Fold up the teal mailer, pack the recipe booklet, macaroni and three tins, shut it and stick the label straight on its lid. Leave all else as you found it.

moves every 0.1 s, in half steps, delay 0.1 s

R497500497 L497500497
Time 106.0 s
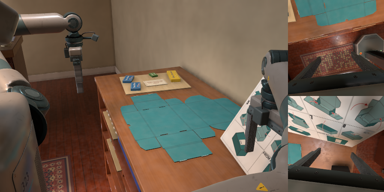C522 R574609394500600500522500402128e547558313 L429598518500600500522500402128e351533481

B499502501
B497506501
L495500497 B496512501
B496519501
B496526500
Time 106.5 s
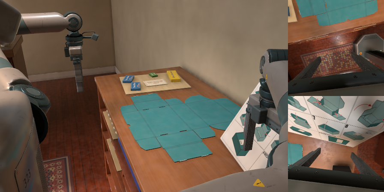C522 R572609397500600500522500402128e546557315 L427597521500600500522500402128e350532483

B496531500
B496537500
B495542499
B495547499
B494551500
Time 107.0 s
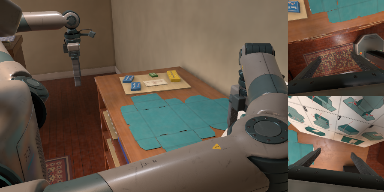C522 R566609415500600500522500402128e539558333 L421598540500600500522500402128e344533501

B494555500
B494558499
B493561499
B493563499
B493565500
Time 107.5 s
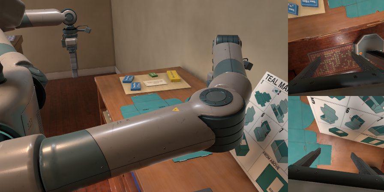C522 R554609449500600500521500402128e527558369 L410598574500600500521500402128e332533537

B492566500
B492566499
B493566499
B493566500
B493564500
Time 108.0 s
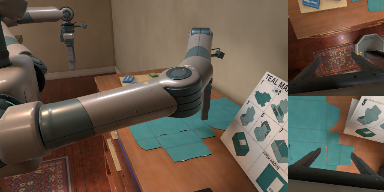C522 R544609479500600500521500402128e517558396 L399598605500600500521500402128e323533565

B493562499
B493559499
B493556499
B494552500
B495548500
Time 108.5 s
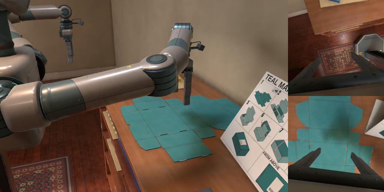C522 R533609510500600500521500402128e506558428 L389598636500600500521500402128e312533597

B496543500
B496538499
B496533499
B497527500
B498521500
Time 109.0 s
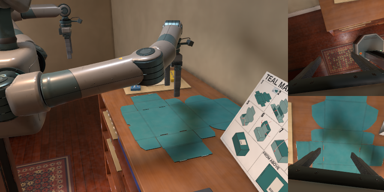C522 R526609530500600500521500402128e499558449 L382598656500600500521500402128e305533619

B498515500
B499508500
hold
hold
hold
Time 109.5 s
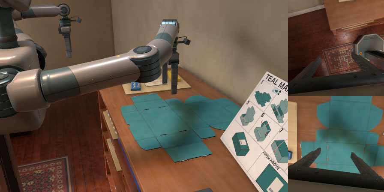C522 R525609536500600500521500402128e497558456 L380598661500600500521500402128e303533625

hold
hold
hold
L501500496
L505504494
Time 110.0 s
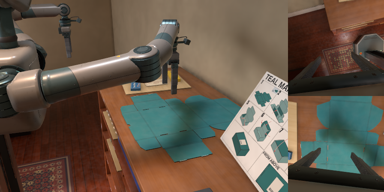C522 R524609536500600500521500402128e497558456 L380598662500600500521500402128e303533625

L510508497497500499500
L514512498495500497500e515518521
L520516498492500496500e517526526
L528520496492500496500e520534531
L534524494491500497500e526538536
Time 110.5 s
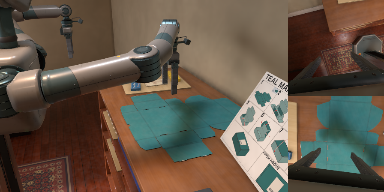C522 R525609536500600500521500402128e497558456 L383600661501600497521497402128e304535627

L542526493491502497500e533540540
L550528491488502495500e538542543
R499500496 L555532489486502496500e543546545
L563534487486502494500e551554549
L568534483484504495500e558558551
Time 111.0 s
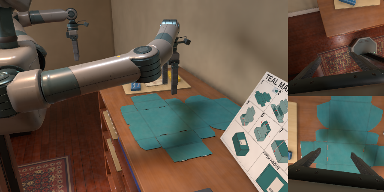C522 R525609535500600500521500402128e497558456 L393605660504599489520488403128e310543635

L577534478484504495500e564560551
L582532475484504496500e573566553
L589532470484506496500e583564552
L596530466482506497500e593564551
L601528460482508497500e598564547
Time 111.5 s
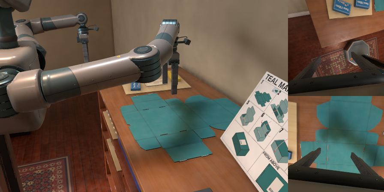C522 R525609535500600500521500402128e497558456 L409612656506597477516476404128e322555645

L606522457483508499500e608562544
L612518449483510499500e617558539
L614512444484512501500
L617508437485512500500
L619502432486514502500
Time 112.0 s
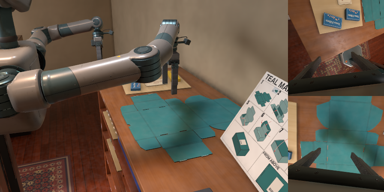C522 R525609535500600500521500402128e497558456 L432616647504593465510464407128e343567654

Re497498505 L619498425488514502500e642536513
L618490420489514504500e647526507
L616484414490516503500e646518497
L614480408495516504500e650512489
L615482410500512506500e651506481
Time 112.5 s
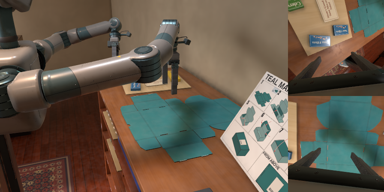C522 R525609535500600500521500402128e497558456 L456615632498590456502457410128e371574656

L620490415504504507500e652502472
L622498420511496507500e652498463
L624502422514490506500e641498456
L622504420516486505500e640490451
L619502417518486505500e633488442
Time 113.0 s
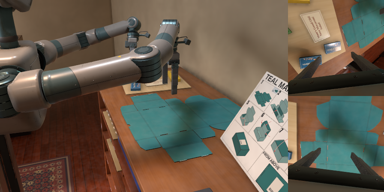C522 R525609535500600500521500402128e497558456 L481613616493592461503461408128e401575651

L612500415518486503500
L607496412520486502500
L600494410519486500500
L591492409518488499500
L585490411518488499500
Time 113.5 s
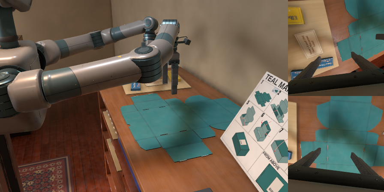C522 R525609535500600500521500402128e497558456 L504613599493596472514473405128e426572639

L578488413518488497500
L572490415516488497500
L564488417515488495500
L557488422515490495500
L550488426515490495500
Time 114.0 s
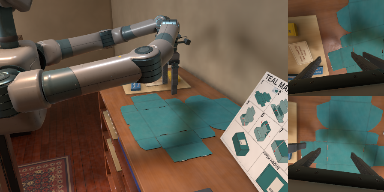C522 R525609535500600500521500402128e497558456 L519611582496598483522484404128e444568625

L546488431513492494500
L539488438511492495500
L533490444509494495500
L526490450509494495500
L522492457507494496500
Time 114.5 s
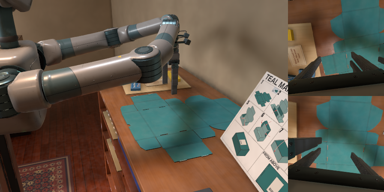C522 R525609535500600500521500402128e497558456 L528608570499600491527491404128e454565613

L517492466507496496500
L513494473
L507496481
L503500489502498499500
hold
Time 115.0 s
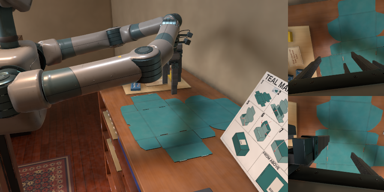C522 R525609535500600500521500402128e497558456 L531607564501600495528494404128e458563607

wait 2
L497500497
R499502496
R517510466502498499500 L497512497
R543524422502496499489 L497526499500500500489
R566534381504496501500 L499540496e500516500
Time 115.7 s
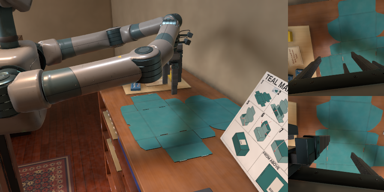C522 R525609535500600500521500402128e497558455 L532607564501600495529495405128e458563606

R578540361504494501480 L499546496500500500488e499518503
R581542356504494501500 L499548496
R581542356504494501489 L497548499500500500489
R579542356503494501500 L497548499
R579544356503494501489 L497550499500500500490
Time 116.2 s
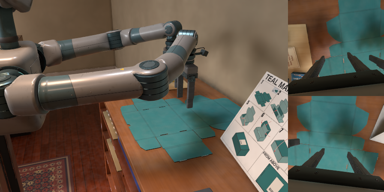C522 R540617509499600503525503403096e500564433 L532616563501600495529495405095e458567608

R570552374503494501500 L497554499
R558560396502496499495 L497564499500500500495
R536570432 L499572498
R518574465 L499576498
R506568486 L497570499
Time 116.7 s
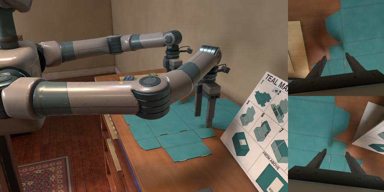C522 R554628486498600505528505404080e500570418 L532627563501600495529495405081e457574608

R501558496 L497556499
R499538498 L497538499
L497520499
hold
hold
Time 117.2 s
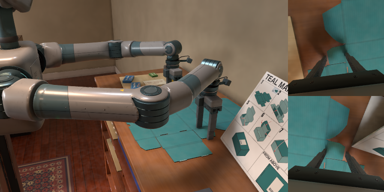C522 R555638484499600504528505404080e499576417 L532638563501600495529495405081e457580608

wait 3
L496504499
hold
hold
R497506499 L496508499500500500500
R497510499 L496512499e501496497
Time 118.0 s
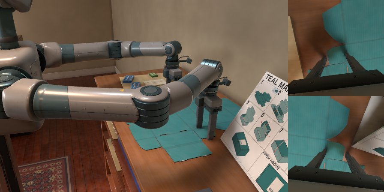C522 R555638484499600504528504404080e499576417 L532638563501600495529495404080e457580609

R497512499
hold
L496512499
R497510499503500501500
hold
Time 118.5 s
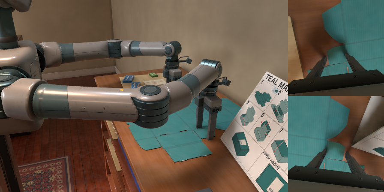C522 R555638484499600504529504404080e499576417 L532638563502600496529496404080e457579609

hold
R494506500 L494506495
R492500500 L493502492
R490500503 L495502489
R490500507 L494502487
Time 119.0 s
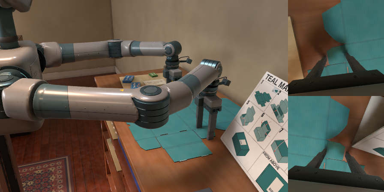C522 R555638484499600504529504404080e499576417 L532638563501600496528496404081e457579609

R490500509 L495502485
R493500511500500500500 L498500486500498500500
R496492508486500496500 L500492487514500504500
R497484505470500492500 L501484489528500508500
R497476509460500487500 L503476489539500511500
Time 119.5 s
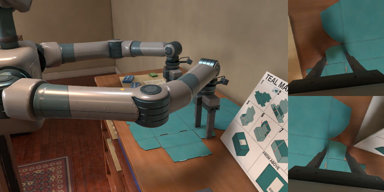C522 R554638485500600500529501404081e499575418 L531638561500600500529500404082e458579607

R493474513456500486500 L502472487544500514500
R492474515454500485500e500474569 L501474483546500513500e550450392
R492476515459500488500e500470596 L503474482541500510500e543446397
R497482505482498495500 L500482494518500503500e519458454
R500490494509500503500 L496490508490500495500
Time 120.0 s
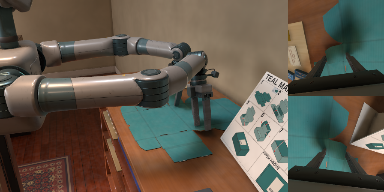C522 R554633487509595471527469409081e500569433 L532633559490595529528531409082e467570590

R504504484532500509500 L495504516467500489500
R503514482543500512500 L493514519456500486500
R502520485548500514500 L493520513452500486500
R499522490548500514500 L494520508452500486500
R497520499544500514500 L498518501456500486500
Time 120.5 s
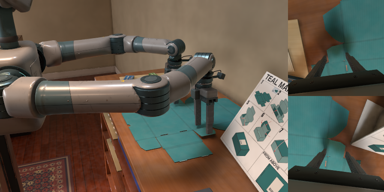C522 R554634484502600493529492405080e500570424 L531634562498600507529507405081e462571601

R496512508539500511500 L501510491463500488500
R493486517530500508500 L505486482470500490500
R491458526525500505492 L506458473477500493492
R484436545523500506500 L511436453477500493500
R474430573525498507467 L519430425474502491465e513482481
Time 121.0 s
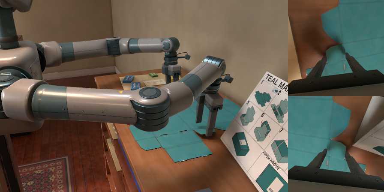C522 R554632485496599515528516405075e499575413 L532632561505599485529484406076e454577612

R468452598526498509500 L525452398475502493500e524492463
R468488606521500508487 L531486392477500494485e531504453
R471516597516500505500 L529514403
R470536587509500501500 L523536413
R475554567 L515554433
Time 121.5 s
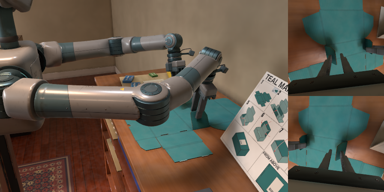C522 R549626504491595528528530409035e500575419 L537626543508595471528470409035e459575607

R483560545 L510562451
R489546526 L506546473
R495526512 L502528487
hold
hold
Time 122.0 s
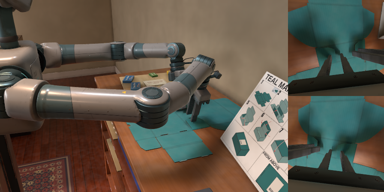C522 R546634511491595529528530409035e500580424 L539634535509595471528470409036e462581600

hold
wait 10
R497502499 L497502499
R500484492 L496484508
R503460482 L491460519
R508444464 L486444536
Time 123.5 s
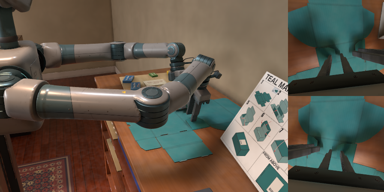C522 R547633511491595529528530409034e500580424 L539634535509595471528470409035e462581600

R512442450 L480440550
R515456439497500499500 L478456557503500501500
R518474436493500498500 L480472563507500502500e484472528
R518492436482500495500 L482492562516500505500
R516506443473500494505 L482500556525500507505
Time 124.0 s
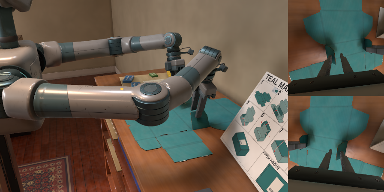C522 R550624500492596527528529408035e500574419 L536624546509596473528471408035e458576607

R510520459468500491500 L482470537523504506500
R509530476468500491497 L481436514518508503500
R507534487470500490500 L467432487514526498500
R506532494472500490495 L445454465517548493506
R505524494479500492500 L426482452522566489500e499476498
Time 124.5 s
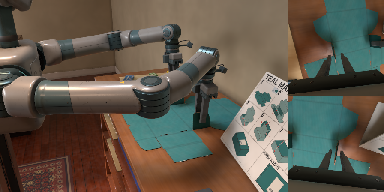C522 R553629494498600507529508405030e500571422 L532616550505599485521484403047e458568607

R501514497488500495485 L416498444524576488506e499480498
L413506441526580488500e501482496
R497504499497500499485 L412508437526580488506
R497502499500500500500 L412508437526582488500
L412510437526582488506
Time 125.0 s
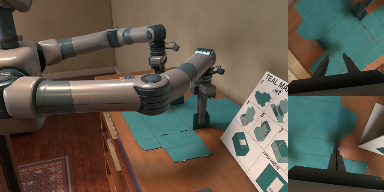C522 R553631494500600500529500404002e500571426 L515615539511599499468502405058e458564607

L414510439526582488500
L413510437524580488506
L413508437524580488500
L413510437526580488506
L415518441525572486500e521482458
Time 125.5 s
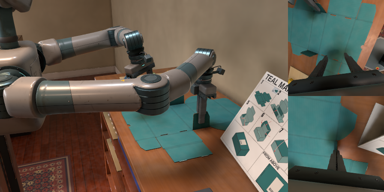C522 R553631494500600500529500404002e500571426 L498617526522597507423522440076e460562603

L416532444522562485504e522490456
L417556456517540482500
L422572465513522481500e524512451
L444562480508510485500e518508463
L467536489
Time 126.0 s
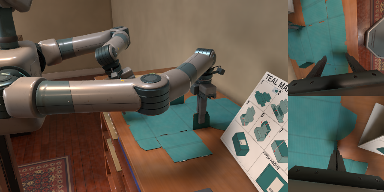C522 R553631494500600500529500404002e500571427 L482626517537592512412539472080e465561594

hold
hold
hold
hold
R498496501499500504500 L498510501501500497500
R501488502496500508500 L498518501502500493500
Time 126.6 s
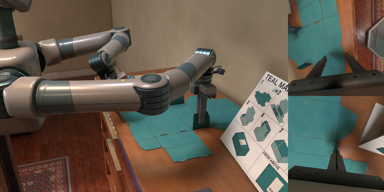C522 R553631494500600500529500404002e500571426 L480629516539591512413541473080e466561590

R501482502495500512500 L498524501503500491500
R501478502495500512500 L497524503503500489500
R500484500
L498510501
R497496499499500503500 L507504502
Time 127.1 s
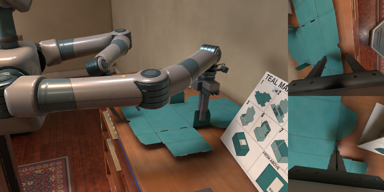C522 R554628494494600498529500404002e500569432 L480632516544589513415546474080e467564589

L514504504
L521504508
L521504508
R496508499501500497500 L517502507500500500500
R496516499502500493500 L512498505499500503500
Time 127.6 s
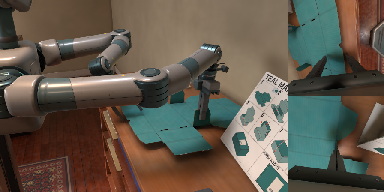C522 R554627494493600498529500404002e500568433 L483633517544589514415546474080e467564590

R495522497503500491500 L507496502
R493522498503500491500 L506492500499500504500
R493516498504500492500 L509480501497500505500
L514470504497500505475
L518468505499500498500
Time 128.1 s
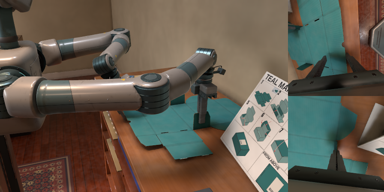C522 R554631494500600499529499404002e500570428 L484631518541590513413543474081e466563592

L520472504501500489460
L515484502502500487460
L510492499501498489484
hold
R490506503501496502527 L504502499499498498491
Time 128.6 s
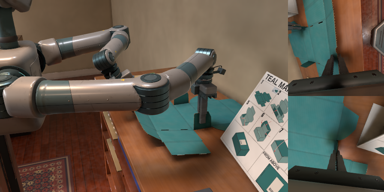C522 R554631493501600500527499404003e500570427 L487626518544589513415546475018e465560593

L504502501499498498491
L501502502500498500494
L498502501500500500494
R498492501 L496502499499500503494
R498454501 L496502499499500503495
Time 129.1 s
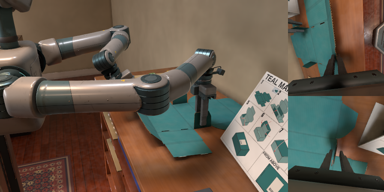C522 R553631494500600500529500404030e500571427 L488626518546588514416548475009e465560592

R496414501500502500506
R487400506504516505500 L496502499499498503500
R478414515507534510507
R466450525510560520500
R458482534515580529508
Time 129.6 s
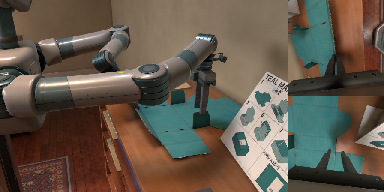C522 R551616495497600502518503402043e500564428 L487626518546588514416548475007e465559592

R452504540518594532500 L498504501
R450512543519602534508
R449512545519604536500
R452512546519604536507 L498502501497500505500
R452512546519604536500 L504502501496500514500
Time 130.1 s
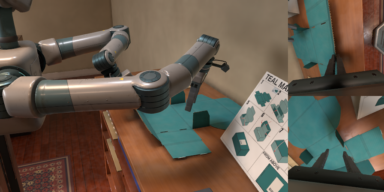C522 R542617503483596522452511413067e500568425 L487626518546588514416548475007e465560592

R455514545519604536508 L509502503492498528500
R461522542519594534500e489538436 L514502504488498537500
R467538535517582528505e489544445 L516500505486498542500
R476568524512556519500e490552461 L516498505486500542500
R485596513e492562480 L516496505486500542500
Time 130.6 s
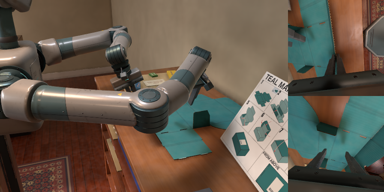C522 R535621512485588545407503463079e499576413 L490626519527596509408528472007e463561597

R494598506504512505500e494554495 L516496505486500542500
R496584501 L514496504487498540500
R498552501 L509496503490498528500
hold
hold
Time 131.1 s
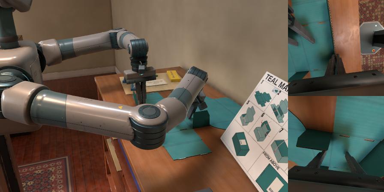C522 R534636513485586548404500471079e497587409 L493625520502600501404502471006e463564599

R496512501
L497500499499500503500
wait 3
L498500501499498503533
hold
hold
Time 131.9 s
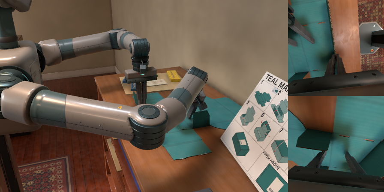C522 R534636513485586548404500471079e497587409 L493625520501600500404501471021e463564599

hold
L512498511501502496500
L533488525503502489500
L554484538506504477500
L565484541509502468500e488472516
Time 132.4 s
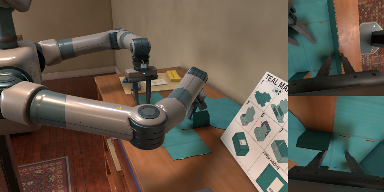C522 R534636513486586548404500471079e497587409 L495624521502600500404502472040e462564600

R496512499 L565488534512502463500
L561492527512500465500
L550498518508500472500
L537506512505500482500
R495512497 L526512509
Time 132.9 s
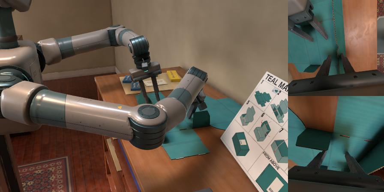C522 R534636513486586549404500472078e497587409 L506622527522597506406523473041e461560602

L519516507
L516518505
L514518506
L514520506
L512520505
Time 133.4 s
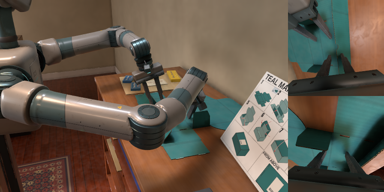C522 R534636513486586549404500472078e497587409 L511624528526596507407527474040e461562602

L510522505
L508524504
L508528504
L508530504
L508534504
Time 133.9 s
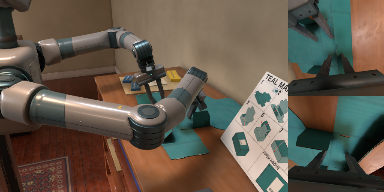C522 R534636513486586549404500472078e497587409 L513626529526596506407527474039e461563602

L508538504
L508540504
L508544504
L506544505
hold
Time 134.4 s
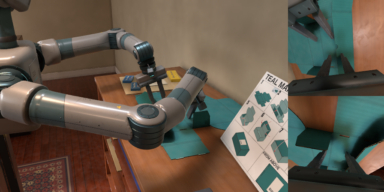C522 R534636513486586549404500472078e497587409 L514628529526596506407527474039e461565602

L503538503
hold
hold
hold
hold
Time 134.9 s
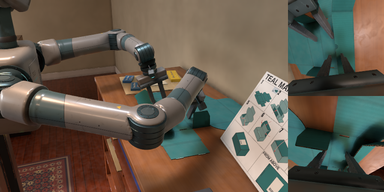C522 R534636513486586549404500472078e497587409 L515630529526596506407527474038e461566602

hold
hold
hold
hold
hold
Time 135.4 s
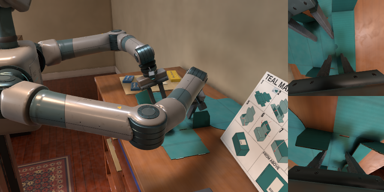C522 R534636513486586549404500472078e497587409 L515631530527596507408528473038e461566602

L497518503503502501500
L498518507503504501500
L500518508503506501500
L501518510503506501500
L501518510503506501500
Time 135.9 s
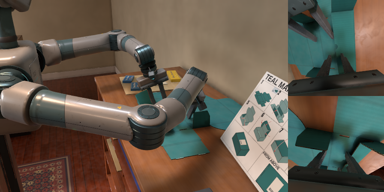C522 R534636513486586549404500472078e497587409 L516631530527596506407528475039e461567602

hold
hold
hold
hold
hold
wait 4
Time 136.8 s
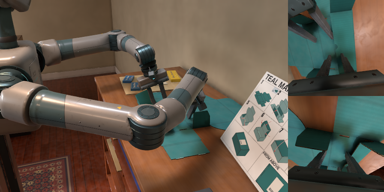C522 R534636513486586549404500472078e497587409 L516631530526596505406527477040e461567603

hold
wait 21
L499512511
L487492506
L473470500
L454456493
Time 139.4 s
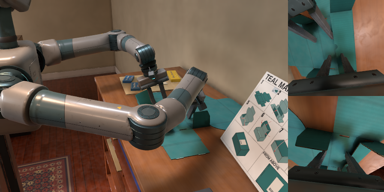C522 R534636513486586549404500472078e497587409 L515631530526596506407527477039e461566603

L439452485e494456502
L426464483500500506500
L421478482496500514500
L424494492492500521500
R497504497 L431504507487502525496
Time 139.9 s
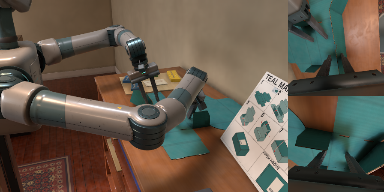C522 R534636513486586549404500472078e497587409 L504623527524597506406525477040e460560604

R500468487 L446514529480502523500
R503424476497498499486 L460518546476502518488
R505380469 L474514539
R500366465497500499469 L484506524489500505476
R479384454493500498500
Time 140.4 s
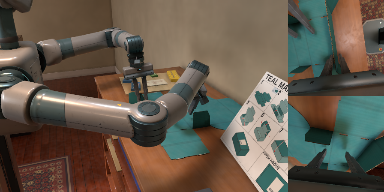C522 R535627510486587548404500471079e497582407 L494625533511599494403509476024e453565615

R457412442487502498460
R419450429477502494460
R389482417470504492460
R365504410464504490482
R358512406462504491481e475456441
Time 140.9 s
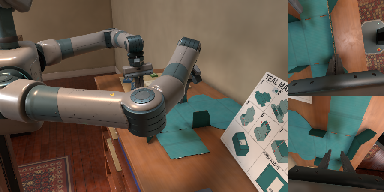C522 R524610498489592539404501473032e495570398 L493625534510599492403508476003e452566616

R355516404460504492500e477452453
R360520407462504493487
R392546427469504495500
R432570450479502498500
R475584468
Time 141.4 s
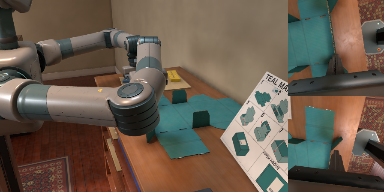C522 R496615479498599514403501476000e490564387 L493625534510599492403508476003e452566616

R506578471
R534554467498500501500
R556530466
R570512483
R573504507499500498540 L498502501
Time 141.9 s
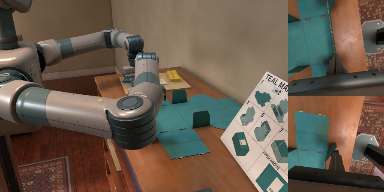C522 R499626473497599510403500476000e489569383 L493625533510599492403508476003e452566616

R557502541499500498540e524490551
R534502569499500498540
R511502584499500498535
R493502592499500498519
R480502590
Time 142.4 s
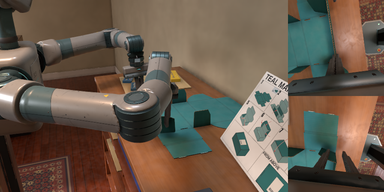C522 R509627481497599510403500476061e493569392 L493625534510599492404508475003e452566616

R471500582501500497476
R472500557496500495500
R478500530493500492491
R484502509488500489500
R488500502488500487491
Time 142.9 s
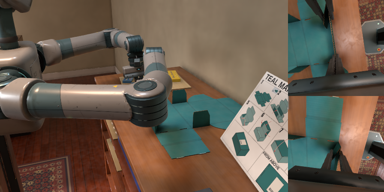C522 R505627495500600507403502476025e497568406 L493625534510599492403508476003e452566616

R491500499
R493500498494500495484
hold
hold
hold
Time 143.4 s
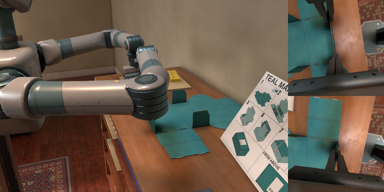C522 R504627496506600502403506476010e498565410 L493625534509599492403507476003e452566616

R497502499498500501500
L499502498499500498521
hold
hold
hold
L497494503500500500500
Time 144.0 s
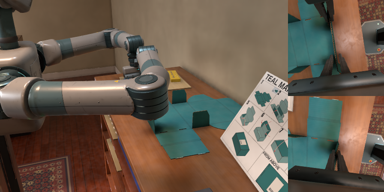C522 R504627496505600502403506477010e498565410 L493625534510599492403508476024e452566616

L495462512498500507500
L487428527498500513500
L459426542496500514500
L426448550497500509486
L409486551e443488559
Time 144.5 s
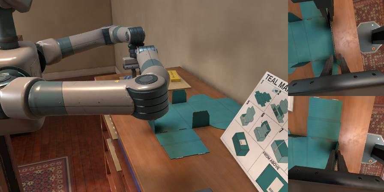C522 R504627496505600502403506477010e498565410 L490615538504599490403502476024e449562618

L412520546501500504480
L439556532501500502500
L469580520
L496574528
L514550544
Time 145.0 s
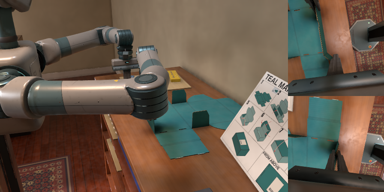C522 R503627496505600502403506477010e498565410 L477622546503599490403500476000e440565629

L532524557
L547510557500500500514
L561504534500500500508
L566502505502500499538
L561502468
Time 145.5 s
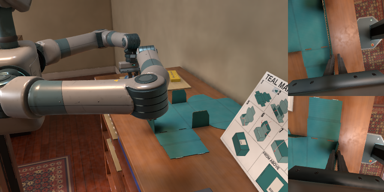C522 R503627496505600502403506477010e498565410 L485627555502599489403499476005e436569632

L554502444502500499540e560492444
L540502425501500497519e561488439
L529500418499500498505
L518500415
L509500420499500498478
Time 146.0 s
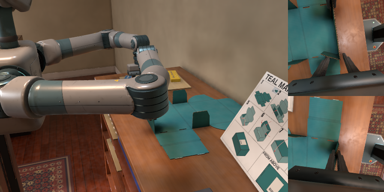C522 R504627496506600501403506477010e498565410 L495627543502599490403500476057e446568622

L501500441506500498500
L495500464513500496491
L491500484517500495500
L489502493517500495500
L491502497513500496500
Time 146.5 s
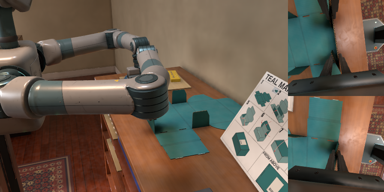C522 R504627495505600501403506477010e498565410 L495627534504600497403503476026e454566613

hold
hold
L498500501500500500490
hold
hold
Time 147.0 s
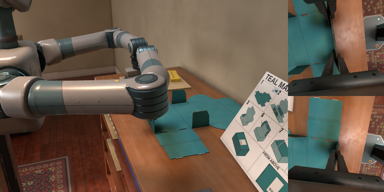C522 R504627495505600501403506476010e498565410 L494627534505600501403505476016e456565610

hold
L497502499500500500484
hold
hold
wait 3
R497502499500498500514 L497502499500500500514
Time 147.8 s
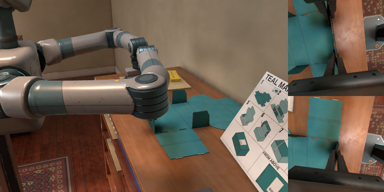C522 R504627495505600501403506477010e498565410 L494627534505600501403505476010e456565611

R497502499500498500510 L497502499500500500510
hold
hold
L498500501500500500497
hold
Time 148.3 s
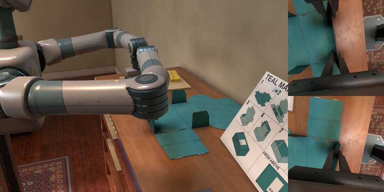C522 R504627495505600501403505476020e498565410 L494627534505600501403505476018e456565610

R500500500503500501500
R508502498509500508500 L506502506489500504500
R519502492517500514511 L513502515478502505513
R526500475517500514500 L514500533478500505500
R533496456511500509522 L508498554486500502531
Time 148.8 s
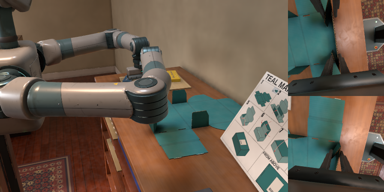C522 R505627495501600507403502476031e497567407 L495627535503600494403502476031e454566613

R528490441 L497490566
R522482430503500501506 L488482571498500501505
R516464430 L483464568
R510446438500498500496 L485446559500498500496e464466534
R511430461500490500500 L498430542501490502500e481454514
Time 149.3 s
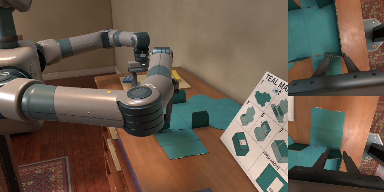C522 R511623483498599511403500476058e494568395 L495623548503599490403500476058e445568623

R519422486498476501500 L518424526504476505500e503448491
R538438509498450501500 L555444514505450509500e529454464
R558464524498424501500 L585470511509426514500
R570486531500406500500 L607494513511408515500
R575494533500398500496 L615502515512400517496
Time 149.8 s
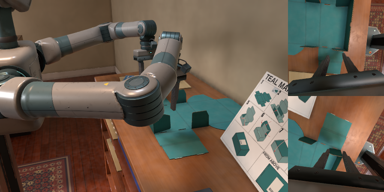C522 R518611482494599509414500449054e494562396 L504612554499600493414496449054e446559622

R577496533499396498500 L617504514513396515500
R575496533499396498500 L617504512513396515497
R573496532501400497500e516472591 L610504512513400515500e567486385
R570496531501404497496e511462591 L606504511512404513500e568488374
R562496525501418497500 L588504508512418511500e557492380
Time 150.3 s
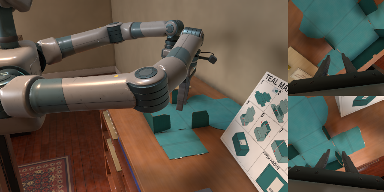C522 R534610489489599503469500405046e498561413 L527613556489599497469494405048e459557603

R548496519499436496500 L569502506509436508500
R536498514499452496500 L552502505508452504500
R529500512499460498500 L545502505505460503497
R527500513499462498500 L541502504506464505500
R526500511499466498497 L537504503506466505500
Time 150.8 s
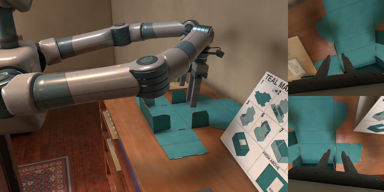C522 R543609493489599499510500401046e499557425 L541613558484599496511498401045e468556584

R517500507499476498500 L523504501505476503500
hold
hold
hold
R498500501 L494502500
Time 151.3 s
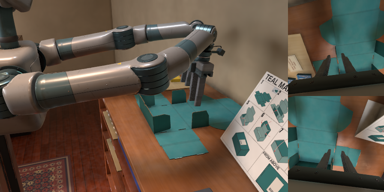C522 R546609494490599497523500403043e499557430 L546613558483598496523500403045e472557569

hold
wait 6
R496502499
hold
hold
hold
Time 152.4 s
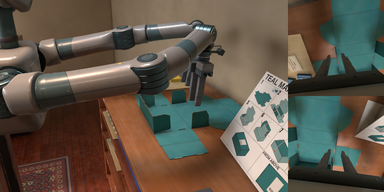C522 R546609494490599497523500403043e499557430 L546613558483598496523500403045e472557569

R491496499 L483530499
R485492500 L472558498500500500497
R486492502 L468576499
L473576500
L479572498498500501497e494532527
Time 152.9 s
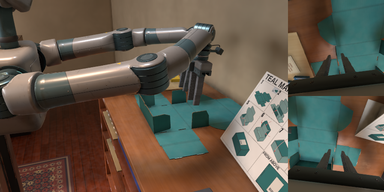C522 R544608494490599497523500403043e499556429 L543621558483598497523501403042e471560577

L482568497498500501494e495534518
L488548495e499524504
L491526499500500500482e499514498
hold
L496502499499500498482
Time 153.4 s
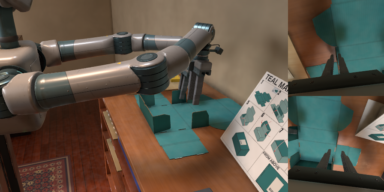C522 R544608494490599497523500403043e499556429 L541632558483598496523500403018e470566583

L493496498502500487500
L491490499506500473500
L487486498509500462500
L482484497511500453500
R497500499 L478482496511500448500
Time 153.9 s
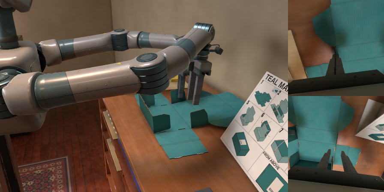C522 R544608494490599497523500403043e499556429 L540630558497600500524501403002e466564593

L475482495512500444500
L473484494513502440500e444480584
L472486492513502440500e450484570
L470488490513502440500
L470490490513502440500
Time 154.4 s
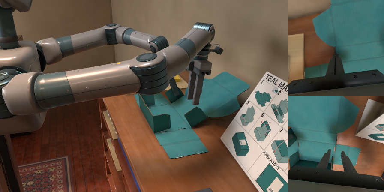C522 R544608494490599497523500403043e499556429 L536626557537593510524501403002e454560612

R497508499 L472492490512502444500
R496530499 L479494492509502462500
R493554498500500500497 L487498493
R491574497
R491582497 L499502498501500496500
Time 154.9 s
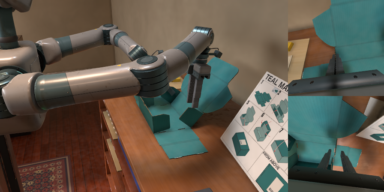C522 R544613494490599497523499403040e500558429 L531624556561578515523500403002e449561619

R488582495 L499500498
R491576497502500499496
R492554496
R495530497502500499482
R496510499500500500500
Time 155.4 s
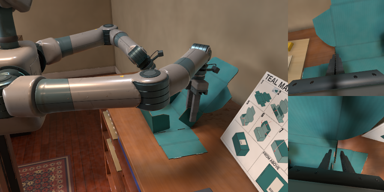C522 R542627494490599498523500403023e500567426 L531624556562577515523500403002e449562619

hold
hold
R497502499500500500482 L498502501501500497534
hold
hold
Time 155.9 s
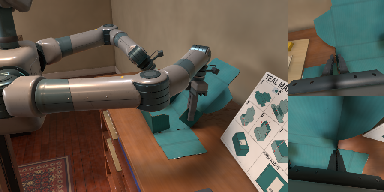C522 R542628494490599497523500403002e500568426 L531624556562577515523500403034e449562619

L497500499
R497502499500500494500 L492492496
R492504496506500477500 L470464490
R486506496508500460500 L446434487e484450509
R481506493513500448500 L428418491497500505500
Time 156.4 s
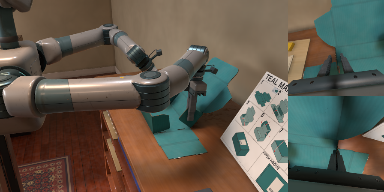C522 R542628494495600498523499403002e500567424 L529622555562577515523500403036e448561619

R479508492514498443500 L422426505493502513497
R479512492514498443500 L428462545480504531500
R477514494513498441500 L434496583469506549490
R478514496513500441500 L441518614461508562500
R479514498513498448500 L442526623456510566488
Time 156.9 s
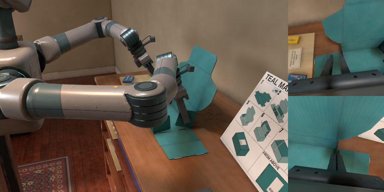C522 R538629492535593508523500403002e497568405 L515612562548588505522494403023e438553628

R483512499510498464500 L444528622452510563500e425536561
L447532619452510555489e436540549
L453542613451508538500
L462554606452506521500
L468564600454504506500
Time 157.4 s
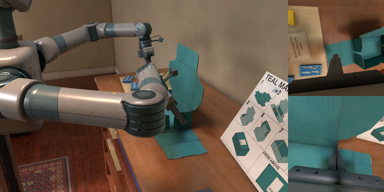C522 R536631492553584513523500403002e495572399 L505619587511595472522470407000e422561642

L473564590459502496500
L482546562471500494500
hold
L497508509
hold
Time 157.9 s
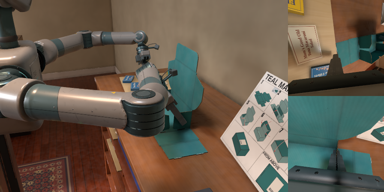C522 R536631493553584513523500403002e495572399 L501628601512586451520450416000e409573648

hold
hold
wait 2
L501500496
hold
hold
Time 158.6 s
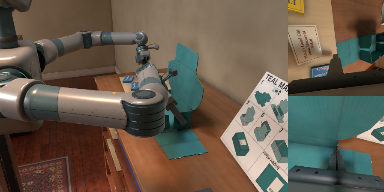C522 R536631493553584513524500403002e495572399 L501628601512586451520450416000e408573649

hold
L499502496
R499504496503500501500 L496508495
R499504496507500502500 L494514494
R500504494511500503500 L493520492
R500504494513502502500 L493522490
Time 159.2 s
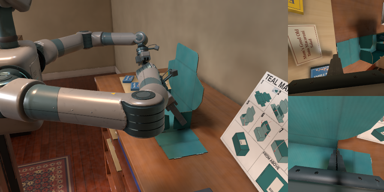C522 R536631492553584514524502403002e495572398 L500630601512587451520450416000e408573648

R500504494514502504500 L493522490
R500502494511502503500 L494522487500498500500
Re496504489 L501516468e511498495
R499504496 L506510452
R499506498498500501500 L508500451
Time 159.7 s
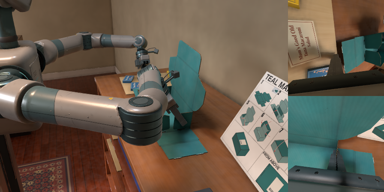C522 R536631492551583520523509403002e493574393 L500634597512586451521450416000e408575649

R498508501491500499500 L506496465
R499510503486500496500 L504494478
R497510503484500496500 L502490480
L508478464
R498510501 L513460446
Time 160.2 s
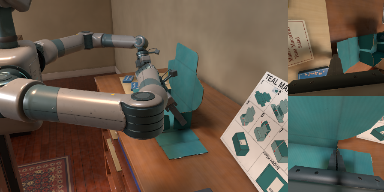C522 R536631492554583513523501403002e495573398 L501633592512587452521450416000e411574648

R498510501499498503500 L515446435
L515438433
L514434437
L514430437500500500514e539462477
Re503498501 L515434433500500500507e539464477
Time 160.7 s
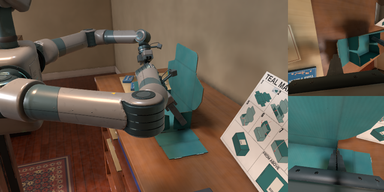C522 R536631492554583512523500403002e495572399 L504620579512587451521450416008e418569644

L515442428500500500516e542466474
L518454421e546472471
L518470417500500500535e549480468
L520488414e555484462
L521502412500500500515e553492463
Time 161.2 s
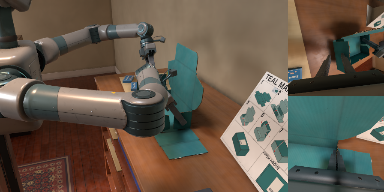C522 R536631492554583512523500403002e495572399 L508611566512587452522450416042e424564640

L521516412e555496460
L520526414500500500503
L515546428
L512560444504502501500
L506564467516502504500
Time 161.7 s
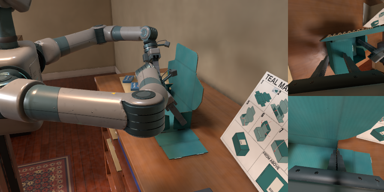C522 R536631492554583513523500403002e495572399 L512615550512587451522450416061e434564633

L501558483529502506494
L497548497538500509500
L497542505545500509482
L501538510546498500500e546456446
L508536512545496488492e534458456
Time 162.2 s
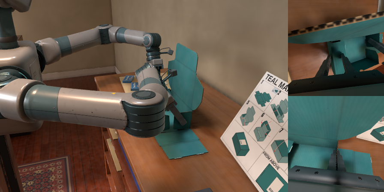C522 R536631492554583513523500403002e495572399 L512625547508595471523470408043e443562625

L516532512541494469500e516464476
L524526511536492453500e507474487
L528520510532494442500e499486498
L530514510529494439500e501494497
L530512510529496437500e508504491
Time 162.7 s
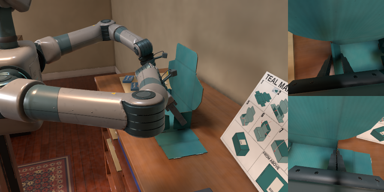C522 R536631492554583513523500403002e495572399 L516630549533594498523490403036e446556620

L530510508529496437497
L529510506528496435500
L526506504527494437500
L517502507519496454500
L507500508511498474487
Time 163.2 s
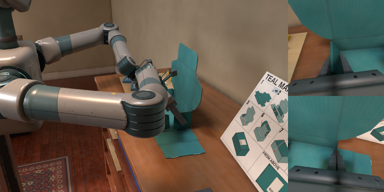C522 R536631492554583513523500403002e495572399 L522632551569571516523499403034e449560618

L500500513
L501504518505496494490e497498505
L501502516503496497490e499492498
L500500515504494499490e503490495
L501498510504494501490
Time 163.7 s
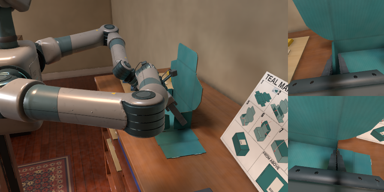C522 R536631492554583513523500403002e495572399 L522631552575564515522498402018e449563619

L500498508504494501492
L502498506504494501493
L502498506504496501493
L501500504504496501495
L501500504503494501495
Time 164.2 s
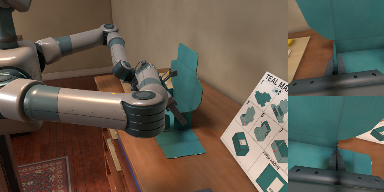C522 R536631492554583513523500403002e495572399 L522631553575564516522499402010e448562619

L501500502503494501495
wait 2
L503514503503494501506
L503524503
L503534503
L501540502503494501500
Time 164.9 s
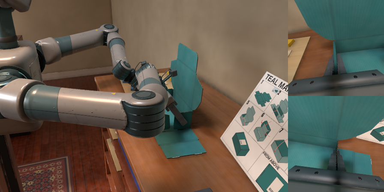C522 R536631492554583513523500403002e495572399 L522631553575564516522499402010e448562619

L501546504503494501506
L501546502
L503540503
L503536503505494494515
L506530505506496492505
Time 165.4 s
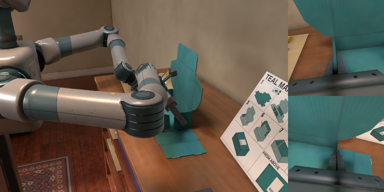C522 R536631492555583513523500403002e495572399 L521635553572567515522499403011e449565619

L506526505505496490496
hold
L508524504507496487496
L508524504507496487496
hold
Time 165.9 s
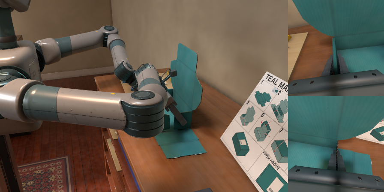C522 R536631492555583513523500403002e495572399 L521636553571569515522498403015e449565619

hold
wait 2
L508514504e514510483
L508506504507496487497
L508496504
L508492504
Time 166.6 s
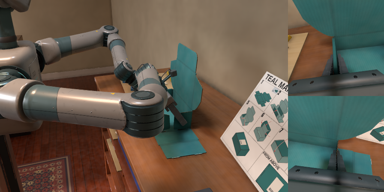C522 R536631492555583513523500403002e495572399 L521635553572568516522499403015e449564619

L505492503
R496510499499498504534 L504494501504496492486
hold
R497506499
hold
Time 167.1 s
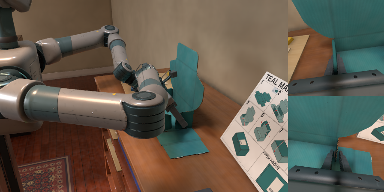C522 R536632492554583513523500403037e495573399 L522634553574565517523499403009e449564619

R495492497
R479460494
R462424487501500502500
R462410464502500512500
R472422435504498526493
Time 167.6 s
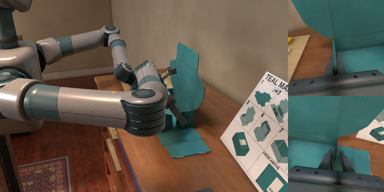C522 R534627492553584513524500403036e495569398 L522634553574565518524500403009e450564618

R491454398508494548500
R508480370512490565481
R519496352517490574500
R522506349521490573491 L500502500
R523522359527490561500
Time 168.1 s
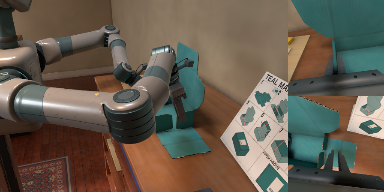C522 R532617472523596519525513404016e487565380 L522634553574565518524500403009e450564618

R521540370533492546495
R522556382541494531500e452554433
R521566393544498520500
R517552426532500509500
R508530460518500503500
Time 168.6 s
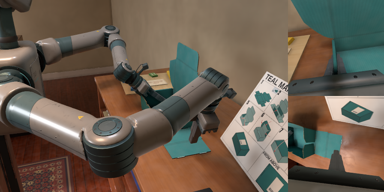C522 R537625445489590542522543412000e477575365 L522634553574565518524500403009e450564618

hold
hold
hold
hold
R501508504 L499502503497500497500
R504516507 L499502503492500496500
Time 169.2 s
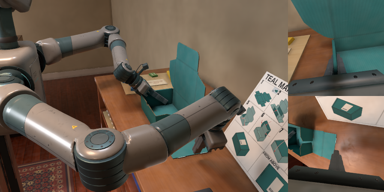C522 R539628440488587549521550416000e474578362 L522634553574565518524500403009e450564618

R507522510 L499502503490500495500
R510524512 L499502503488502495500
R510524512 L499502503488500495500
R509522516 L497502505488500495500
R502516533
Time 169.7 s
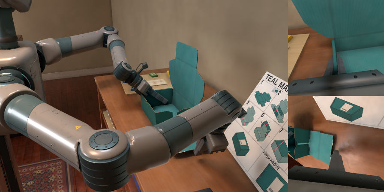C522 R540632442488587548521550416000e476579364 L522634554574565515525494403009e447566621

R493508550
R488502548 L498504501504500499500
R490496535 L499504498510500499500
R494494521 L499506498515500502500e523488472
R493490519 L501508496516502499500
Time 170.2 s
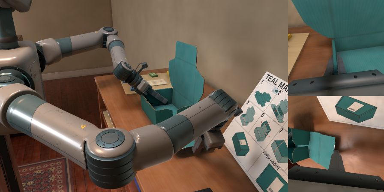C522 R540634449488587548521549416000e478580367 L522634554574565515525494403009e448565621

R490478535 L501508496512502498500
R485460553e517480522
R482446564e521472527
R483438566e524464530
R483434562
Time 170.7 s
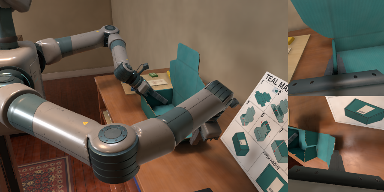C522 R538628455488587548521550416000e480578370 L522634554573566519525500403009e450564618

R483432560500500500514
R482434564500500500507
R480442571500500500516
R480456577
R479470582502500499537
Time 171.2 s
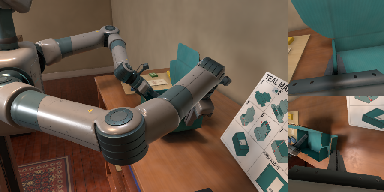C522 R535615468488587548521549416004e484572375 L522634554573566519524500403009e450564618

R479488586
R477504587500500500515
R477518587
R478528584500500500503
R480544571e522512545
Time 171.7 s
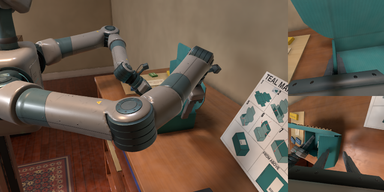C522 R531612485488587548521550416057e489570385 L522634554573566518524500403009e450564618

R484558555497500499500e519512540
R490560535486500496500e519504542
R493556519473500494496e520484552
R497548505462500491500e524472564
R501542496454500487487
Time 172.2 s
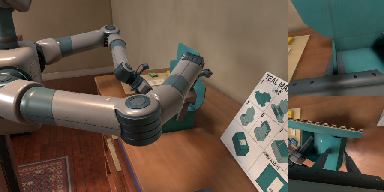C522 R528621495490590543522544413056e493572393 L522634554573565518524500403009e450564618

R506538492458502479500
R512536492465504469490
R519532494479506454491
R528530502492506442500
R530522503501506435500
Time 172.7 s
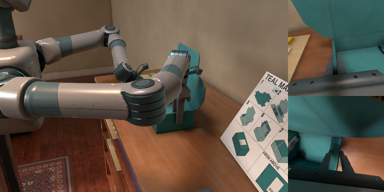C522 R530628494506598519525517405034e496565402 L522634554573566518524500403009e450564618

R530516503503506430500
R531512505503506430500
R530510508503506430497
R528508508503504430500
R525506507505504434500
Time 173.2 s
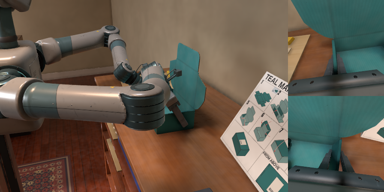C522 R536632495550584518526505403032e495568399 L522634553573565518525500403009e450564618

R517502501504504451500
R511500495504502472488
R507498487
R505500484498502494490
R506498486497502497490
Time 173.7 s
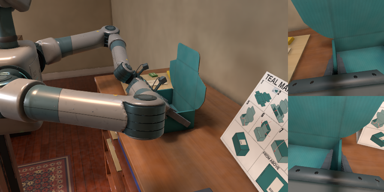C522 R540632495573565520525501403025e495574399 L522634553573565518524500403009e450564618

R505498488497502499490
R504496492497502499490
R502494493497502499491
R501496496497502499492
R501498497498500501494
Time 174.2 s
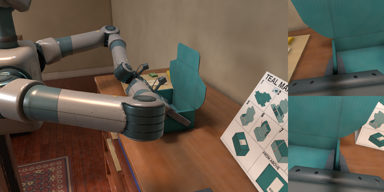C522 R540631494574564519525501403013e495574398 L522634553573565518525500403009e450564618

R500500500498500501495
R500500500498500501495
R500500500500500500495
hold
hold
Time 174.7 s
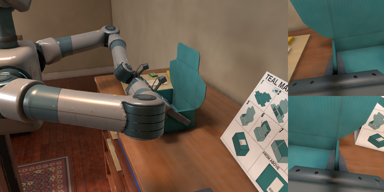C522 R540631494575564519525499403009e495574398 L522634553573565519525500403009e450564618

hold
R500512500501502502506
R498524501
R498534501
R498538501
R498546501
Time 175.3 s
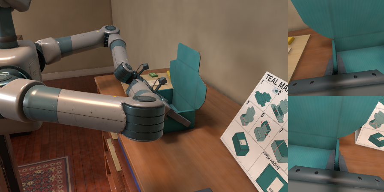C522 R540632494574564519525500403009e495575398 L522634553573566519525500403009e450564618

R499546498
R499540498501502497506
R502536499500502494515
R504532499501502491505
R504528499501502489496
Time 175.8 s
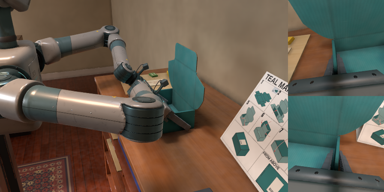C522 R540635494571568519525500403025e495576398 L522634553573566519525500403009e450564618

hold
R506526500502502487496
hold
hold
hold
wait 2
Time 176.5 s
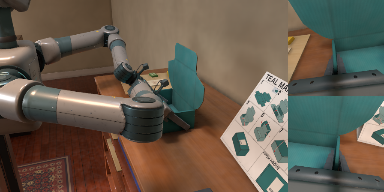C522 R539636494570568519525501403017e495576398 L522634553573566519525500403009e450564618

R508508500500500487497
R507486502500498487513
R491448497e500470494
R470408492502500487514e496446487
R448380489e494424487
R443374484504504499500
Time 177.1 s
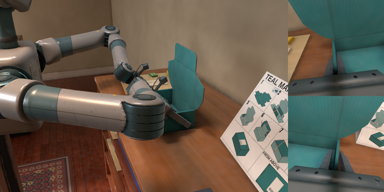C522 R539629494573566520526500403032e495572397 L522634553573566518525500403009e450564618

R455384483512514519500
R471400480523526539504
R483412480534538556500
R490418482542546569503
R493420483546550576500
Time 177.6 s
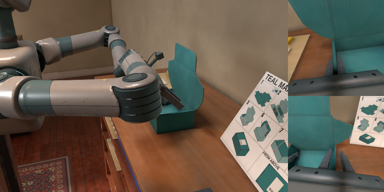C522 R531607490565574518513513402036e492558393 L522634553573566518524500403009e450564618

R495418485549552577500
R494416487549552577500
R496414489547552578505
R502412493545554576500
R512410498540556574500
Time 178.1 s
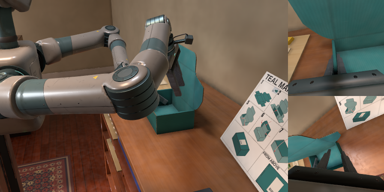C522 R530590486528592529463538415044e489553388 L522634553573566518524500403009e450564618

R528406510530558570500
R544404520523558566500
R555406529513556561500
R561410534505554557503
R558422539501550550500
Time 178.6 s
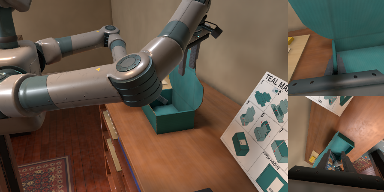C522 R537571488496590544418523447044e492548398 L522634553573566518524500403009e450564618

R552440545499546544500
R534472555498536534497
R509514564
R489548573499510509496
R479568575
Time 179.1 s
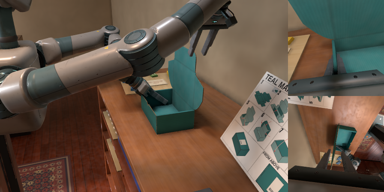C522 R546560498482586547404495473044e495539421 L522634553573566518524500403009e450564618

R480562565500502500495
R485540540
R491518519501500497483
hold
hold
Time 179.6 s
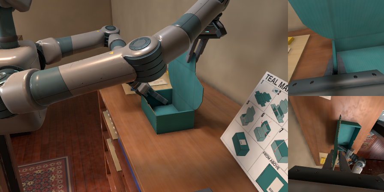C522 R543570509482587547404494474017e497545424 L522634553573566518524500403009e450564618

R497502499500500500500
R504504501501500491482e496492495
R514506504507500475500
R525508505510500459500
R531510507512500450500
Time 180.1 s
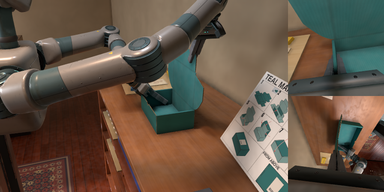C522 R544570510487587548403499474002e496544422 L522634553573566518524500403009e450564618

R538518507513500448500
R543524510514500445500
R547534511516500443500
R547542511514498443500
R547552511514498445500
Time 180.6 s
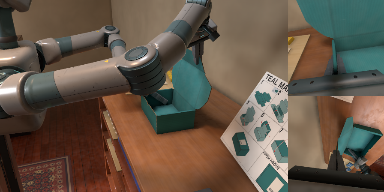C522 R552572511517581556409536477002e495548408 L522634553573565518525500403009e450564618

R545560511513498448500
R540566508513498448500
R534568508514498450500
R527570506514498450500
R522568504512498450500
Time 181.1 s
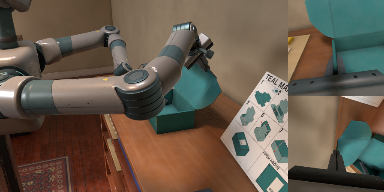C522 R561581514547562563431570483002e494560396 L522634553573565518525500403009e450564618

R511556503510496459500
R503538501507496475500
hold
R496514499
hold
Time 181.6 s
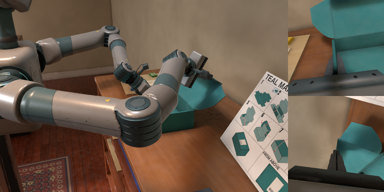C522 R565589515561543567452587488002e492573391 L522634553573566518524500403009e450564618

hold
hold
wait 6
R494506500499496504500
R482488497496496516500
R470466492492496530500
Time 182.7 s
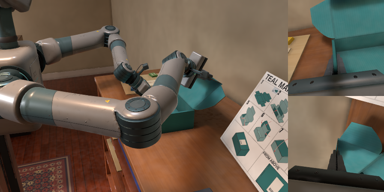C522 R564589515561543567452587488002e492574391 L522634553573566518524500403009e450564618

R457450488490498541500
R447442485489498545500
R439442485489498545500e497414518
R438446483490498541500e498426520
R452462488492498530500
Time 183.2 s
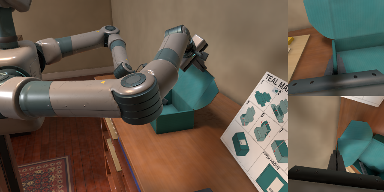C522 R556579512546562564431570482002e492559393 L522634553573565518524500403009e450564618

R470480492495498516533
hold
hold
hold
R496496495500500500500 L501506502
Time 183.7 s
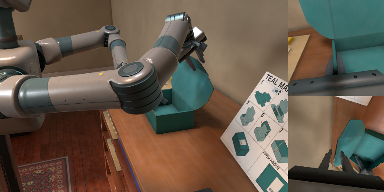C522 R551575511539568562424562480035e492553394 L522634553573565518524500403009e450564618

R491476465501500502500 L512502505501498497500
R483454430499500504500 L519494507501496497521
R474442403498500507500 L503460503
R460444391494500514500 L477420494501498496516e491442499
R430468390485502528500 L452388488
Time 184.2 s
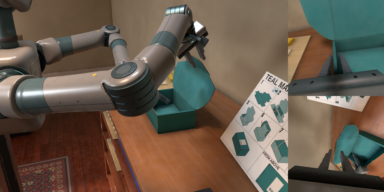C522 R549568500537570561422559479035e489551388 L524632554573565519525500403032e450563618

R399494389476504543500 L440378489501500502500
R378518389468506554500e472462469 L426386504503508518500
R368528392466506559500e476464476 L413396525505516536504
R371532400464504559500e483470486 L399406546506524555500
R379530420465498557500e494478502 L385414561504526566503
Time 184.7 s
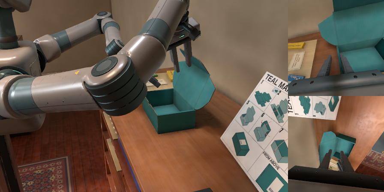C522 R529568478515587547408529475035e482545378 L510609555567572517521504402036e443546622

R411528471472490544500 L376428574500516561500
R448530529478478532500 L372444586494502550506
R487530586487468519500 L368466602491482532500
R511530622492462509500 L368482614489468520507e374508574
R523530643497460503500 L366494621489456512500e366520573
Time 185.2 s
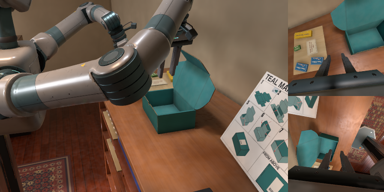C522 R516573479488594533408501461035e485542385 L486596572540590514515508401053e420535635

R525526641498460501500 L364498624490452509507
R517520603500470500500 L362498622492450509500
R509512556 L364498622492450507508
R504506520501494497500 L365498619492450507500
L365498617490450507507
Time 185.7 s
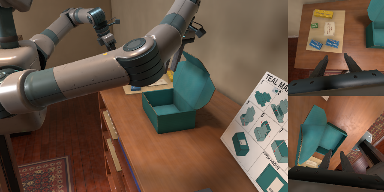C522 R520577500480594527418499442035e494543411 L460595597531593519546503411067e391542650

R499502498 L365498617490450507500
L366500621490450507507
L366500621492450507500
L370500615492452507507
L402502583494464506500
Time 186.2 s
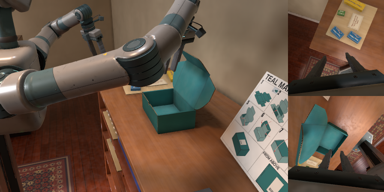C522 R520577501480594528418500442035e494543411 L433594621521596520573499431088e360561656

L438502551497478505500
L466502525499488504500
Re500498508 L479500515501492502500e484496496
L483498512501494502500e486492494
L485498511501494502500e484490496
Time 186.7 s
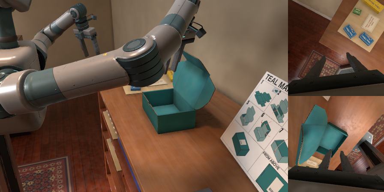C522 R520578501480594528418500442035e494543411 L423595630516597520581499442088e348570655

L483498512
L485498511500494500500
L486500510
L486500510500496500500
L486500509500496500500
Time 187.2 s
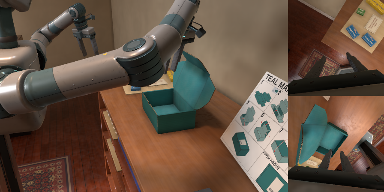C522 R520577501480594528418500442035e494543411 L420594633514597521583499445088e344570654

L486500509500494500500
Re500496506 L486500509e491494497
L488500508498496501500e491492497
L486502509498496501500
L486500509498496501500
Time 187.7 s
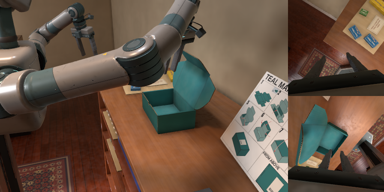C522 R520577501481594528418500442035e494543411 L417594635513597520585499447088e340570653

L486500509500494500500
L486500509
L486500509500496500500
L486500509500496500500
L486500509500494500500
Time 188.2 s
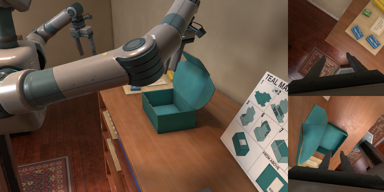C522 R520577501480594528418500442035e494543411 L415594637513597520587499450088e337570652

L473500521499490503508e476494491
Re499496504 L439500554495478504500e434488476
L405500584493464504506e390472456
L378498605491456505500e363450438
L384494599493458504508e377436435
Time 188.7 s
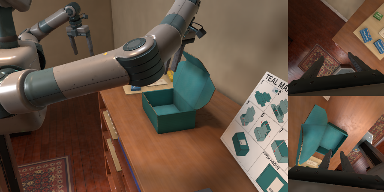C522 R520578501480594528418500442035e494543411 L404594647508598518593499463103e327569648

L420494567497472503500e425444454
L460496533
hold
hold
hold
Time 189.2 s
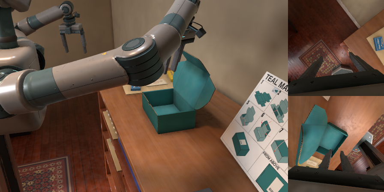C522 R520578501480594528418500442035e494543411 L392594658504599516597500477110e311560639

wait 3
L499500498
hold
R499502496
hold
hold
B500500498
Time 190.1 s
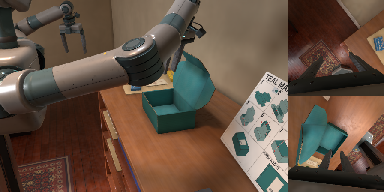C522 R520577501481594528418500442035e494543411 L392594658504599517597500478110e311560639

B499503491
B497507479
B496511467
B495514456
B493517447
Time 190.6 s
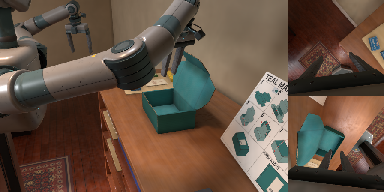C522 R519578492483594529414500449035e488543406 L403594659505599516595500470110e318560644

B492520439
B491522432
B491524427
B491525424
B492525423
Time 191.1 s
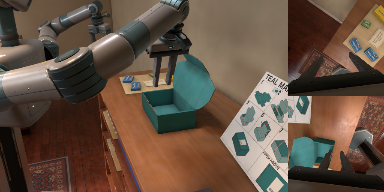C522 R510578464490594533404500472035e458543387 L439594655509599514585500447110e350560661

B493524425
B494523429
B494522435
B494519443
B495515453
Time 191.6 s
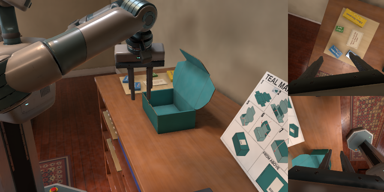C522 R492578437500594534400500498035e421543376 L475594640512599512568500427110e392560670

B496512463
B497508474
B498504487
hold
hold
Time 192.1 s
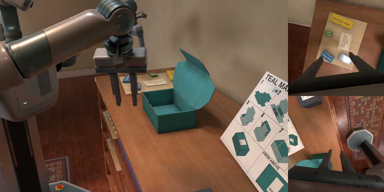C522 R484578429503594534400500508035e403543375 L487594632513599511560500420110e411560670

hold
L501506497500502500500
L529534493497514505500e533478492
L561566487495530512500e555466487
L585590482492540515500e581480483
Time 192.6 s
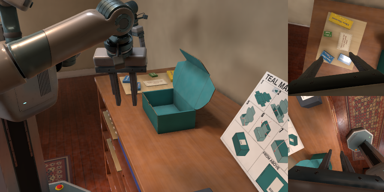C522 R484577429503594534400500508035e404542375 L489596632512599509557501418110e411559670

L595602481491546518504
L598604480490546516500
L595600481492544515500
L567574486495532510500
L535542491
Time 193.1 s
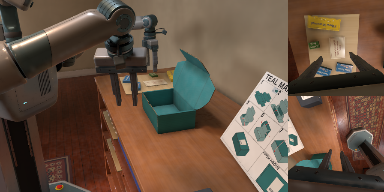C522 R484578429503594534400500508035e404542375 L509616629501600501530500405114e428559667

hold
hold
L499500498499502498500
hold
hold
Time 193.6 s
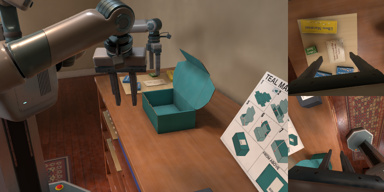C522 R484577429503594534400500508035e403542375 L512619628500600500524500403114e433560665

L497500499
L496516499
L496542501
L498566501
L499574503
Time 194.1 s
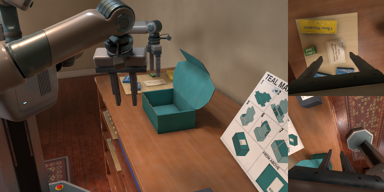C522 R484577429503594534400500508035e404542375 L512623628500600500524500403114e432560665

L498570501
L498564501
L497552499
L497532499
hold
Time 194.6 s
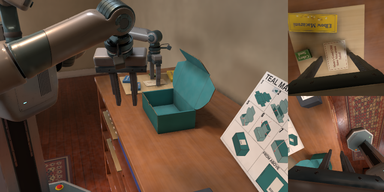C522 R484578429503594534400500508035e404542375 L512636628500600500524500403114e433560665

hold
hold
R496502501
L496504499500500500460
L496504499500500500460
L496504499500500500460
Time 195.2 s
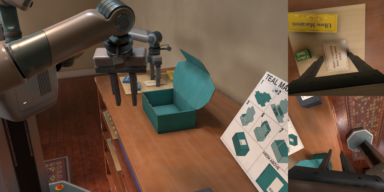C522 R484578429503594534400500508035e404542375 L512637628500600500524500403092e433560665

L498504501502500499490
L498494501500500500490
L498474501500500500490
L497454499
L497438499
L495444497
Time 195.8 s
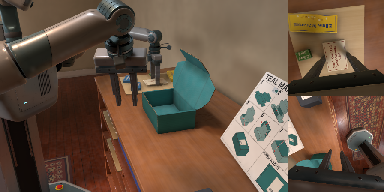C522 R484578429503594534400500508035e404542375 L512634629500600500524500403090e432559665

hold
hold
hold
hold
hold
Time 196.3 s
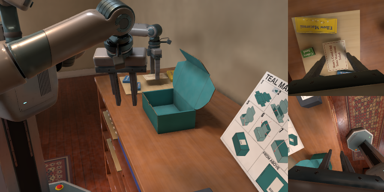C522 R484578429503594534400500508035e404542375 L512627628500600500524500403090e432559665

hold
hold
L497498499
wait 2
L485472446502532499500e540524488
L475448393502564499500e564534478
L464430350502590499500e587544469
L459428335501600502500
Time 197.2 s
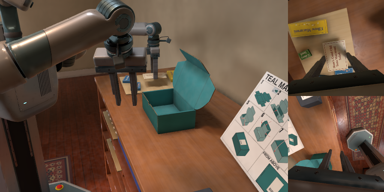C522 R484578429503594534400500508035e404543375 L510622619501600500504500400090e434561665

L457434327499606503500
L458446324499608503500
L461458321499604503500
L469468319499600503500
L488478318498586501500e656538368
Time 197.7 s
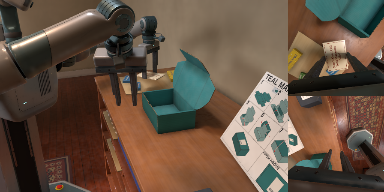C522 R484578429503594534400500508035e404542375 L503610584500600500437501422090e457570654

L508486317498572501500e645510361
Re527500521 L531490317500556500500e629480355
L546494318500544500500e610454355
L557496319499536498500e595438353
L559502325499532498500e580444354
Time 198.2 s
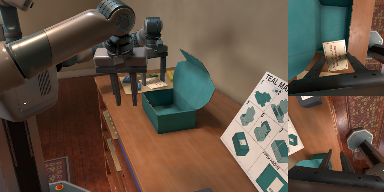C522 R484578429503594534400500508035e404542375 L508608547499600501409499458090e486570627

L555518345499528496500e563472372
L545540375497522497500e547500393
L530574422
L517604461497506499500
L507620489
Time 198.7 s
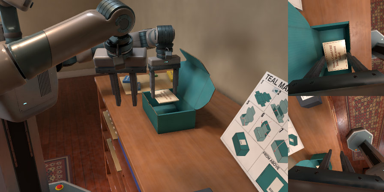C522 R484578429503594534400500508035e404542375 L518615521500600501403500474090e498564602

L504620499
L500602500
L497578499
L496548499
hold
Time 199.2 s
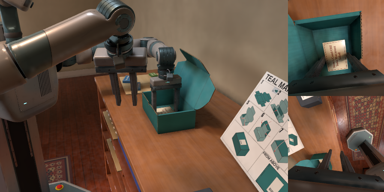C522 R484578429503594534400500508035e403542375 L519636521500600500403500474090e499574602

hold
hold
L497500499
hold
L497500499500500500514
L497500499500500500509
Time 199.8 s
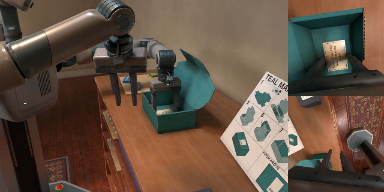C522 R484578429503594534400500508035e403542375 L519638521500600500403500474092e498576603

hold
hold
L496474499
L494428500e505468494
L493384498e503448491
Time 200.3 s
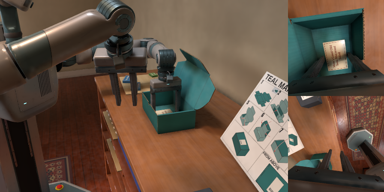C522 R484578429503594534400500508035e403542375 L519636521500600500403500474099e498576603

L491360499e504440486
L484368517e497446503
L474396550
L458432595500500500496
L445464634
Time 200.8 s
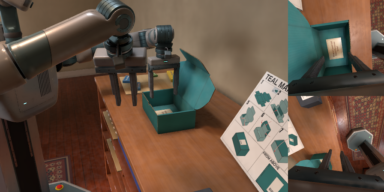C522 R484578429503594534400500508035e404542375 L517612525500600500403500474099e498564604

L438482657500500500493
L432492667
L439498669503500501493
L453502672503502501500
L479508670503504501496
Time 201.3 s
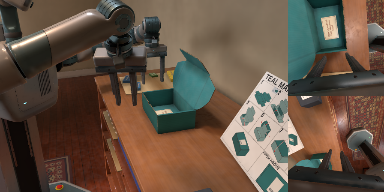C522 R484577429503594534400500508035e403542375 L505608557501600499403501474080e482565631

L510512668501506502500
L539516666501508502500
L562518665502510499500
L572522666502512499500
L579522666502512499500
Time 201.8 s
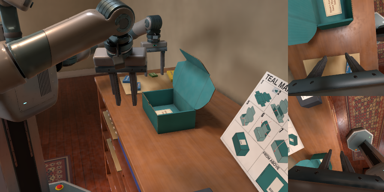C522 R484578429503594534400500508035e403542375 L511611591500600499402499479077e459569653

L581524666502512499503
L582524665503512497500
L584524664503512497500
L585522666503512497500
L585522666503512497503
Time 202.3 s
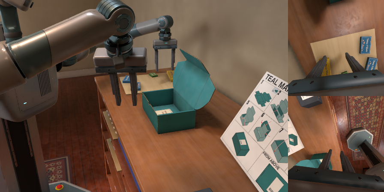C522 R484578429503594534400500508035e403542375 L528615624499600499401499488080e450569658

L582524665503512497500
L567520636503510497500
L541514586
hold
L505502511
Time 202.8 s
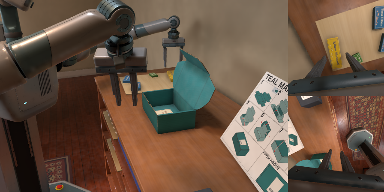C522 R484578429503594534400500508035e403542375 L541619652499600499400499495083e455570655

hold
hold
hold
hold
L499526498500498500500
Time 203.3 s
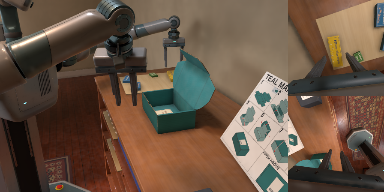C522 R484578429503594534400500508035e403542375 L542619652500600500400500495083e455570655

L502552499500496500500
L503568501
L501570502
L499564503
L497556499
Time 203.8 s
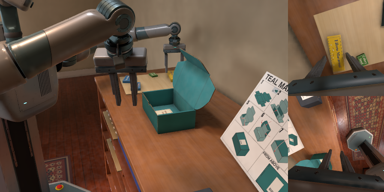C522 R484578429503594534400500508035e403542375 L543630653499600500400499493083e455571655

L497538499
hold
hold
L496502499
hold
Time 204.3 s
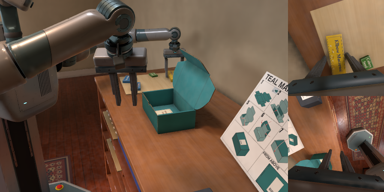C522 R484578429503594534400500508035e403542375 L543636653500600500400500493083e455571656

L496500499500498500460
hold
hold
hold
L497480497500500500490
L497446497499500498490
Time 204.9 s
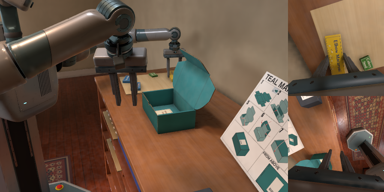C522 R484578429503594534400500508035e403542375 L543636653500600500400500492058e455571656

L497432497499500498490
L495446497
hold
L496490499
hold
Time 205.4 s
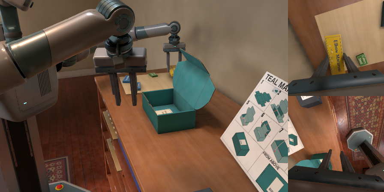C522 R484578429503594534400500508035e403542375 L543627653500600500400500492058e455570655

hold
hold
hold
L471482448500498500500
L445464398500496500500
L423450359500494500500
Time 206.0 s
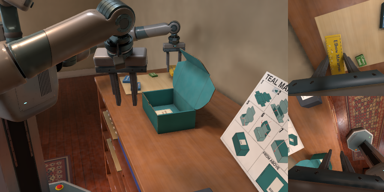C522 R484578429503594534400500508035e403542375 L541626649500600500400500492058e454570656

L412444345500492500500
L409446340499492503500
L409448340499492503500
L410456337497492503500
L409462335499492503500
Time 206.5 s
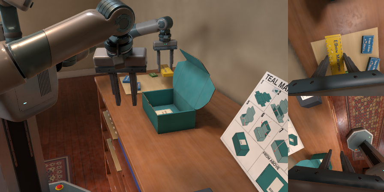C522 R484578429503594534400500508035e403542375 L525615618501600501401501487058e450569658

L407468334499492503500
L408474332499492503500
Re527498521 L413478332499492503500e583504443
L423482331499492503500
L447484330498492501500
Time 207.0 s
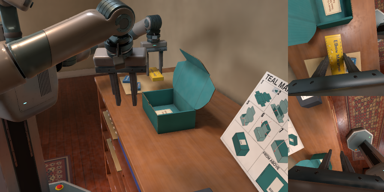C522 R484578429503594534400500508035e404542375 L508610585501600501402501481058e460570652

L475488325498492501500
L508494322
L532498320499496503500e618488355
L549498320498496501500e604470350
L556498323e589462349
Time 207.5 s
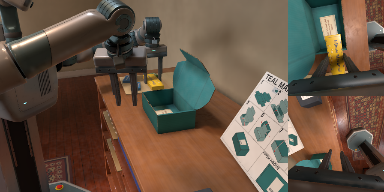C522 R484578429503594534400500508035e403542375 L507608550499600501403499476058e483569630

L553510341499496496500e572476360
L548528364e555496380
L535562410
L521592452
L509612482
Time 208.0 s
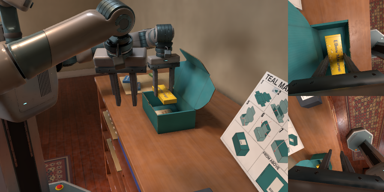C522 R484578429503594534400500508035e403542375 L518614522500600501403500475058e498564603

L503614497
L501598502
L498574501
L498546501
L496522499
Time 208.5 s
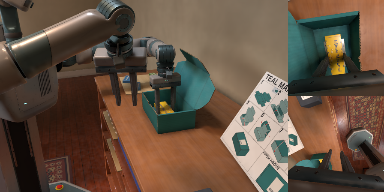C522 R484578429503594534400500508035e403542375 L519634522500600500403500475058e498574603

hold
hold
hold
L497500499500500500514
L497500499500500500509
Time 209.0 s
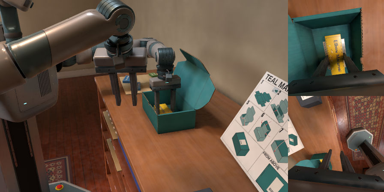C522 R484578429503594534400500508035e403542375 L519636522500600500403500475071e498576604

hold
hold
L496492499
L496454499
Re527502519 L493408498e503458491
L493374498
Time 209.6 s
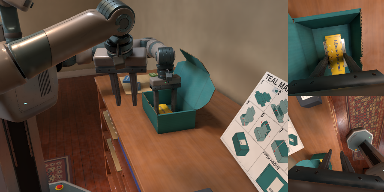C522 R484578429503594534400500508035e403542375 L519634522500600500403500475067e498575604

L489366505
L476390539
L464422578501500502503
L449456620
L441478646
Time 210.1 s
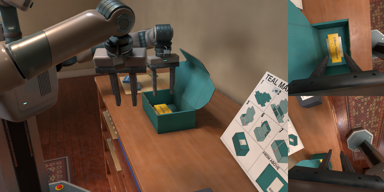C522 R484578429503594534400500508035e404542375 L516611527501600500403500475069e497564607

L435490661
L432498666502500499504
L430504666503502501500
L430510666503506501500
L432518666501512502500
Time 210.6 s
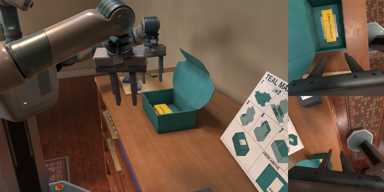C522 R484578429503594534400500508035e403542375 L504608558501600500403501475074e479566635

L432528666501518502504
L431536664501522502500
Re527498521 L431538662503524501500e328520595
L431540662502526499500e326520579
L434540652502526499505e333520564
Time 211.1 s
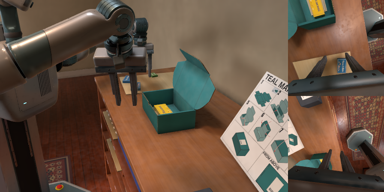C522 R484578429503594534400500508035e404542375 L491614592500600499401500487078e445570661

L450530610e384512538
L471516561500510500500e442504516
Le489500504
hold
hold
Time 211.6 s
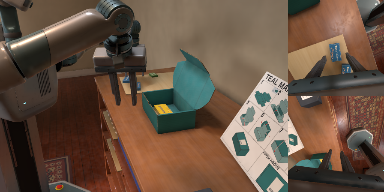C522 R484577429503594534400500508035e404542375 L483619612500600499400500498083e421573669

hold
hold
hold
L501526497
L504552499500498500500
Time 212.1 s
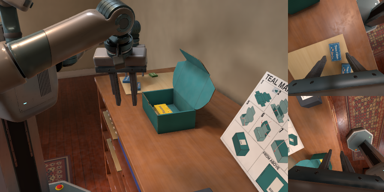C522 R484578429503594534400500508035e404542375 L482619613500600500400500498083e420573669

L504570499
L500570500e510500499
L497564499500498500500e512502498
L497556499e512502498
L497538499e515500500
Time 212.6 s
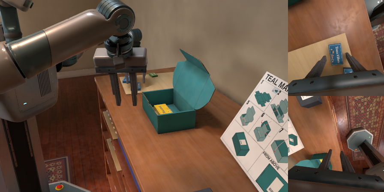C522 R484578429503594534400500508035e404542375 L484631612500600500400500497083e419572670

L497522499e515498500
Le516498497
hold
hold
L497500499500500500460
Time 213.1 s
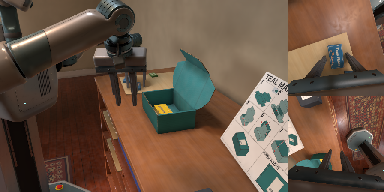C522 R484578429503594534400500508035e404542375 L484636612500600500400500497083e419572670

L497498499500500500460
L497498499500500500472
hold
L496494499501500497490
L496464499501500497490
L496436499500500500490
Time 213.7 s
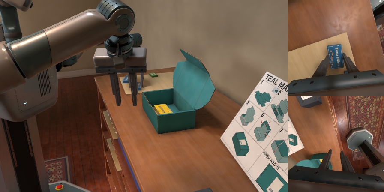C522 R484578429503594534400500508035e404542375 L484636612500600500400500497056e419572670

L497438499
L497460499
hold
hold
hold
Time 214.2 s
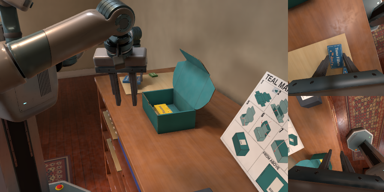C522 R484578429503594534400500508035e404542375 L484627612500600500400500497056e419572670

hold
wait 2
L516468451499494498500e576502481
L533436404500488500500
L547416362502484499500
L552418344500482500500
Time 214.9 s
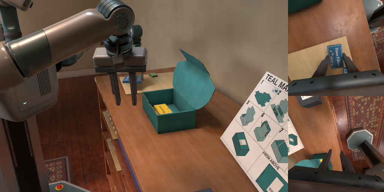C522 R484577429503594534400500508035e404542375 L486623607500600500400500494056e427572668

L554432335500482500500
L554446330500482500500
L558462327500484500500e674478371
L561476324500486500500e658476361
L562486322497488499500
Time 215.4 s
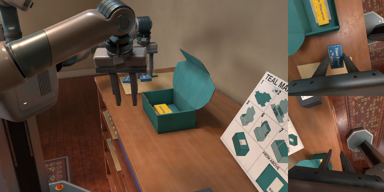C522 R484578429503594534400500508035e404542375 L498609575500600501402500482056e465568648

L564494321
L563498324499494498500
L561508332499494498500
L548536370
L534568414
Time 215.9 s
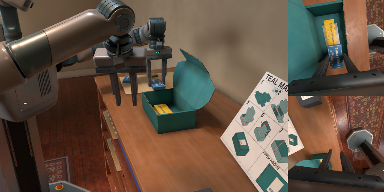C522 R484578429503594534400500508035e403542375 L513608536499600501403499475056e494564612

L519596459
L510606484e503550501
L504596499e499542509
L500576500
L498546501
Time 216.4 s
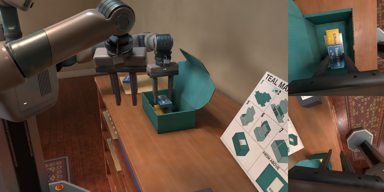C522 R484577429503594534400500508035e403542375 L517624528500600500403500474056e496570609

hold
L496508501
hold
hold
hold
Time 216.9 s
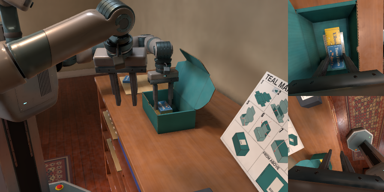C522 R484578429503594534400500508035e403542375 L517630529500600500403500474056e495572610

L497500499500500500515
L497500499500500500510
hold
hold
L495474497
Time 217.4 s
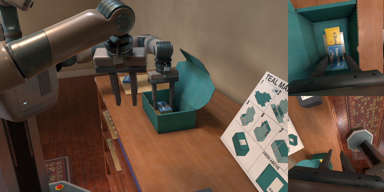C522 R484578429503594534400500508035e403542375 L517630529500600500403500474066e495572610

L493428498
L489390504
L484376517
L470398553
L455434600
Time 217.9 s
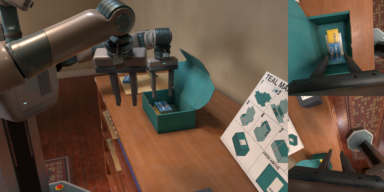C522 R484578429503594534400500508035e403542375 L516614530500600500403500474066e495567610

L440468638500500500504
L431486662
L427496669501502502503
L425502672501506502500
L427510671503510501500
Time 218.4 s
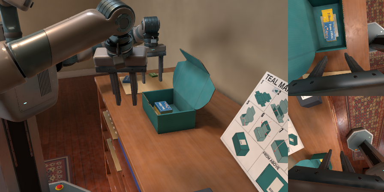C522 R484577429503594534400500508035e403542375 L504608559501600499403501475073e481566633

L428516673503516501500
L429520675503522501504
L430522674501526502500e327522604
L430524672501528502500e324524588
L432526672500528500500e318514569
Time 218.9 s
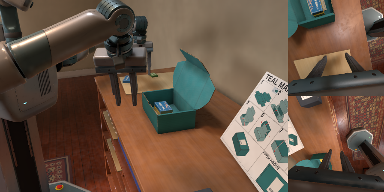C522 R484578429503594534400500508035e403542375 L491612594500600499401500488077e448569660

L432528672500528500500e310482555
L432528672502528499500e309442538
L430524674502528499504e324440521
L433522676504528499500e345458508
L444518645504524499500e389484501
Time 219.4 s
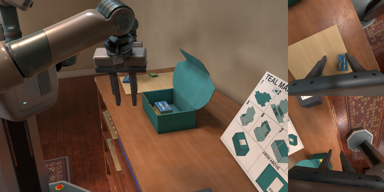C522 R484578429503594534400500508035e403542375 L477617629500600499400500508081e406566671

L463514591502516499500e446500500
L481506541e490504501
L493502513502504499500e517502501
Le523500501
hold
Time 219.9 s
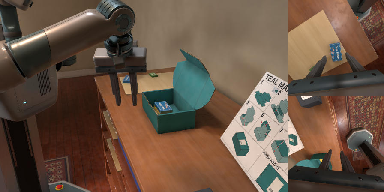C522 R484578429503594534400500508035e404542375 L472619644500600500401500516081e389564671

hold
hold
L497526499500498500500
L497552499
L497568499500496500500
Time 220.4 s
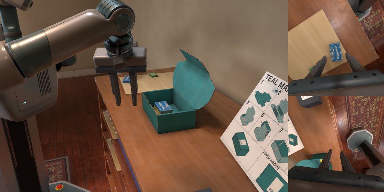C522 R484578429503594534400500508035e404542375 L472621644500600500401500516081e389564671

L498570501
L498564501
L496556499e520512502
L496540499e520512502
Le520510502
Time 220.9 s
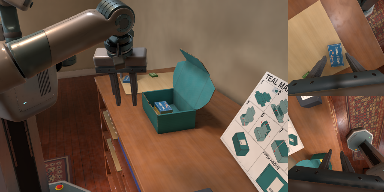C522 R484578429503594534400500508035e404542375 L472634645499600500401499515081e388565671

hold
hold
hold
L499500498499500498460
hold
hold
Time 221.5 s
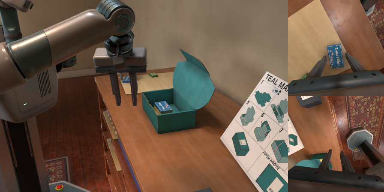C522 R484578429503594534400500508035e404543376 L472636645500600500401500515071e388566671

L497500499500500500500
L497480499500500500490
L497446499500500500490
L496432499500500500490e528492502
L496448499
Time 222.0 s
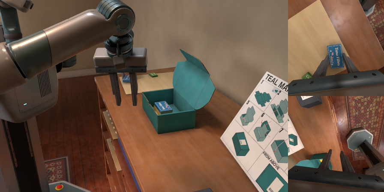C522 R484578429503594534400500508035e404543376 L472633645500600500401500515055e388566671

hold
hold
hold
hold
hold
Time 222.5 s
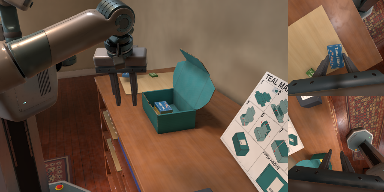C522 R484578429503594534400500508035e404542375 L472627645500600500401500515055e388565671

hold
L516480449500494500500
L535460397500488500500
L551444354500482500500e652494499
L555440339500480500500e679504489
L555444334500480500500
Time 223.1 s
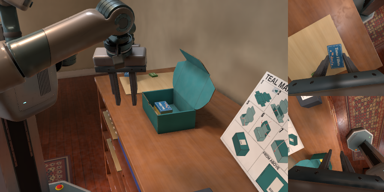C522 R484577429503594534400500508035e404542375 L476622632500600500400500509055e399564671

L555448332500480500500
L556456330498480501500
L558464327498478501500
L558472327498478501500
L559478327498478501500
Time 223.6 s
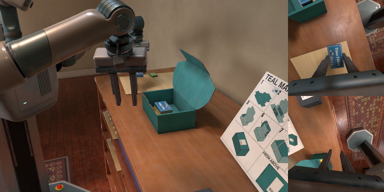C522 R484578429503594534400500508035e404542375 L489612599500600501400500495055e438566664

L559482325500480500500
L559486325499482498500e676524358
Re527498521 L558490323499486498500e653510350
Re527498521 L561494324499488498500e628486353
L561496324497490499500e608458354
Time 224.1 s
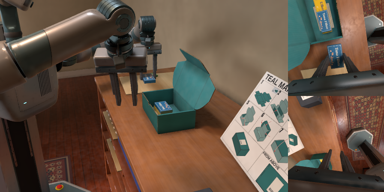C522 R484578429503594534400500508035e403542375 L502608564499600501402500481055e476571638

L563500330499490498500e590454359
L556518355499492496500
L545542388499494496500
L529570432
L517590467497498499500
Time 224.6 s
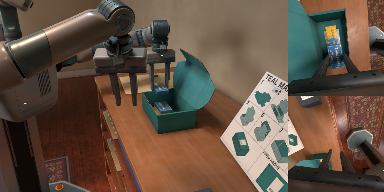C522 R484578429503594534400500508035e403542375 L514610532499600501403500475055e495565611

L508588491
L502572499
L498544501
hold
hold
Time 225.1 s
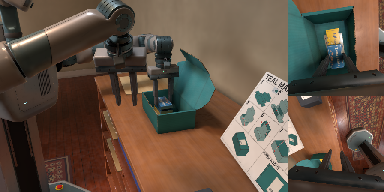C522 R484578429503594534400500508035e403542375 L517626528500600500403500474055e496572609

hold
hold
hold
hold
L497500499500500500515
L497500499500500500510
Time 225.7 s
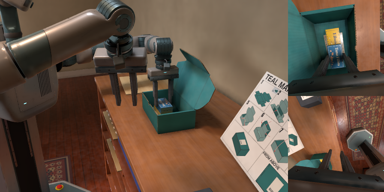C522 R484578429503594534400500508035e403542375 L517626529500600500403500474057e496572610

hold
hold
L495476497
L493432498
L486400510
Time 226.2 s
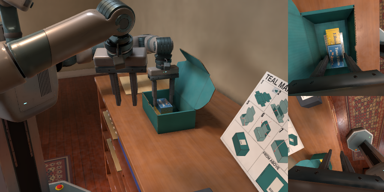C522 R484578429503594534400500508035e403542375 L517625529500600500403500474065e496572609

L476398537
L460422575e467470563
L448454617
L439478647500500500505
L435492661
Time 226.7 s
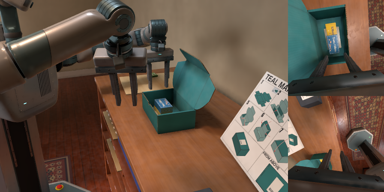C522 R484578429503594534400500508035e403542375 L511609541500600500403500474065e491565617

L438498666
L450504668501498502500
L467508669503496501504
L487512674503494501500
L502516675503494501500
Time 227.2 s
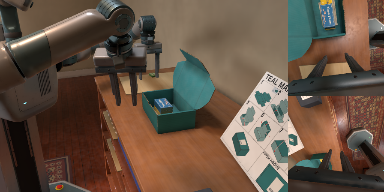C522 R484578429503594534400500508035e403542375 L502609575500600499404500473074e468568646

L513520676501494502500
L517520677502494499497
L518522679502492499500e406510548
L520522678501492497497e418508538
L520522678501492497500e434512529
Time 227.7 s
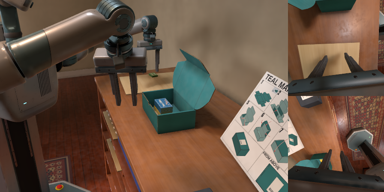C522 R484578429503594534400500508035e403542375 L505613611499600499405499469070e442569662

L520522678501492497500
L520522680
L520522680504494499497
L522522680504492499500
L516518648e508498498
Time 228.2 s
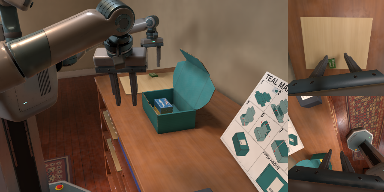C522 R484578429503594534400500508035e403542375 L509617647499600499406499465067e427571668

L510512593e517500495
L503506545e525504494
hold
hold
hold
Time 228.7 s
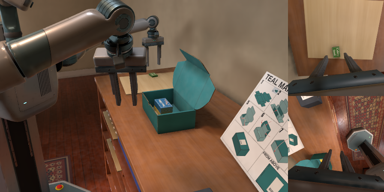C522 R484578429503594534400500508035e403542375 L511619663500600499407500462067e425571668

hold
L497526499
L497552499
L496568499500498500500
L496570499
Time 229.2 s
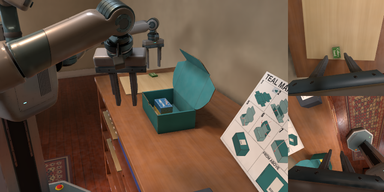C522 R484578429503594534400500508035e403542375 L511624663500600500407500462067e425571668

L496564499
L496556499
L496538499
hold
hold
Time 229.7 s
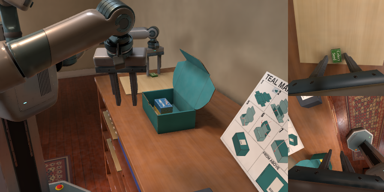C522 R484578429503594534400500508035e403542375 L511635663500600500408500462067e423571669

hold
hold
L497500499500500500466
hold
hold
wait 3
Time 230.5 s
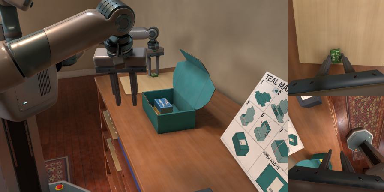C522 R484578429503594534400500508035e403542375 L511636664500600500408500462039e423571669

L497482497499500498490
L497446497499500498490
L497434499500500500490e531502492
L497448499
hold
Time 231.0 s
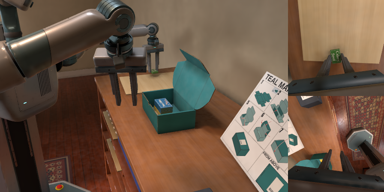C522 R484578429503594534400500508035e403542375 L511628663500600500408500462039e423571669

hold
hold
hold
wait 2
L490482440499502498500
L482464382499504498500
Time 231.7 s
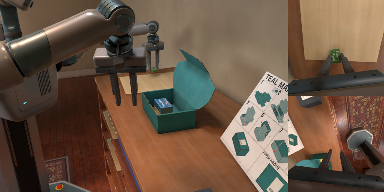C522 R484578429503594534400500508035e403542375 L511627663500600500408500462039e424571669

L476448336500506500500
L471444318499506503500e564500482
L471446312499506503500e580502475
L471450312499506503500e594500467
L471456310499506503500e605496461
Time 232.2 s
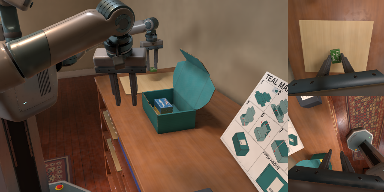C522 R484578429503594534400500508035e403542375 L508618634501600501406501465039e429571667

L470462308498506501500
L469470306498506501500
L471476304498508501500
L475480305
L483484304497506503500
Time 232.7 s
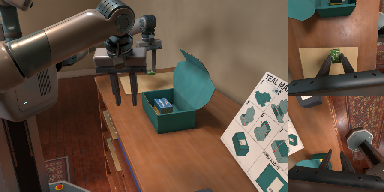C522 R484578429503594534400500508035e403542375 L503610596501600501405502468039e450569658

L499488306497506503500e650484376
L516492307e647486360
L533494308498504501500e639484346
L546496310e626486338
L555498311e610488334
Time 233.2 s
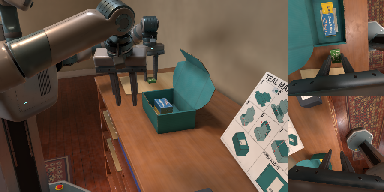C522 R484578429503594534400500508035e403542375 L505608558500600501404500472039e479566634

L557500313499502498500e592474336
L560502314e578474332
L558506323499502498500e562480336
L548532357
L534562401
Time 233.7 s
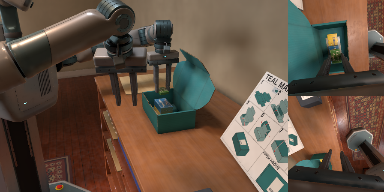C522 R484578429503594534400500508035e403542375 L517608521499600501404499473039e499560600

L521592447
L512608479
L507600496
L500580500
L497548499
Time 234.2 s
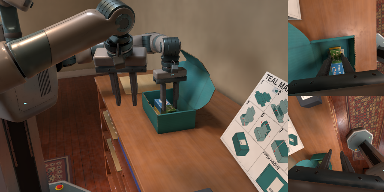C522 R484578429503594534400500508035e403542375 L522624508499600501404500474039e503567590

hold
hold
hold
hold
hold
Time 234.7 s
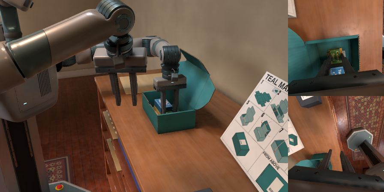C522 R484578429503594534400500508035e403542375 L522630508500600500404500474039e502571590

hold
hold
L496500499
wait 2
R486528469498512494500 L496500499499502498514
R478556436496526487505 L496494499499502498510
R467578408497536482500 L494456500500500500500
R464586398496540480505 L493414498500500500500e500460494
R464586398496540480500 L490386503e497446499
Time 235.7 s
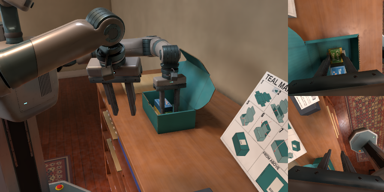C522 R482584422511594531402506519040e395546368 L522629508500600500403500474049e502570590

R467582406496540480505 L484382517497500499500
R475560432498528486500 L473408554493500498500
R484534463 L461436592489500497500
L452462622487500498500
L446476636484500496500
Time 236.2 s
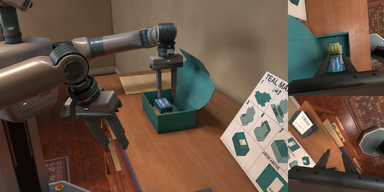C522 R477598405529592525410517541050e376555358 L519609515502600497403501474049e499561598

L444482637484502496500
L443482627482504497500
L451482591484516495500
L460482546483530493500
L471482488482550489500e475504533
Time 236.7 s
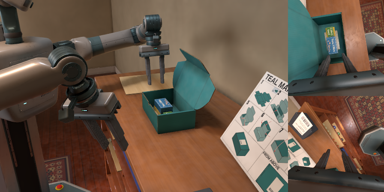C522 R476599405529592525411517541050e376556358 L509604541505599485403501477049e484564629

L480484450482558489500
R497502497 L488488447486548490500
hold
hold
hold
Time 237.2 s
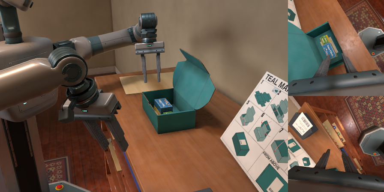C522 R476599404529592525410517541050e376556358 L505601536505596473401507507049e481564632

hold
hold
B501499502
B502495511
B504490523
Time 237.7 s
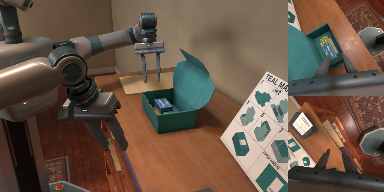C522 R477599405529592525410517541050e376556357 L505601536505596472401507509049e481564632

R497502499 B507485535
B510480546
B512476556
B514473564
B515470570
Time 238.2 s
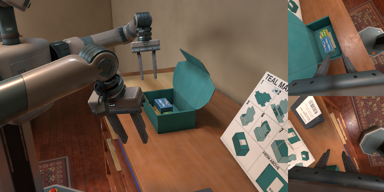C522 R492599414525592529405517527050e399556352 L501601548509596473400507494049e464564639

B516469574
B517468576
B517468576
B516469574
B513471570
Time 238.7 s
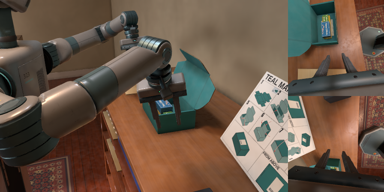C522 R517598437516592535401517500050e446556352 L489601568516596477406508467049e428564646

B511473564
B509477555
B508481545
B506486534
B504491522
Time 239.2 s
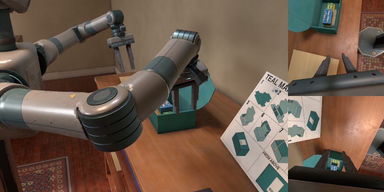C522 R532598459508592537404517478050e482555364 L475601581521596481416508446049e397565644

B503496509
hold
hold
hold
hold
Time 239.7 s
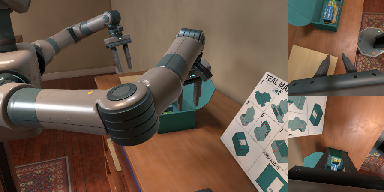C522 R534599464506592537405517474050e489556367 L472601584521596482418507443049e392565642

hold
hold
R546504507502502493500 L555496487500518494500
R595506517503504489500 L612492476498536486500
R634508526502504487500 L658490468497550482500
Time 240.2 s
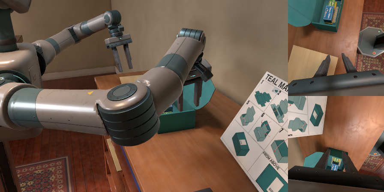C522 R536599465507592538405518475050e489556367 L474601583522596481417508445049e394565642

R644510531502504487500 L673492470498552480500e631502455
R637504537 L674492486500542479500e621500452
R628498540 L669496506502530480500e614498448
R620494544 L665500524502518480500e607500446
R612494545501502496500 L663504533503510482500e600500444
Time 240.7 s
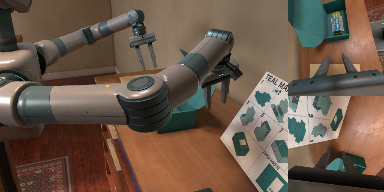C522 R563600471514591539406524477050e497557384 L508599580525593472405518472049e418565634

R582498533 L657504533504504486500e605498434
L653500526503502491500e610488422
L647498515e614480408
R503496501 L638492506e613474398
R495498518 L602494483
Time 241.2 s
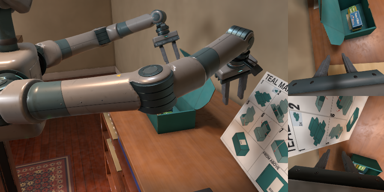C522 R578599478515591539406525477050e501556400 L540600586530591471406524478049e439564621

R488500537 L562498464
R479498546 L523498453
R469494541 L498494453
R457488524 L475488460
R447484506 L457482469
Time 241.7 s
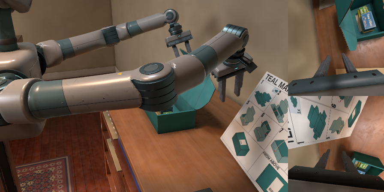C522 R576599484516591539406526478050e502556403 L553599581531591472406525478049e450562610

R441482493501500502500 L446480475
R437482492499500504500 L440480475499500503503
R434482502499500509500 L442482470498500507500
R433482512497500511509 L446484460495500512508
R434484525496500516500 L454486447495500516500
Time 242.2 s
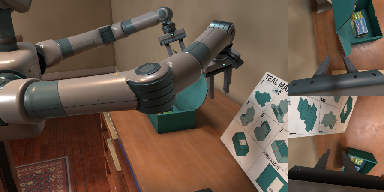C522 R565595484515591538406525478050e500554396 L543595575531591473406525477052e444562616

R440486535497500518513 L462488437495500518510e525480473
R448490541497500518500e507482548 L473488433497500518500e531478465
R457492549496500516505 L485490431496500516505e538480459
R469490556498500513500 L498490432496500514500e540482454
R478490559499500511500 L507490435497500509500
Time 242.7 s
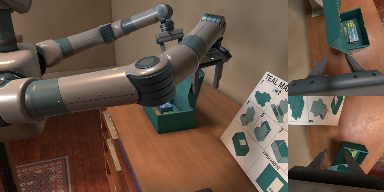C522 R554593491505593536404514477075e500551400 L536593565521593470404514477075e447559613

R486494542 L509494453498500507500
R491498524
L500500487
hold
hold
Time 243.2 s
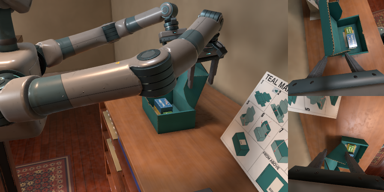C522 R552591498500594535403509477075e501549408 L538591556516594469403509477075e452557607

hold
R479500498501492497500 L480500489501508496500
R459498496500484494496 L463498482502516493496
R444496494500478492500 L447496479504522492500
R437496494499476490493 L442494476504522492493
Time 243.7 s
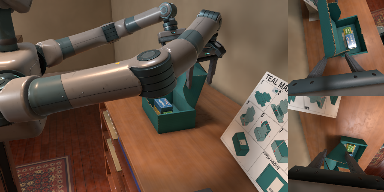C522 R548591498500594535405511472071e501549405 L535591555516594469402511482071e450558610

R437500494500476487500 L443498478505522488500
R441508493503476482494 L445506479505522484494
R447516491504478474500 L450516482509520474500
R451526490505480467491 L455526484510520470491
R455534491505482467500 L459532488511518467500
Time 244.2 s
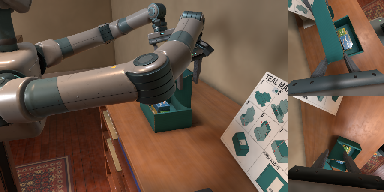C522 R538591497505593536411521459061e499549397 L525592551521593471402521496061e445560616

R459542490505482467493 L462540491511518469494e452522542
R466546492503482470500 L466546492511518469500e457526536
R470550490503482470497 L470550492512518471497e458526534
R476550491499478469500 L477548494514522471500e465530528
R483548493496474466500 L482546497516526472500
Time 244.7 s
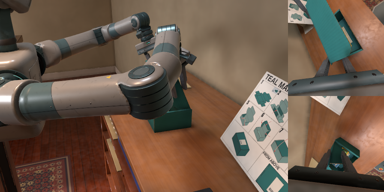C522 R531599496522589540425542449044e497553386 L518599550538589475410542511045e435565624

R494540494493464463500e494512481 L492540500522536470500
R500536494488456460500 L499536503528544470500
R504532492483450459500 L503530503533550471500
R507522489482450462500 L504528505533550473500
R512484479 L503520503525536480500
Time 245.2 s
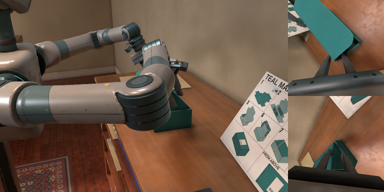C522 R529606495535583543453555431044e496557381 L516606550550584477427555540045e429570628

R515442468493486492503
R502418472498514513500
R480420483500536534510
R460432498502552547500
R449436505502560554510e504434555
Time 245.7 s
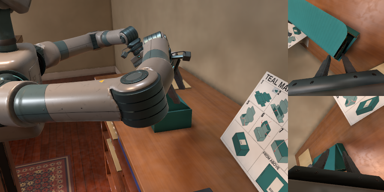C522 R530597490534584541459553426056e494551379 L516608551554581478440556557045e427572630

R442438509501564558500e503434556
R440440516501564558510 L499506498501500502500
R439452540498558555500
R437464568496550549508
R433478602492540542500
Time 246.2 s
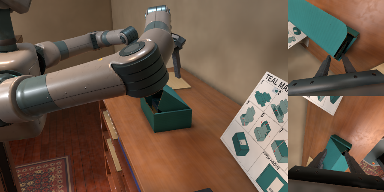C522 R519585493514594531416528454076e495539390 L516608551554581478440556557045e427572630

R433492623490534536506
R442518616490526530500
R455542591492518521500
R471542555498512513500
R485528526500506506500
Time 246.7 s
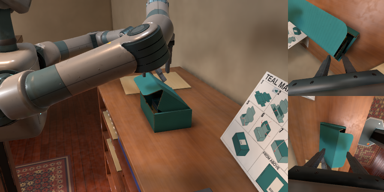C522 R508585515496597524403503474090e498535416 L516608551554581478440556557045e427572630

hold
R497504499500500500503
hold
hold
hold
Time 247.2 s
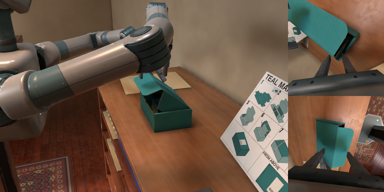C522 R506588518494597523403500477093e498537419 L516608551554581478440556557045e427572630

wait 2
R489526505e502504506
R483550512502500499492 L501500502
R483568514 L512478519499498504500
R493572511 L526456536495492510500
R507560508500502500506 L543458537486478523500
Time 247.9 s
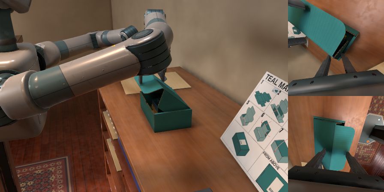C522 R504595520495597524403500477085e499539420 L517607552553582478439555557044e427571630

R514548506500502500512 L553476528480466538489
R523536506502502493500 L560500513474456550500
R526530504504500486493 L564508505472452557489
R526524502506500477500 L565512501470448559500
R524518503508500470480 L565514499470448559489
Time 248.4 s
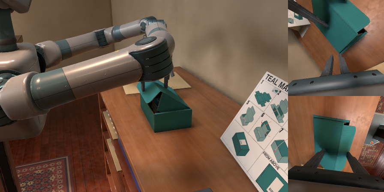C522 R508604522499597524403505477090e500544421 L529604557533591475413540530021e437567622

R517512501507500475500 L563516493472448557500
L557520480474452552489e589492403
R502504499 L542534453481458546500e578498407
L526550423488466537500e566510415
L515560399492472530500e563522418
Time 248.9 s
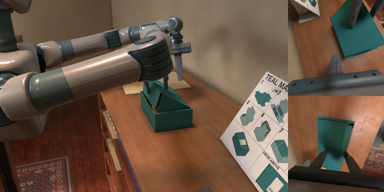C522 R510605522511596527404517478071e500543419 L541608554507593464400505493000e455566605

Re499496504 L507566389496476526500e553526421
L503566394496480522500
L496560407497484518500
L487556431499490511500
R499504498 L479548452
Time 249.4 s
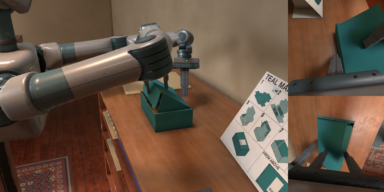C522 R510605522511596527404517478071e500542419 L542621534497592461403488479000e465571591

R495514497501500496500 L482532474
R491526497501500491497 L488518487
R484532495502500493508
R479534494501500497492 L494506495
R482526495
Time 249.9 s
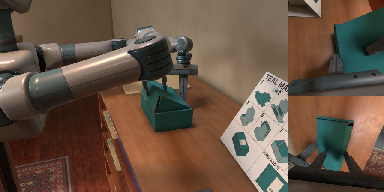C522 R509608522515595529405522478071e500542418 L540626529496592461404487477000e465575591

R484524495
hold
hold
hold
hold
hold
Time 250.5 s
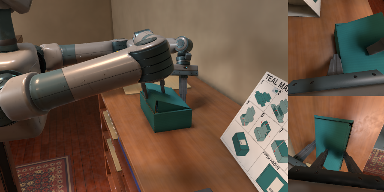C522 R508610522515595529405522478065e500543417 L540626529496592461404486478000e465575591

L498500501
hold
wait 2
R485512505491500511500
R476520510484500517506
R468530512477500522500
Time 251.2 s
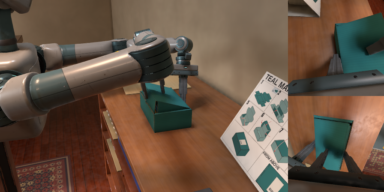C522 R507611522513595527404520478065e500543418 L540626529496592461404486478000e465575591

R473534513475500522505 L501496504
R477536507475500520500 L510468520
R484536503476500518503 L516434537502500499500
R487528500483500512500 L496416560508500498500e490438514
R491518499 L465414576515500493514e469436547
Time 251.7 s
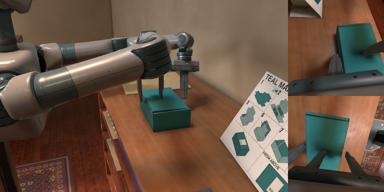C522 R503617523500599510403503477080e500545431 L542620533496592461404487477000e465573591

L434418592522500491507
L417422597526502490500
L407426600529502491506
L410430595529502491511
L433450569
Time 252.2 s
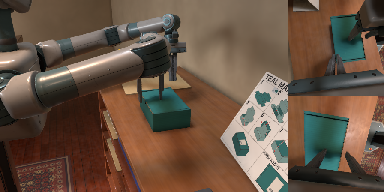C522 R503618524500600507403501477081e500546434 L528604552502597476403497477016e455561605

L461472537512500498500
hold
hold
hold
R496468495
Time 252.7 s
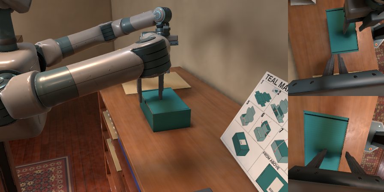C522 R503618524500600507403501477080e500546434 L522599559504598483403500476015e448557611

R498430488499500503497
R505408463
R512412431500500500481
R517428400
R523442386e493474397
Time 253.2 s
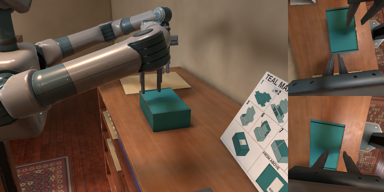C522 R504605517499600507403501477059e499540429 L522599559504598483403500476015e448556611

R516464411e493482423
R509480447e495488458 Le499492496
hold
R498500494498500501473
hold
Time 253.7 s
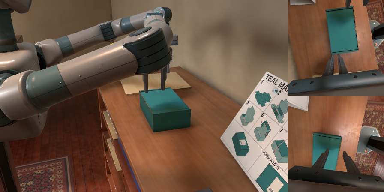C522 R507598504499600507403501476057e498536415 L522599559504599483403500476015e448556612

hold
hold
hold
hold
B499500499
B492504493
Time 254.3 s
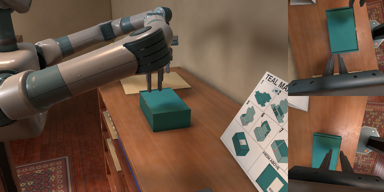C522 R507598504499600507403500477032e498536415 L522599559504599483403500477015e448555612

B478510481
B465516469
B456520461
B453522458
B455521459
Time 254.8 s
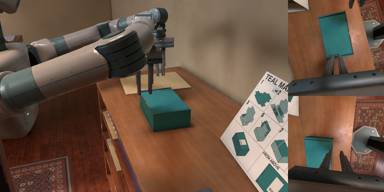C522 R494598495499600507401500485032e478536407 L513598548502599483401500485015e444555608

L504508501500500500500 B464517466
L506508500 B477511478
B491504491
hold
hold
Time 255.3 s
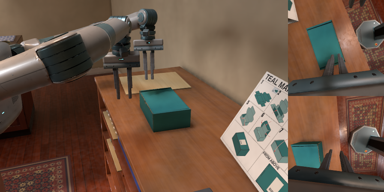C522 R477598487500600507400501495032e453537401 L502598538501598483400500495015e440556603

hold
hold
hold
hold
L499502498
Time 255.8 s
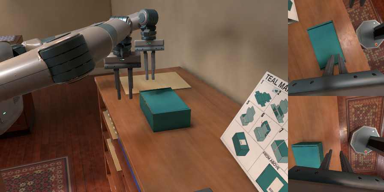C522 R478598487500600507400500495032e453536401 L503598538501599483400500495015e440556603

hold
hold
hold
R500502446502498487500 L521500527500494500500
R506506391503496476500 L546500555500488500500
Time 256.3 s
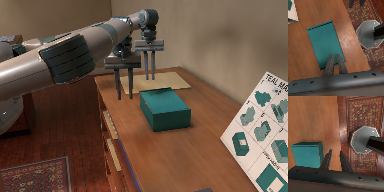C522 R478598487500600507400500495032e453536401 L503599538501599483400500495015e440556603

R510506348504494465500 L563500577500482500500
R509506332503494463500 L569500581500480500500
R507506333505492461500e412520330 L571500587502480499500
R507506333503492461500e398526333 L568500586501480497500
R507504333503492463500 L551500562501486497500
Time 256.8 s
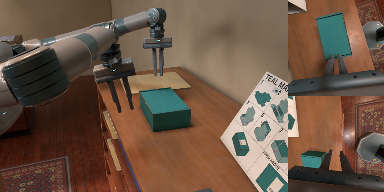C522 R480599460521597510403522492032e442539372 L515598551502598482401499484015e441556603

R507504333503494463500
R506504331503494463500
R507504333503494461500 L501500504
R507504333503494461500e336572375
R505502333503494461500e326576391
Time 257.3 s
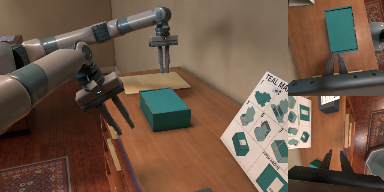C522 R483600426545588515413547488032e416550339 L521598559504598483402500479015e442555601

R505502333503494461500e319576407
R505502333503494461500e316574425
R505500333503494461500
R505498333505494461500
R505500333505494461500
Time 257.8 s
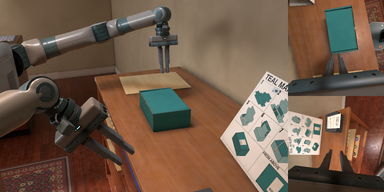C522 R485600392566572520429569486032e379565320 L521598559504598483402500478015e442555601

R506502337503494461500
R513514360502496466500
R528532393502496472500
R546558440500498481500
R559576480 L499504503
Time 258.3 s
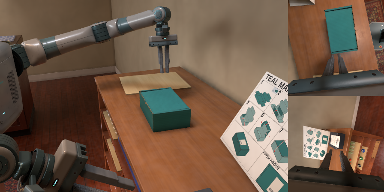C522 R487602362580554525448584486032e353574317 L521598559504598483402500478015e442555601

R547564502
R526540509
hold
hold
hold
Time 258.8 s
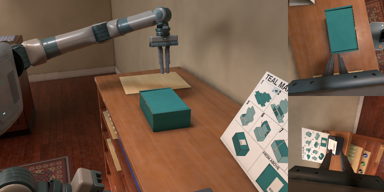C522 R496613359583550526452587485032e358573317 L521599559504599483402500478015e442556601

hold
hold
hold
R497498505 L497502503
R498498507
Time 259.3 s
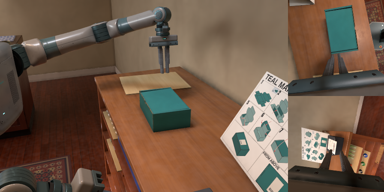C522 R496613360583550526452587485032e358573317 L521599559504599483402500478015e442556601

hold
L499502503
hold
R499500503
hold
R501502504
R515508508
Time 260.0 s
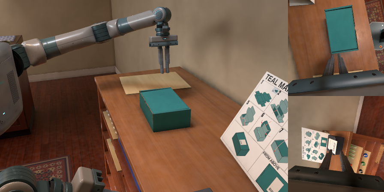C522 R496612360583550526452587485032e359573317 L521599559504599483402500478015e442556601

R531514511500500500497
R542520514
R546522515
R546522515
R546522515500498500497
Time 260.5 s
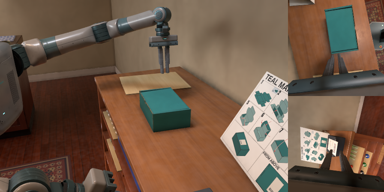C522 R502615362583550526452587485029e365573318 L521599559504599483402500478015e442556601

R547520517
R545520516e555492510 Le506498492
R529514512
R514508506
R503502503
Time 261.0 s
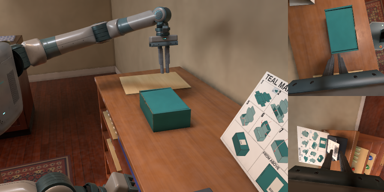C522 R511619365582550527452587485026e376572319 L522599559504599483402500478015e442556601

R498500501499500498497
hold
hold
hold
R499500503500500500489
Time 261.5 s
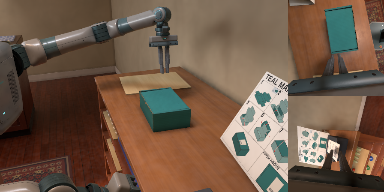C522 R512620365583550527453587485023e376572320 L521599559504599483402500478015e442556601

hold
R499500503500500500488
hold
hold
hold
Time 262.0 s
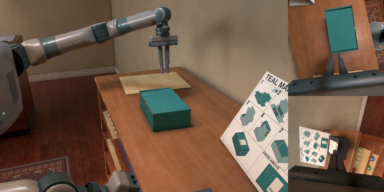C522 R512618365583548527454588486002e376572319 L521598560504598483402500478015e442556601

R494512500497500505500
R487496500
R480474498
R474452496
R469426495
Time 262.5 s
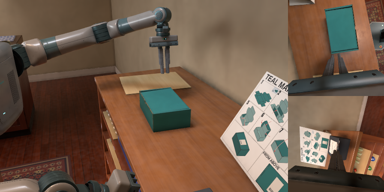C522 R512617365583549527454587485000e376572319 L522599560504599483402500478015e442556601

R474414496
R475410495
R478406496
R478410496
R482436497
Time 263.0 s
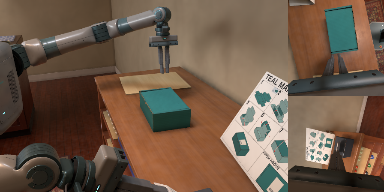C522 R506600363582550526452587485000e370570318 L521599559504598483402500478015e442556601

hold
R494488502
hold
hold
hold
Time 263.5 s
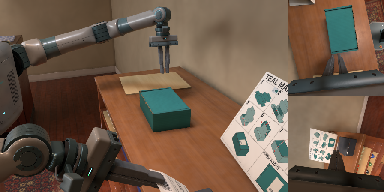C522 R504592363582550527452587485000e368570318 L521599559504599483402500478015e442556601

hold
hold
hold
hold
R501500552500502500500
R503500604
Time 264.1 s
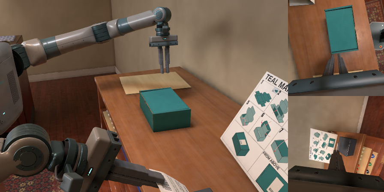C522 R504592363582550527452587485000e368570318 L521599559504599483402500478015e442556601

R505500645500502500500e571478514
R507500659e590468520
R506500661499502498500
R506500661500502500500
R504502662500502500500
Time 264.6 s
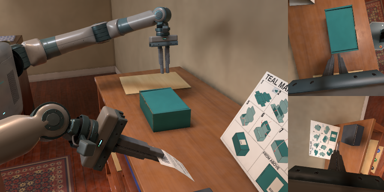C522 R506592388583550525452587485000e381566321 L521599560504599483402500478015e442556601

R507502663500502500500
R507502663e640472568
R507502663502502499500e645470583
R505500664502504499500e647470595
R505500664e644472606
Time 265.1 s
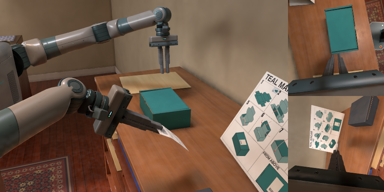C522 R507593420583551524451586486000e407561332 L521599559504599483402500478015e442556601

R505502664e640472620
R506502661499502498500
R506502661499502498500
R506502661499502498500e616480651
R506502661
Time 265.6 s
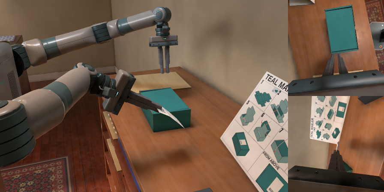C522 R509593453584550522451586487000e435556355 L521599560504598483402500478015e442556601

R506502661500502500500
R504502662500502500500
R504502662500504500500e569488669
R503502660e556492667
R505502660e542492671
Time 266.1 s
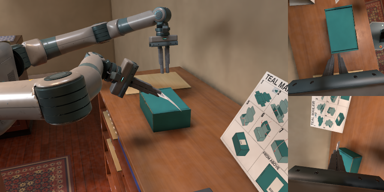C522 R511593486584550521451586488000e454553388 L521599560504598483402500478015e442556601

R505502660502502499500e531498668
R505502651
R500500609
R499500559
hold
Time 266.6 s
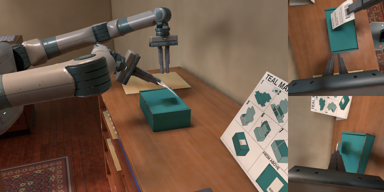C522 R512594517584551519451586489000e460553420 L521599560504598483402500478015e442556601

hold
R497500499
R497500499499500498500
hold
hold
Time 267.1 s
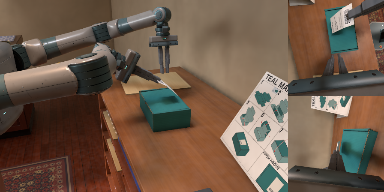C522 R512594520584550519451587489000e460553423 L521599560504598483402500478015e442556601

hold
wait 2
R498502494
hold
R498502494
hold
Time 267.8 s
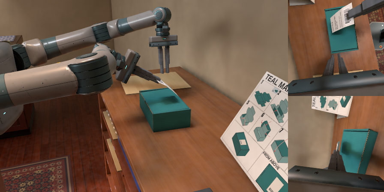C522 R512594520585550519452587489000e460553422 L521599560504598483402500478015e442556601

hold
R497522497
R497542497 L498502492
R488558495 L501512462504500501500e515494472
R482560495 L503524428511500501503e528494449
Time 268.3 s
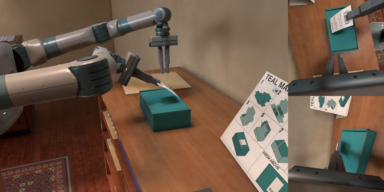C522 R512597519585550519452587489000e460555422 L521599559504598483402500478015e442556601

R474562491 L504530398513500502500e540496427
R472560490 L504534386515500502504e543498416
R472564492 L506536383515500502500
R477560494 L506536385515500502507
R482544497 L505536388515500502500
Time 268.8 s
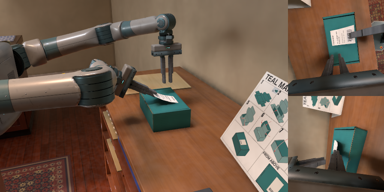C522 R508610518585550519452587489000e461562422 L523605540502600492402501478022e448555589

L505536394515500500500
R495510497 L502540420
L499544450506500500500
L497548478
L498548492502500499503e507518487
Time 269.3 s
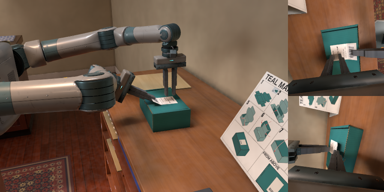C522 R506614518585550519452587489000e462566423 L524613523501600500402501478022e455558573

L497536497501500496500
L497520497501500491500
hold
hold
hold
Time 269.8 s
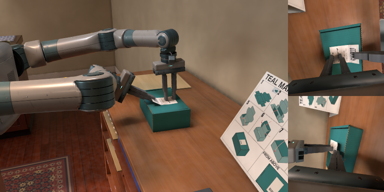C522 R506614518585550519451587489000e462566423 L524617522505600501402505478025e454560574

hold
R497500499500500500500
hold
hold
R497496499
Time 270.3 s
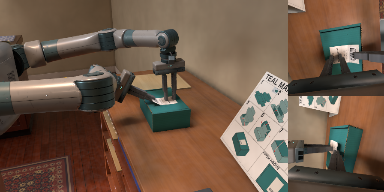C522 R506614518584550519451587489000e462566423 L524617522505600501402505478025e454560574

R497494499500500500514
R496492499500500500508
R491494497
R473488494500500500509
R459484483
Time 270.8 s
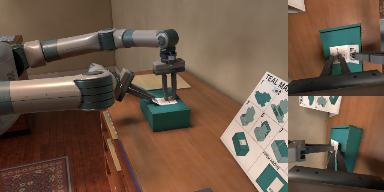C522 R506613518584550519451587489006e462566423 L524617522505600501402505478025e454560574

R458476459501498502500
R470472430503494503503e491470417
R491468398504492507500
R508468376505490511506 L495508497
R521468366506488513500 L488492495499500503500
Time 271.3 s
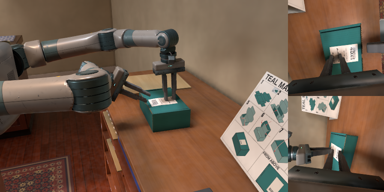C522 R500608506583552522449586489025e461562412 L524617522505600501402505478025e454560574

R531466363506486513510 L477480494500500506520
R538462367507486515500e429474325 L462480491
R545460369507486517513e420466343 L453490491499500504500
R550458371505488517500e419468360 L462512493
R551460380505488517513e421474380 L479528498499500504500
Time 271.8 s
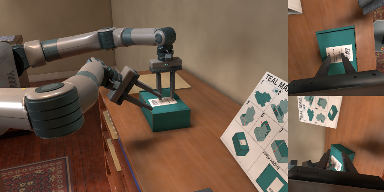C522 R509600476573560533441580487047e446556371 L518616521502600501402502479045e454559577

R538470413 L492526500499500498500
R521484452504494507500 L494514500500500494500
R505494484 L487492498501500496500
L476478497499500503481
L462478493
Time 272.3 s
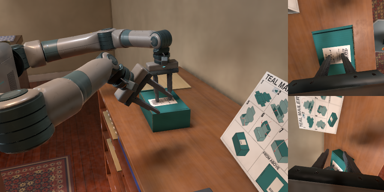C522 R514596466568563537437577486060e439554361 L516617520504600501402504478045e453560579

L455490491499500504486
L462512493499500504500
L479528498
L490528501499500498500e501508504
L496518499501500491500e498498507
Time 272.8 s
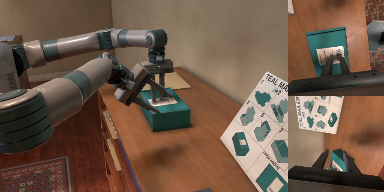C522 R514596465568563537437577486060e439554361 L510617519501600500402501478024e452560581

hold
hold
hold
hold
hold
hold
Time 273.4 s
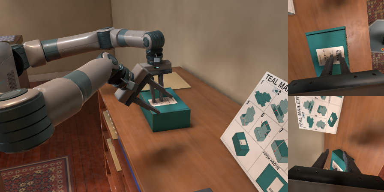C522 R514596465568563537437577486060e439554361 L510618519505600501402505478023e452560583

hold
R499502503
R497502505
hold
R499502503
hold
R498502501
hold
L496502501
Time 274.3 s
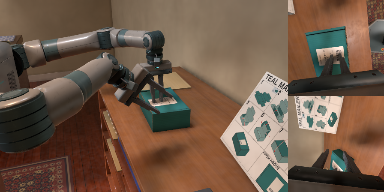C522 R514596466568563537437577486060e439554361 L510618519505600501402505478023e452560583

L495470504499500503500
L491434511497500505507
L478410536495500506500
L459410565492500502509
L445422592490500501500
L438428605487500500511e441476606
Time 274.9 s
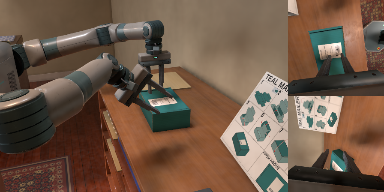C522 R514596466568563537437577486060e439554361 L508606523502600499402502478039e449555587

L434432612487500500500e433480609
L432432613487500500510e426480607
L430434614488500502500e424482599
L434438606488500502510
L453456577492500500500
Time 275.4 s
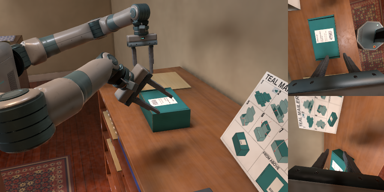C522 R514596466568563537437577486060e439554361 L495592545504599490402501478060e435551610

hold
L488492514
hold
hold
hold
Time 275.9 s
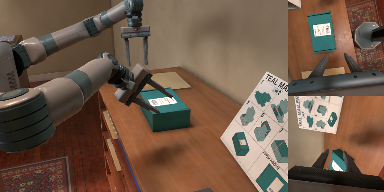C522 R514596466568563537437576486060e439554361 L489586555503599487402500478070e428550618

hold
hold
hold
L499500496
hold
hold
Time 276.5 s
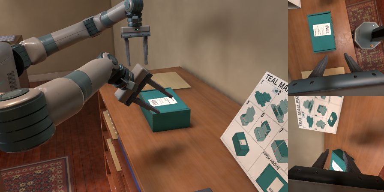C522 R514596466568563537437576486060e439554361 L489586555503599487402500478070e428550618

hold
hold
hold
hold
hold
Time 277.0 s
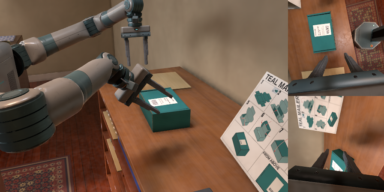C522 R514596466568563537437576486060e439554361 L489586555503599487402500478070e428550617

hold
hold
hold
hold
hold
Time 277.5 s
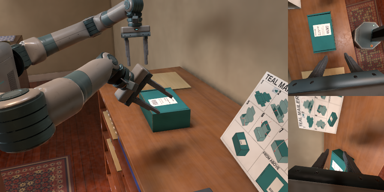C522 R514596466568563537437576486060e439554361 L489586555503599487402500478070e428550617

done
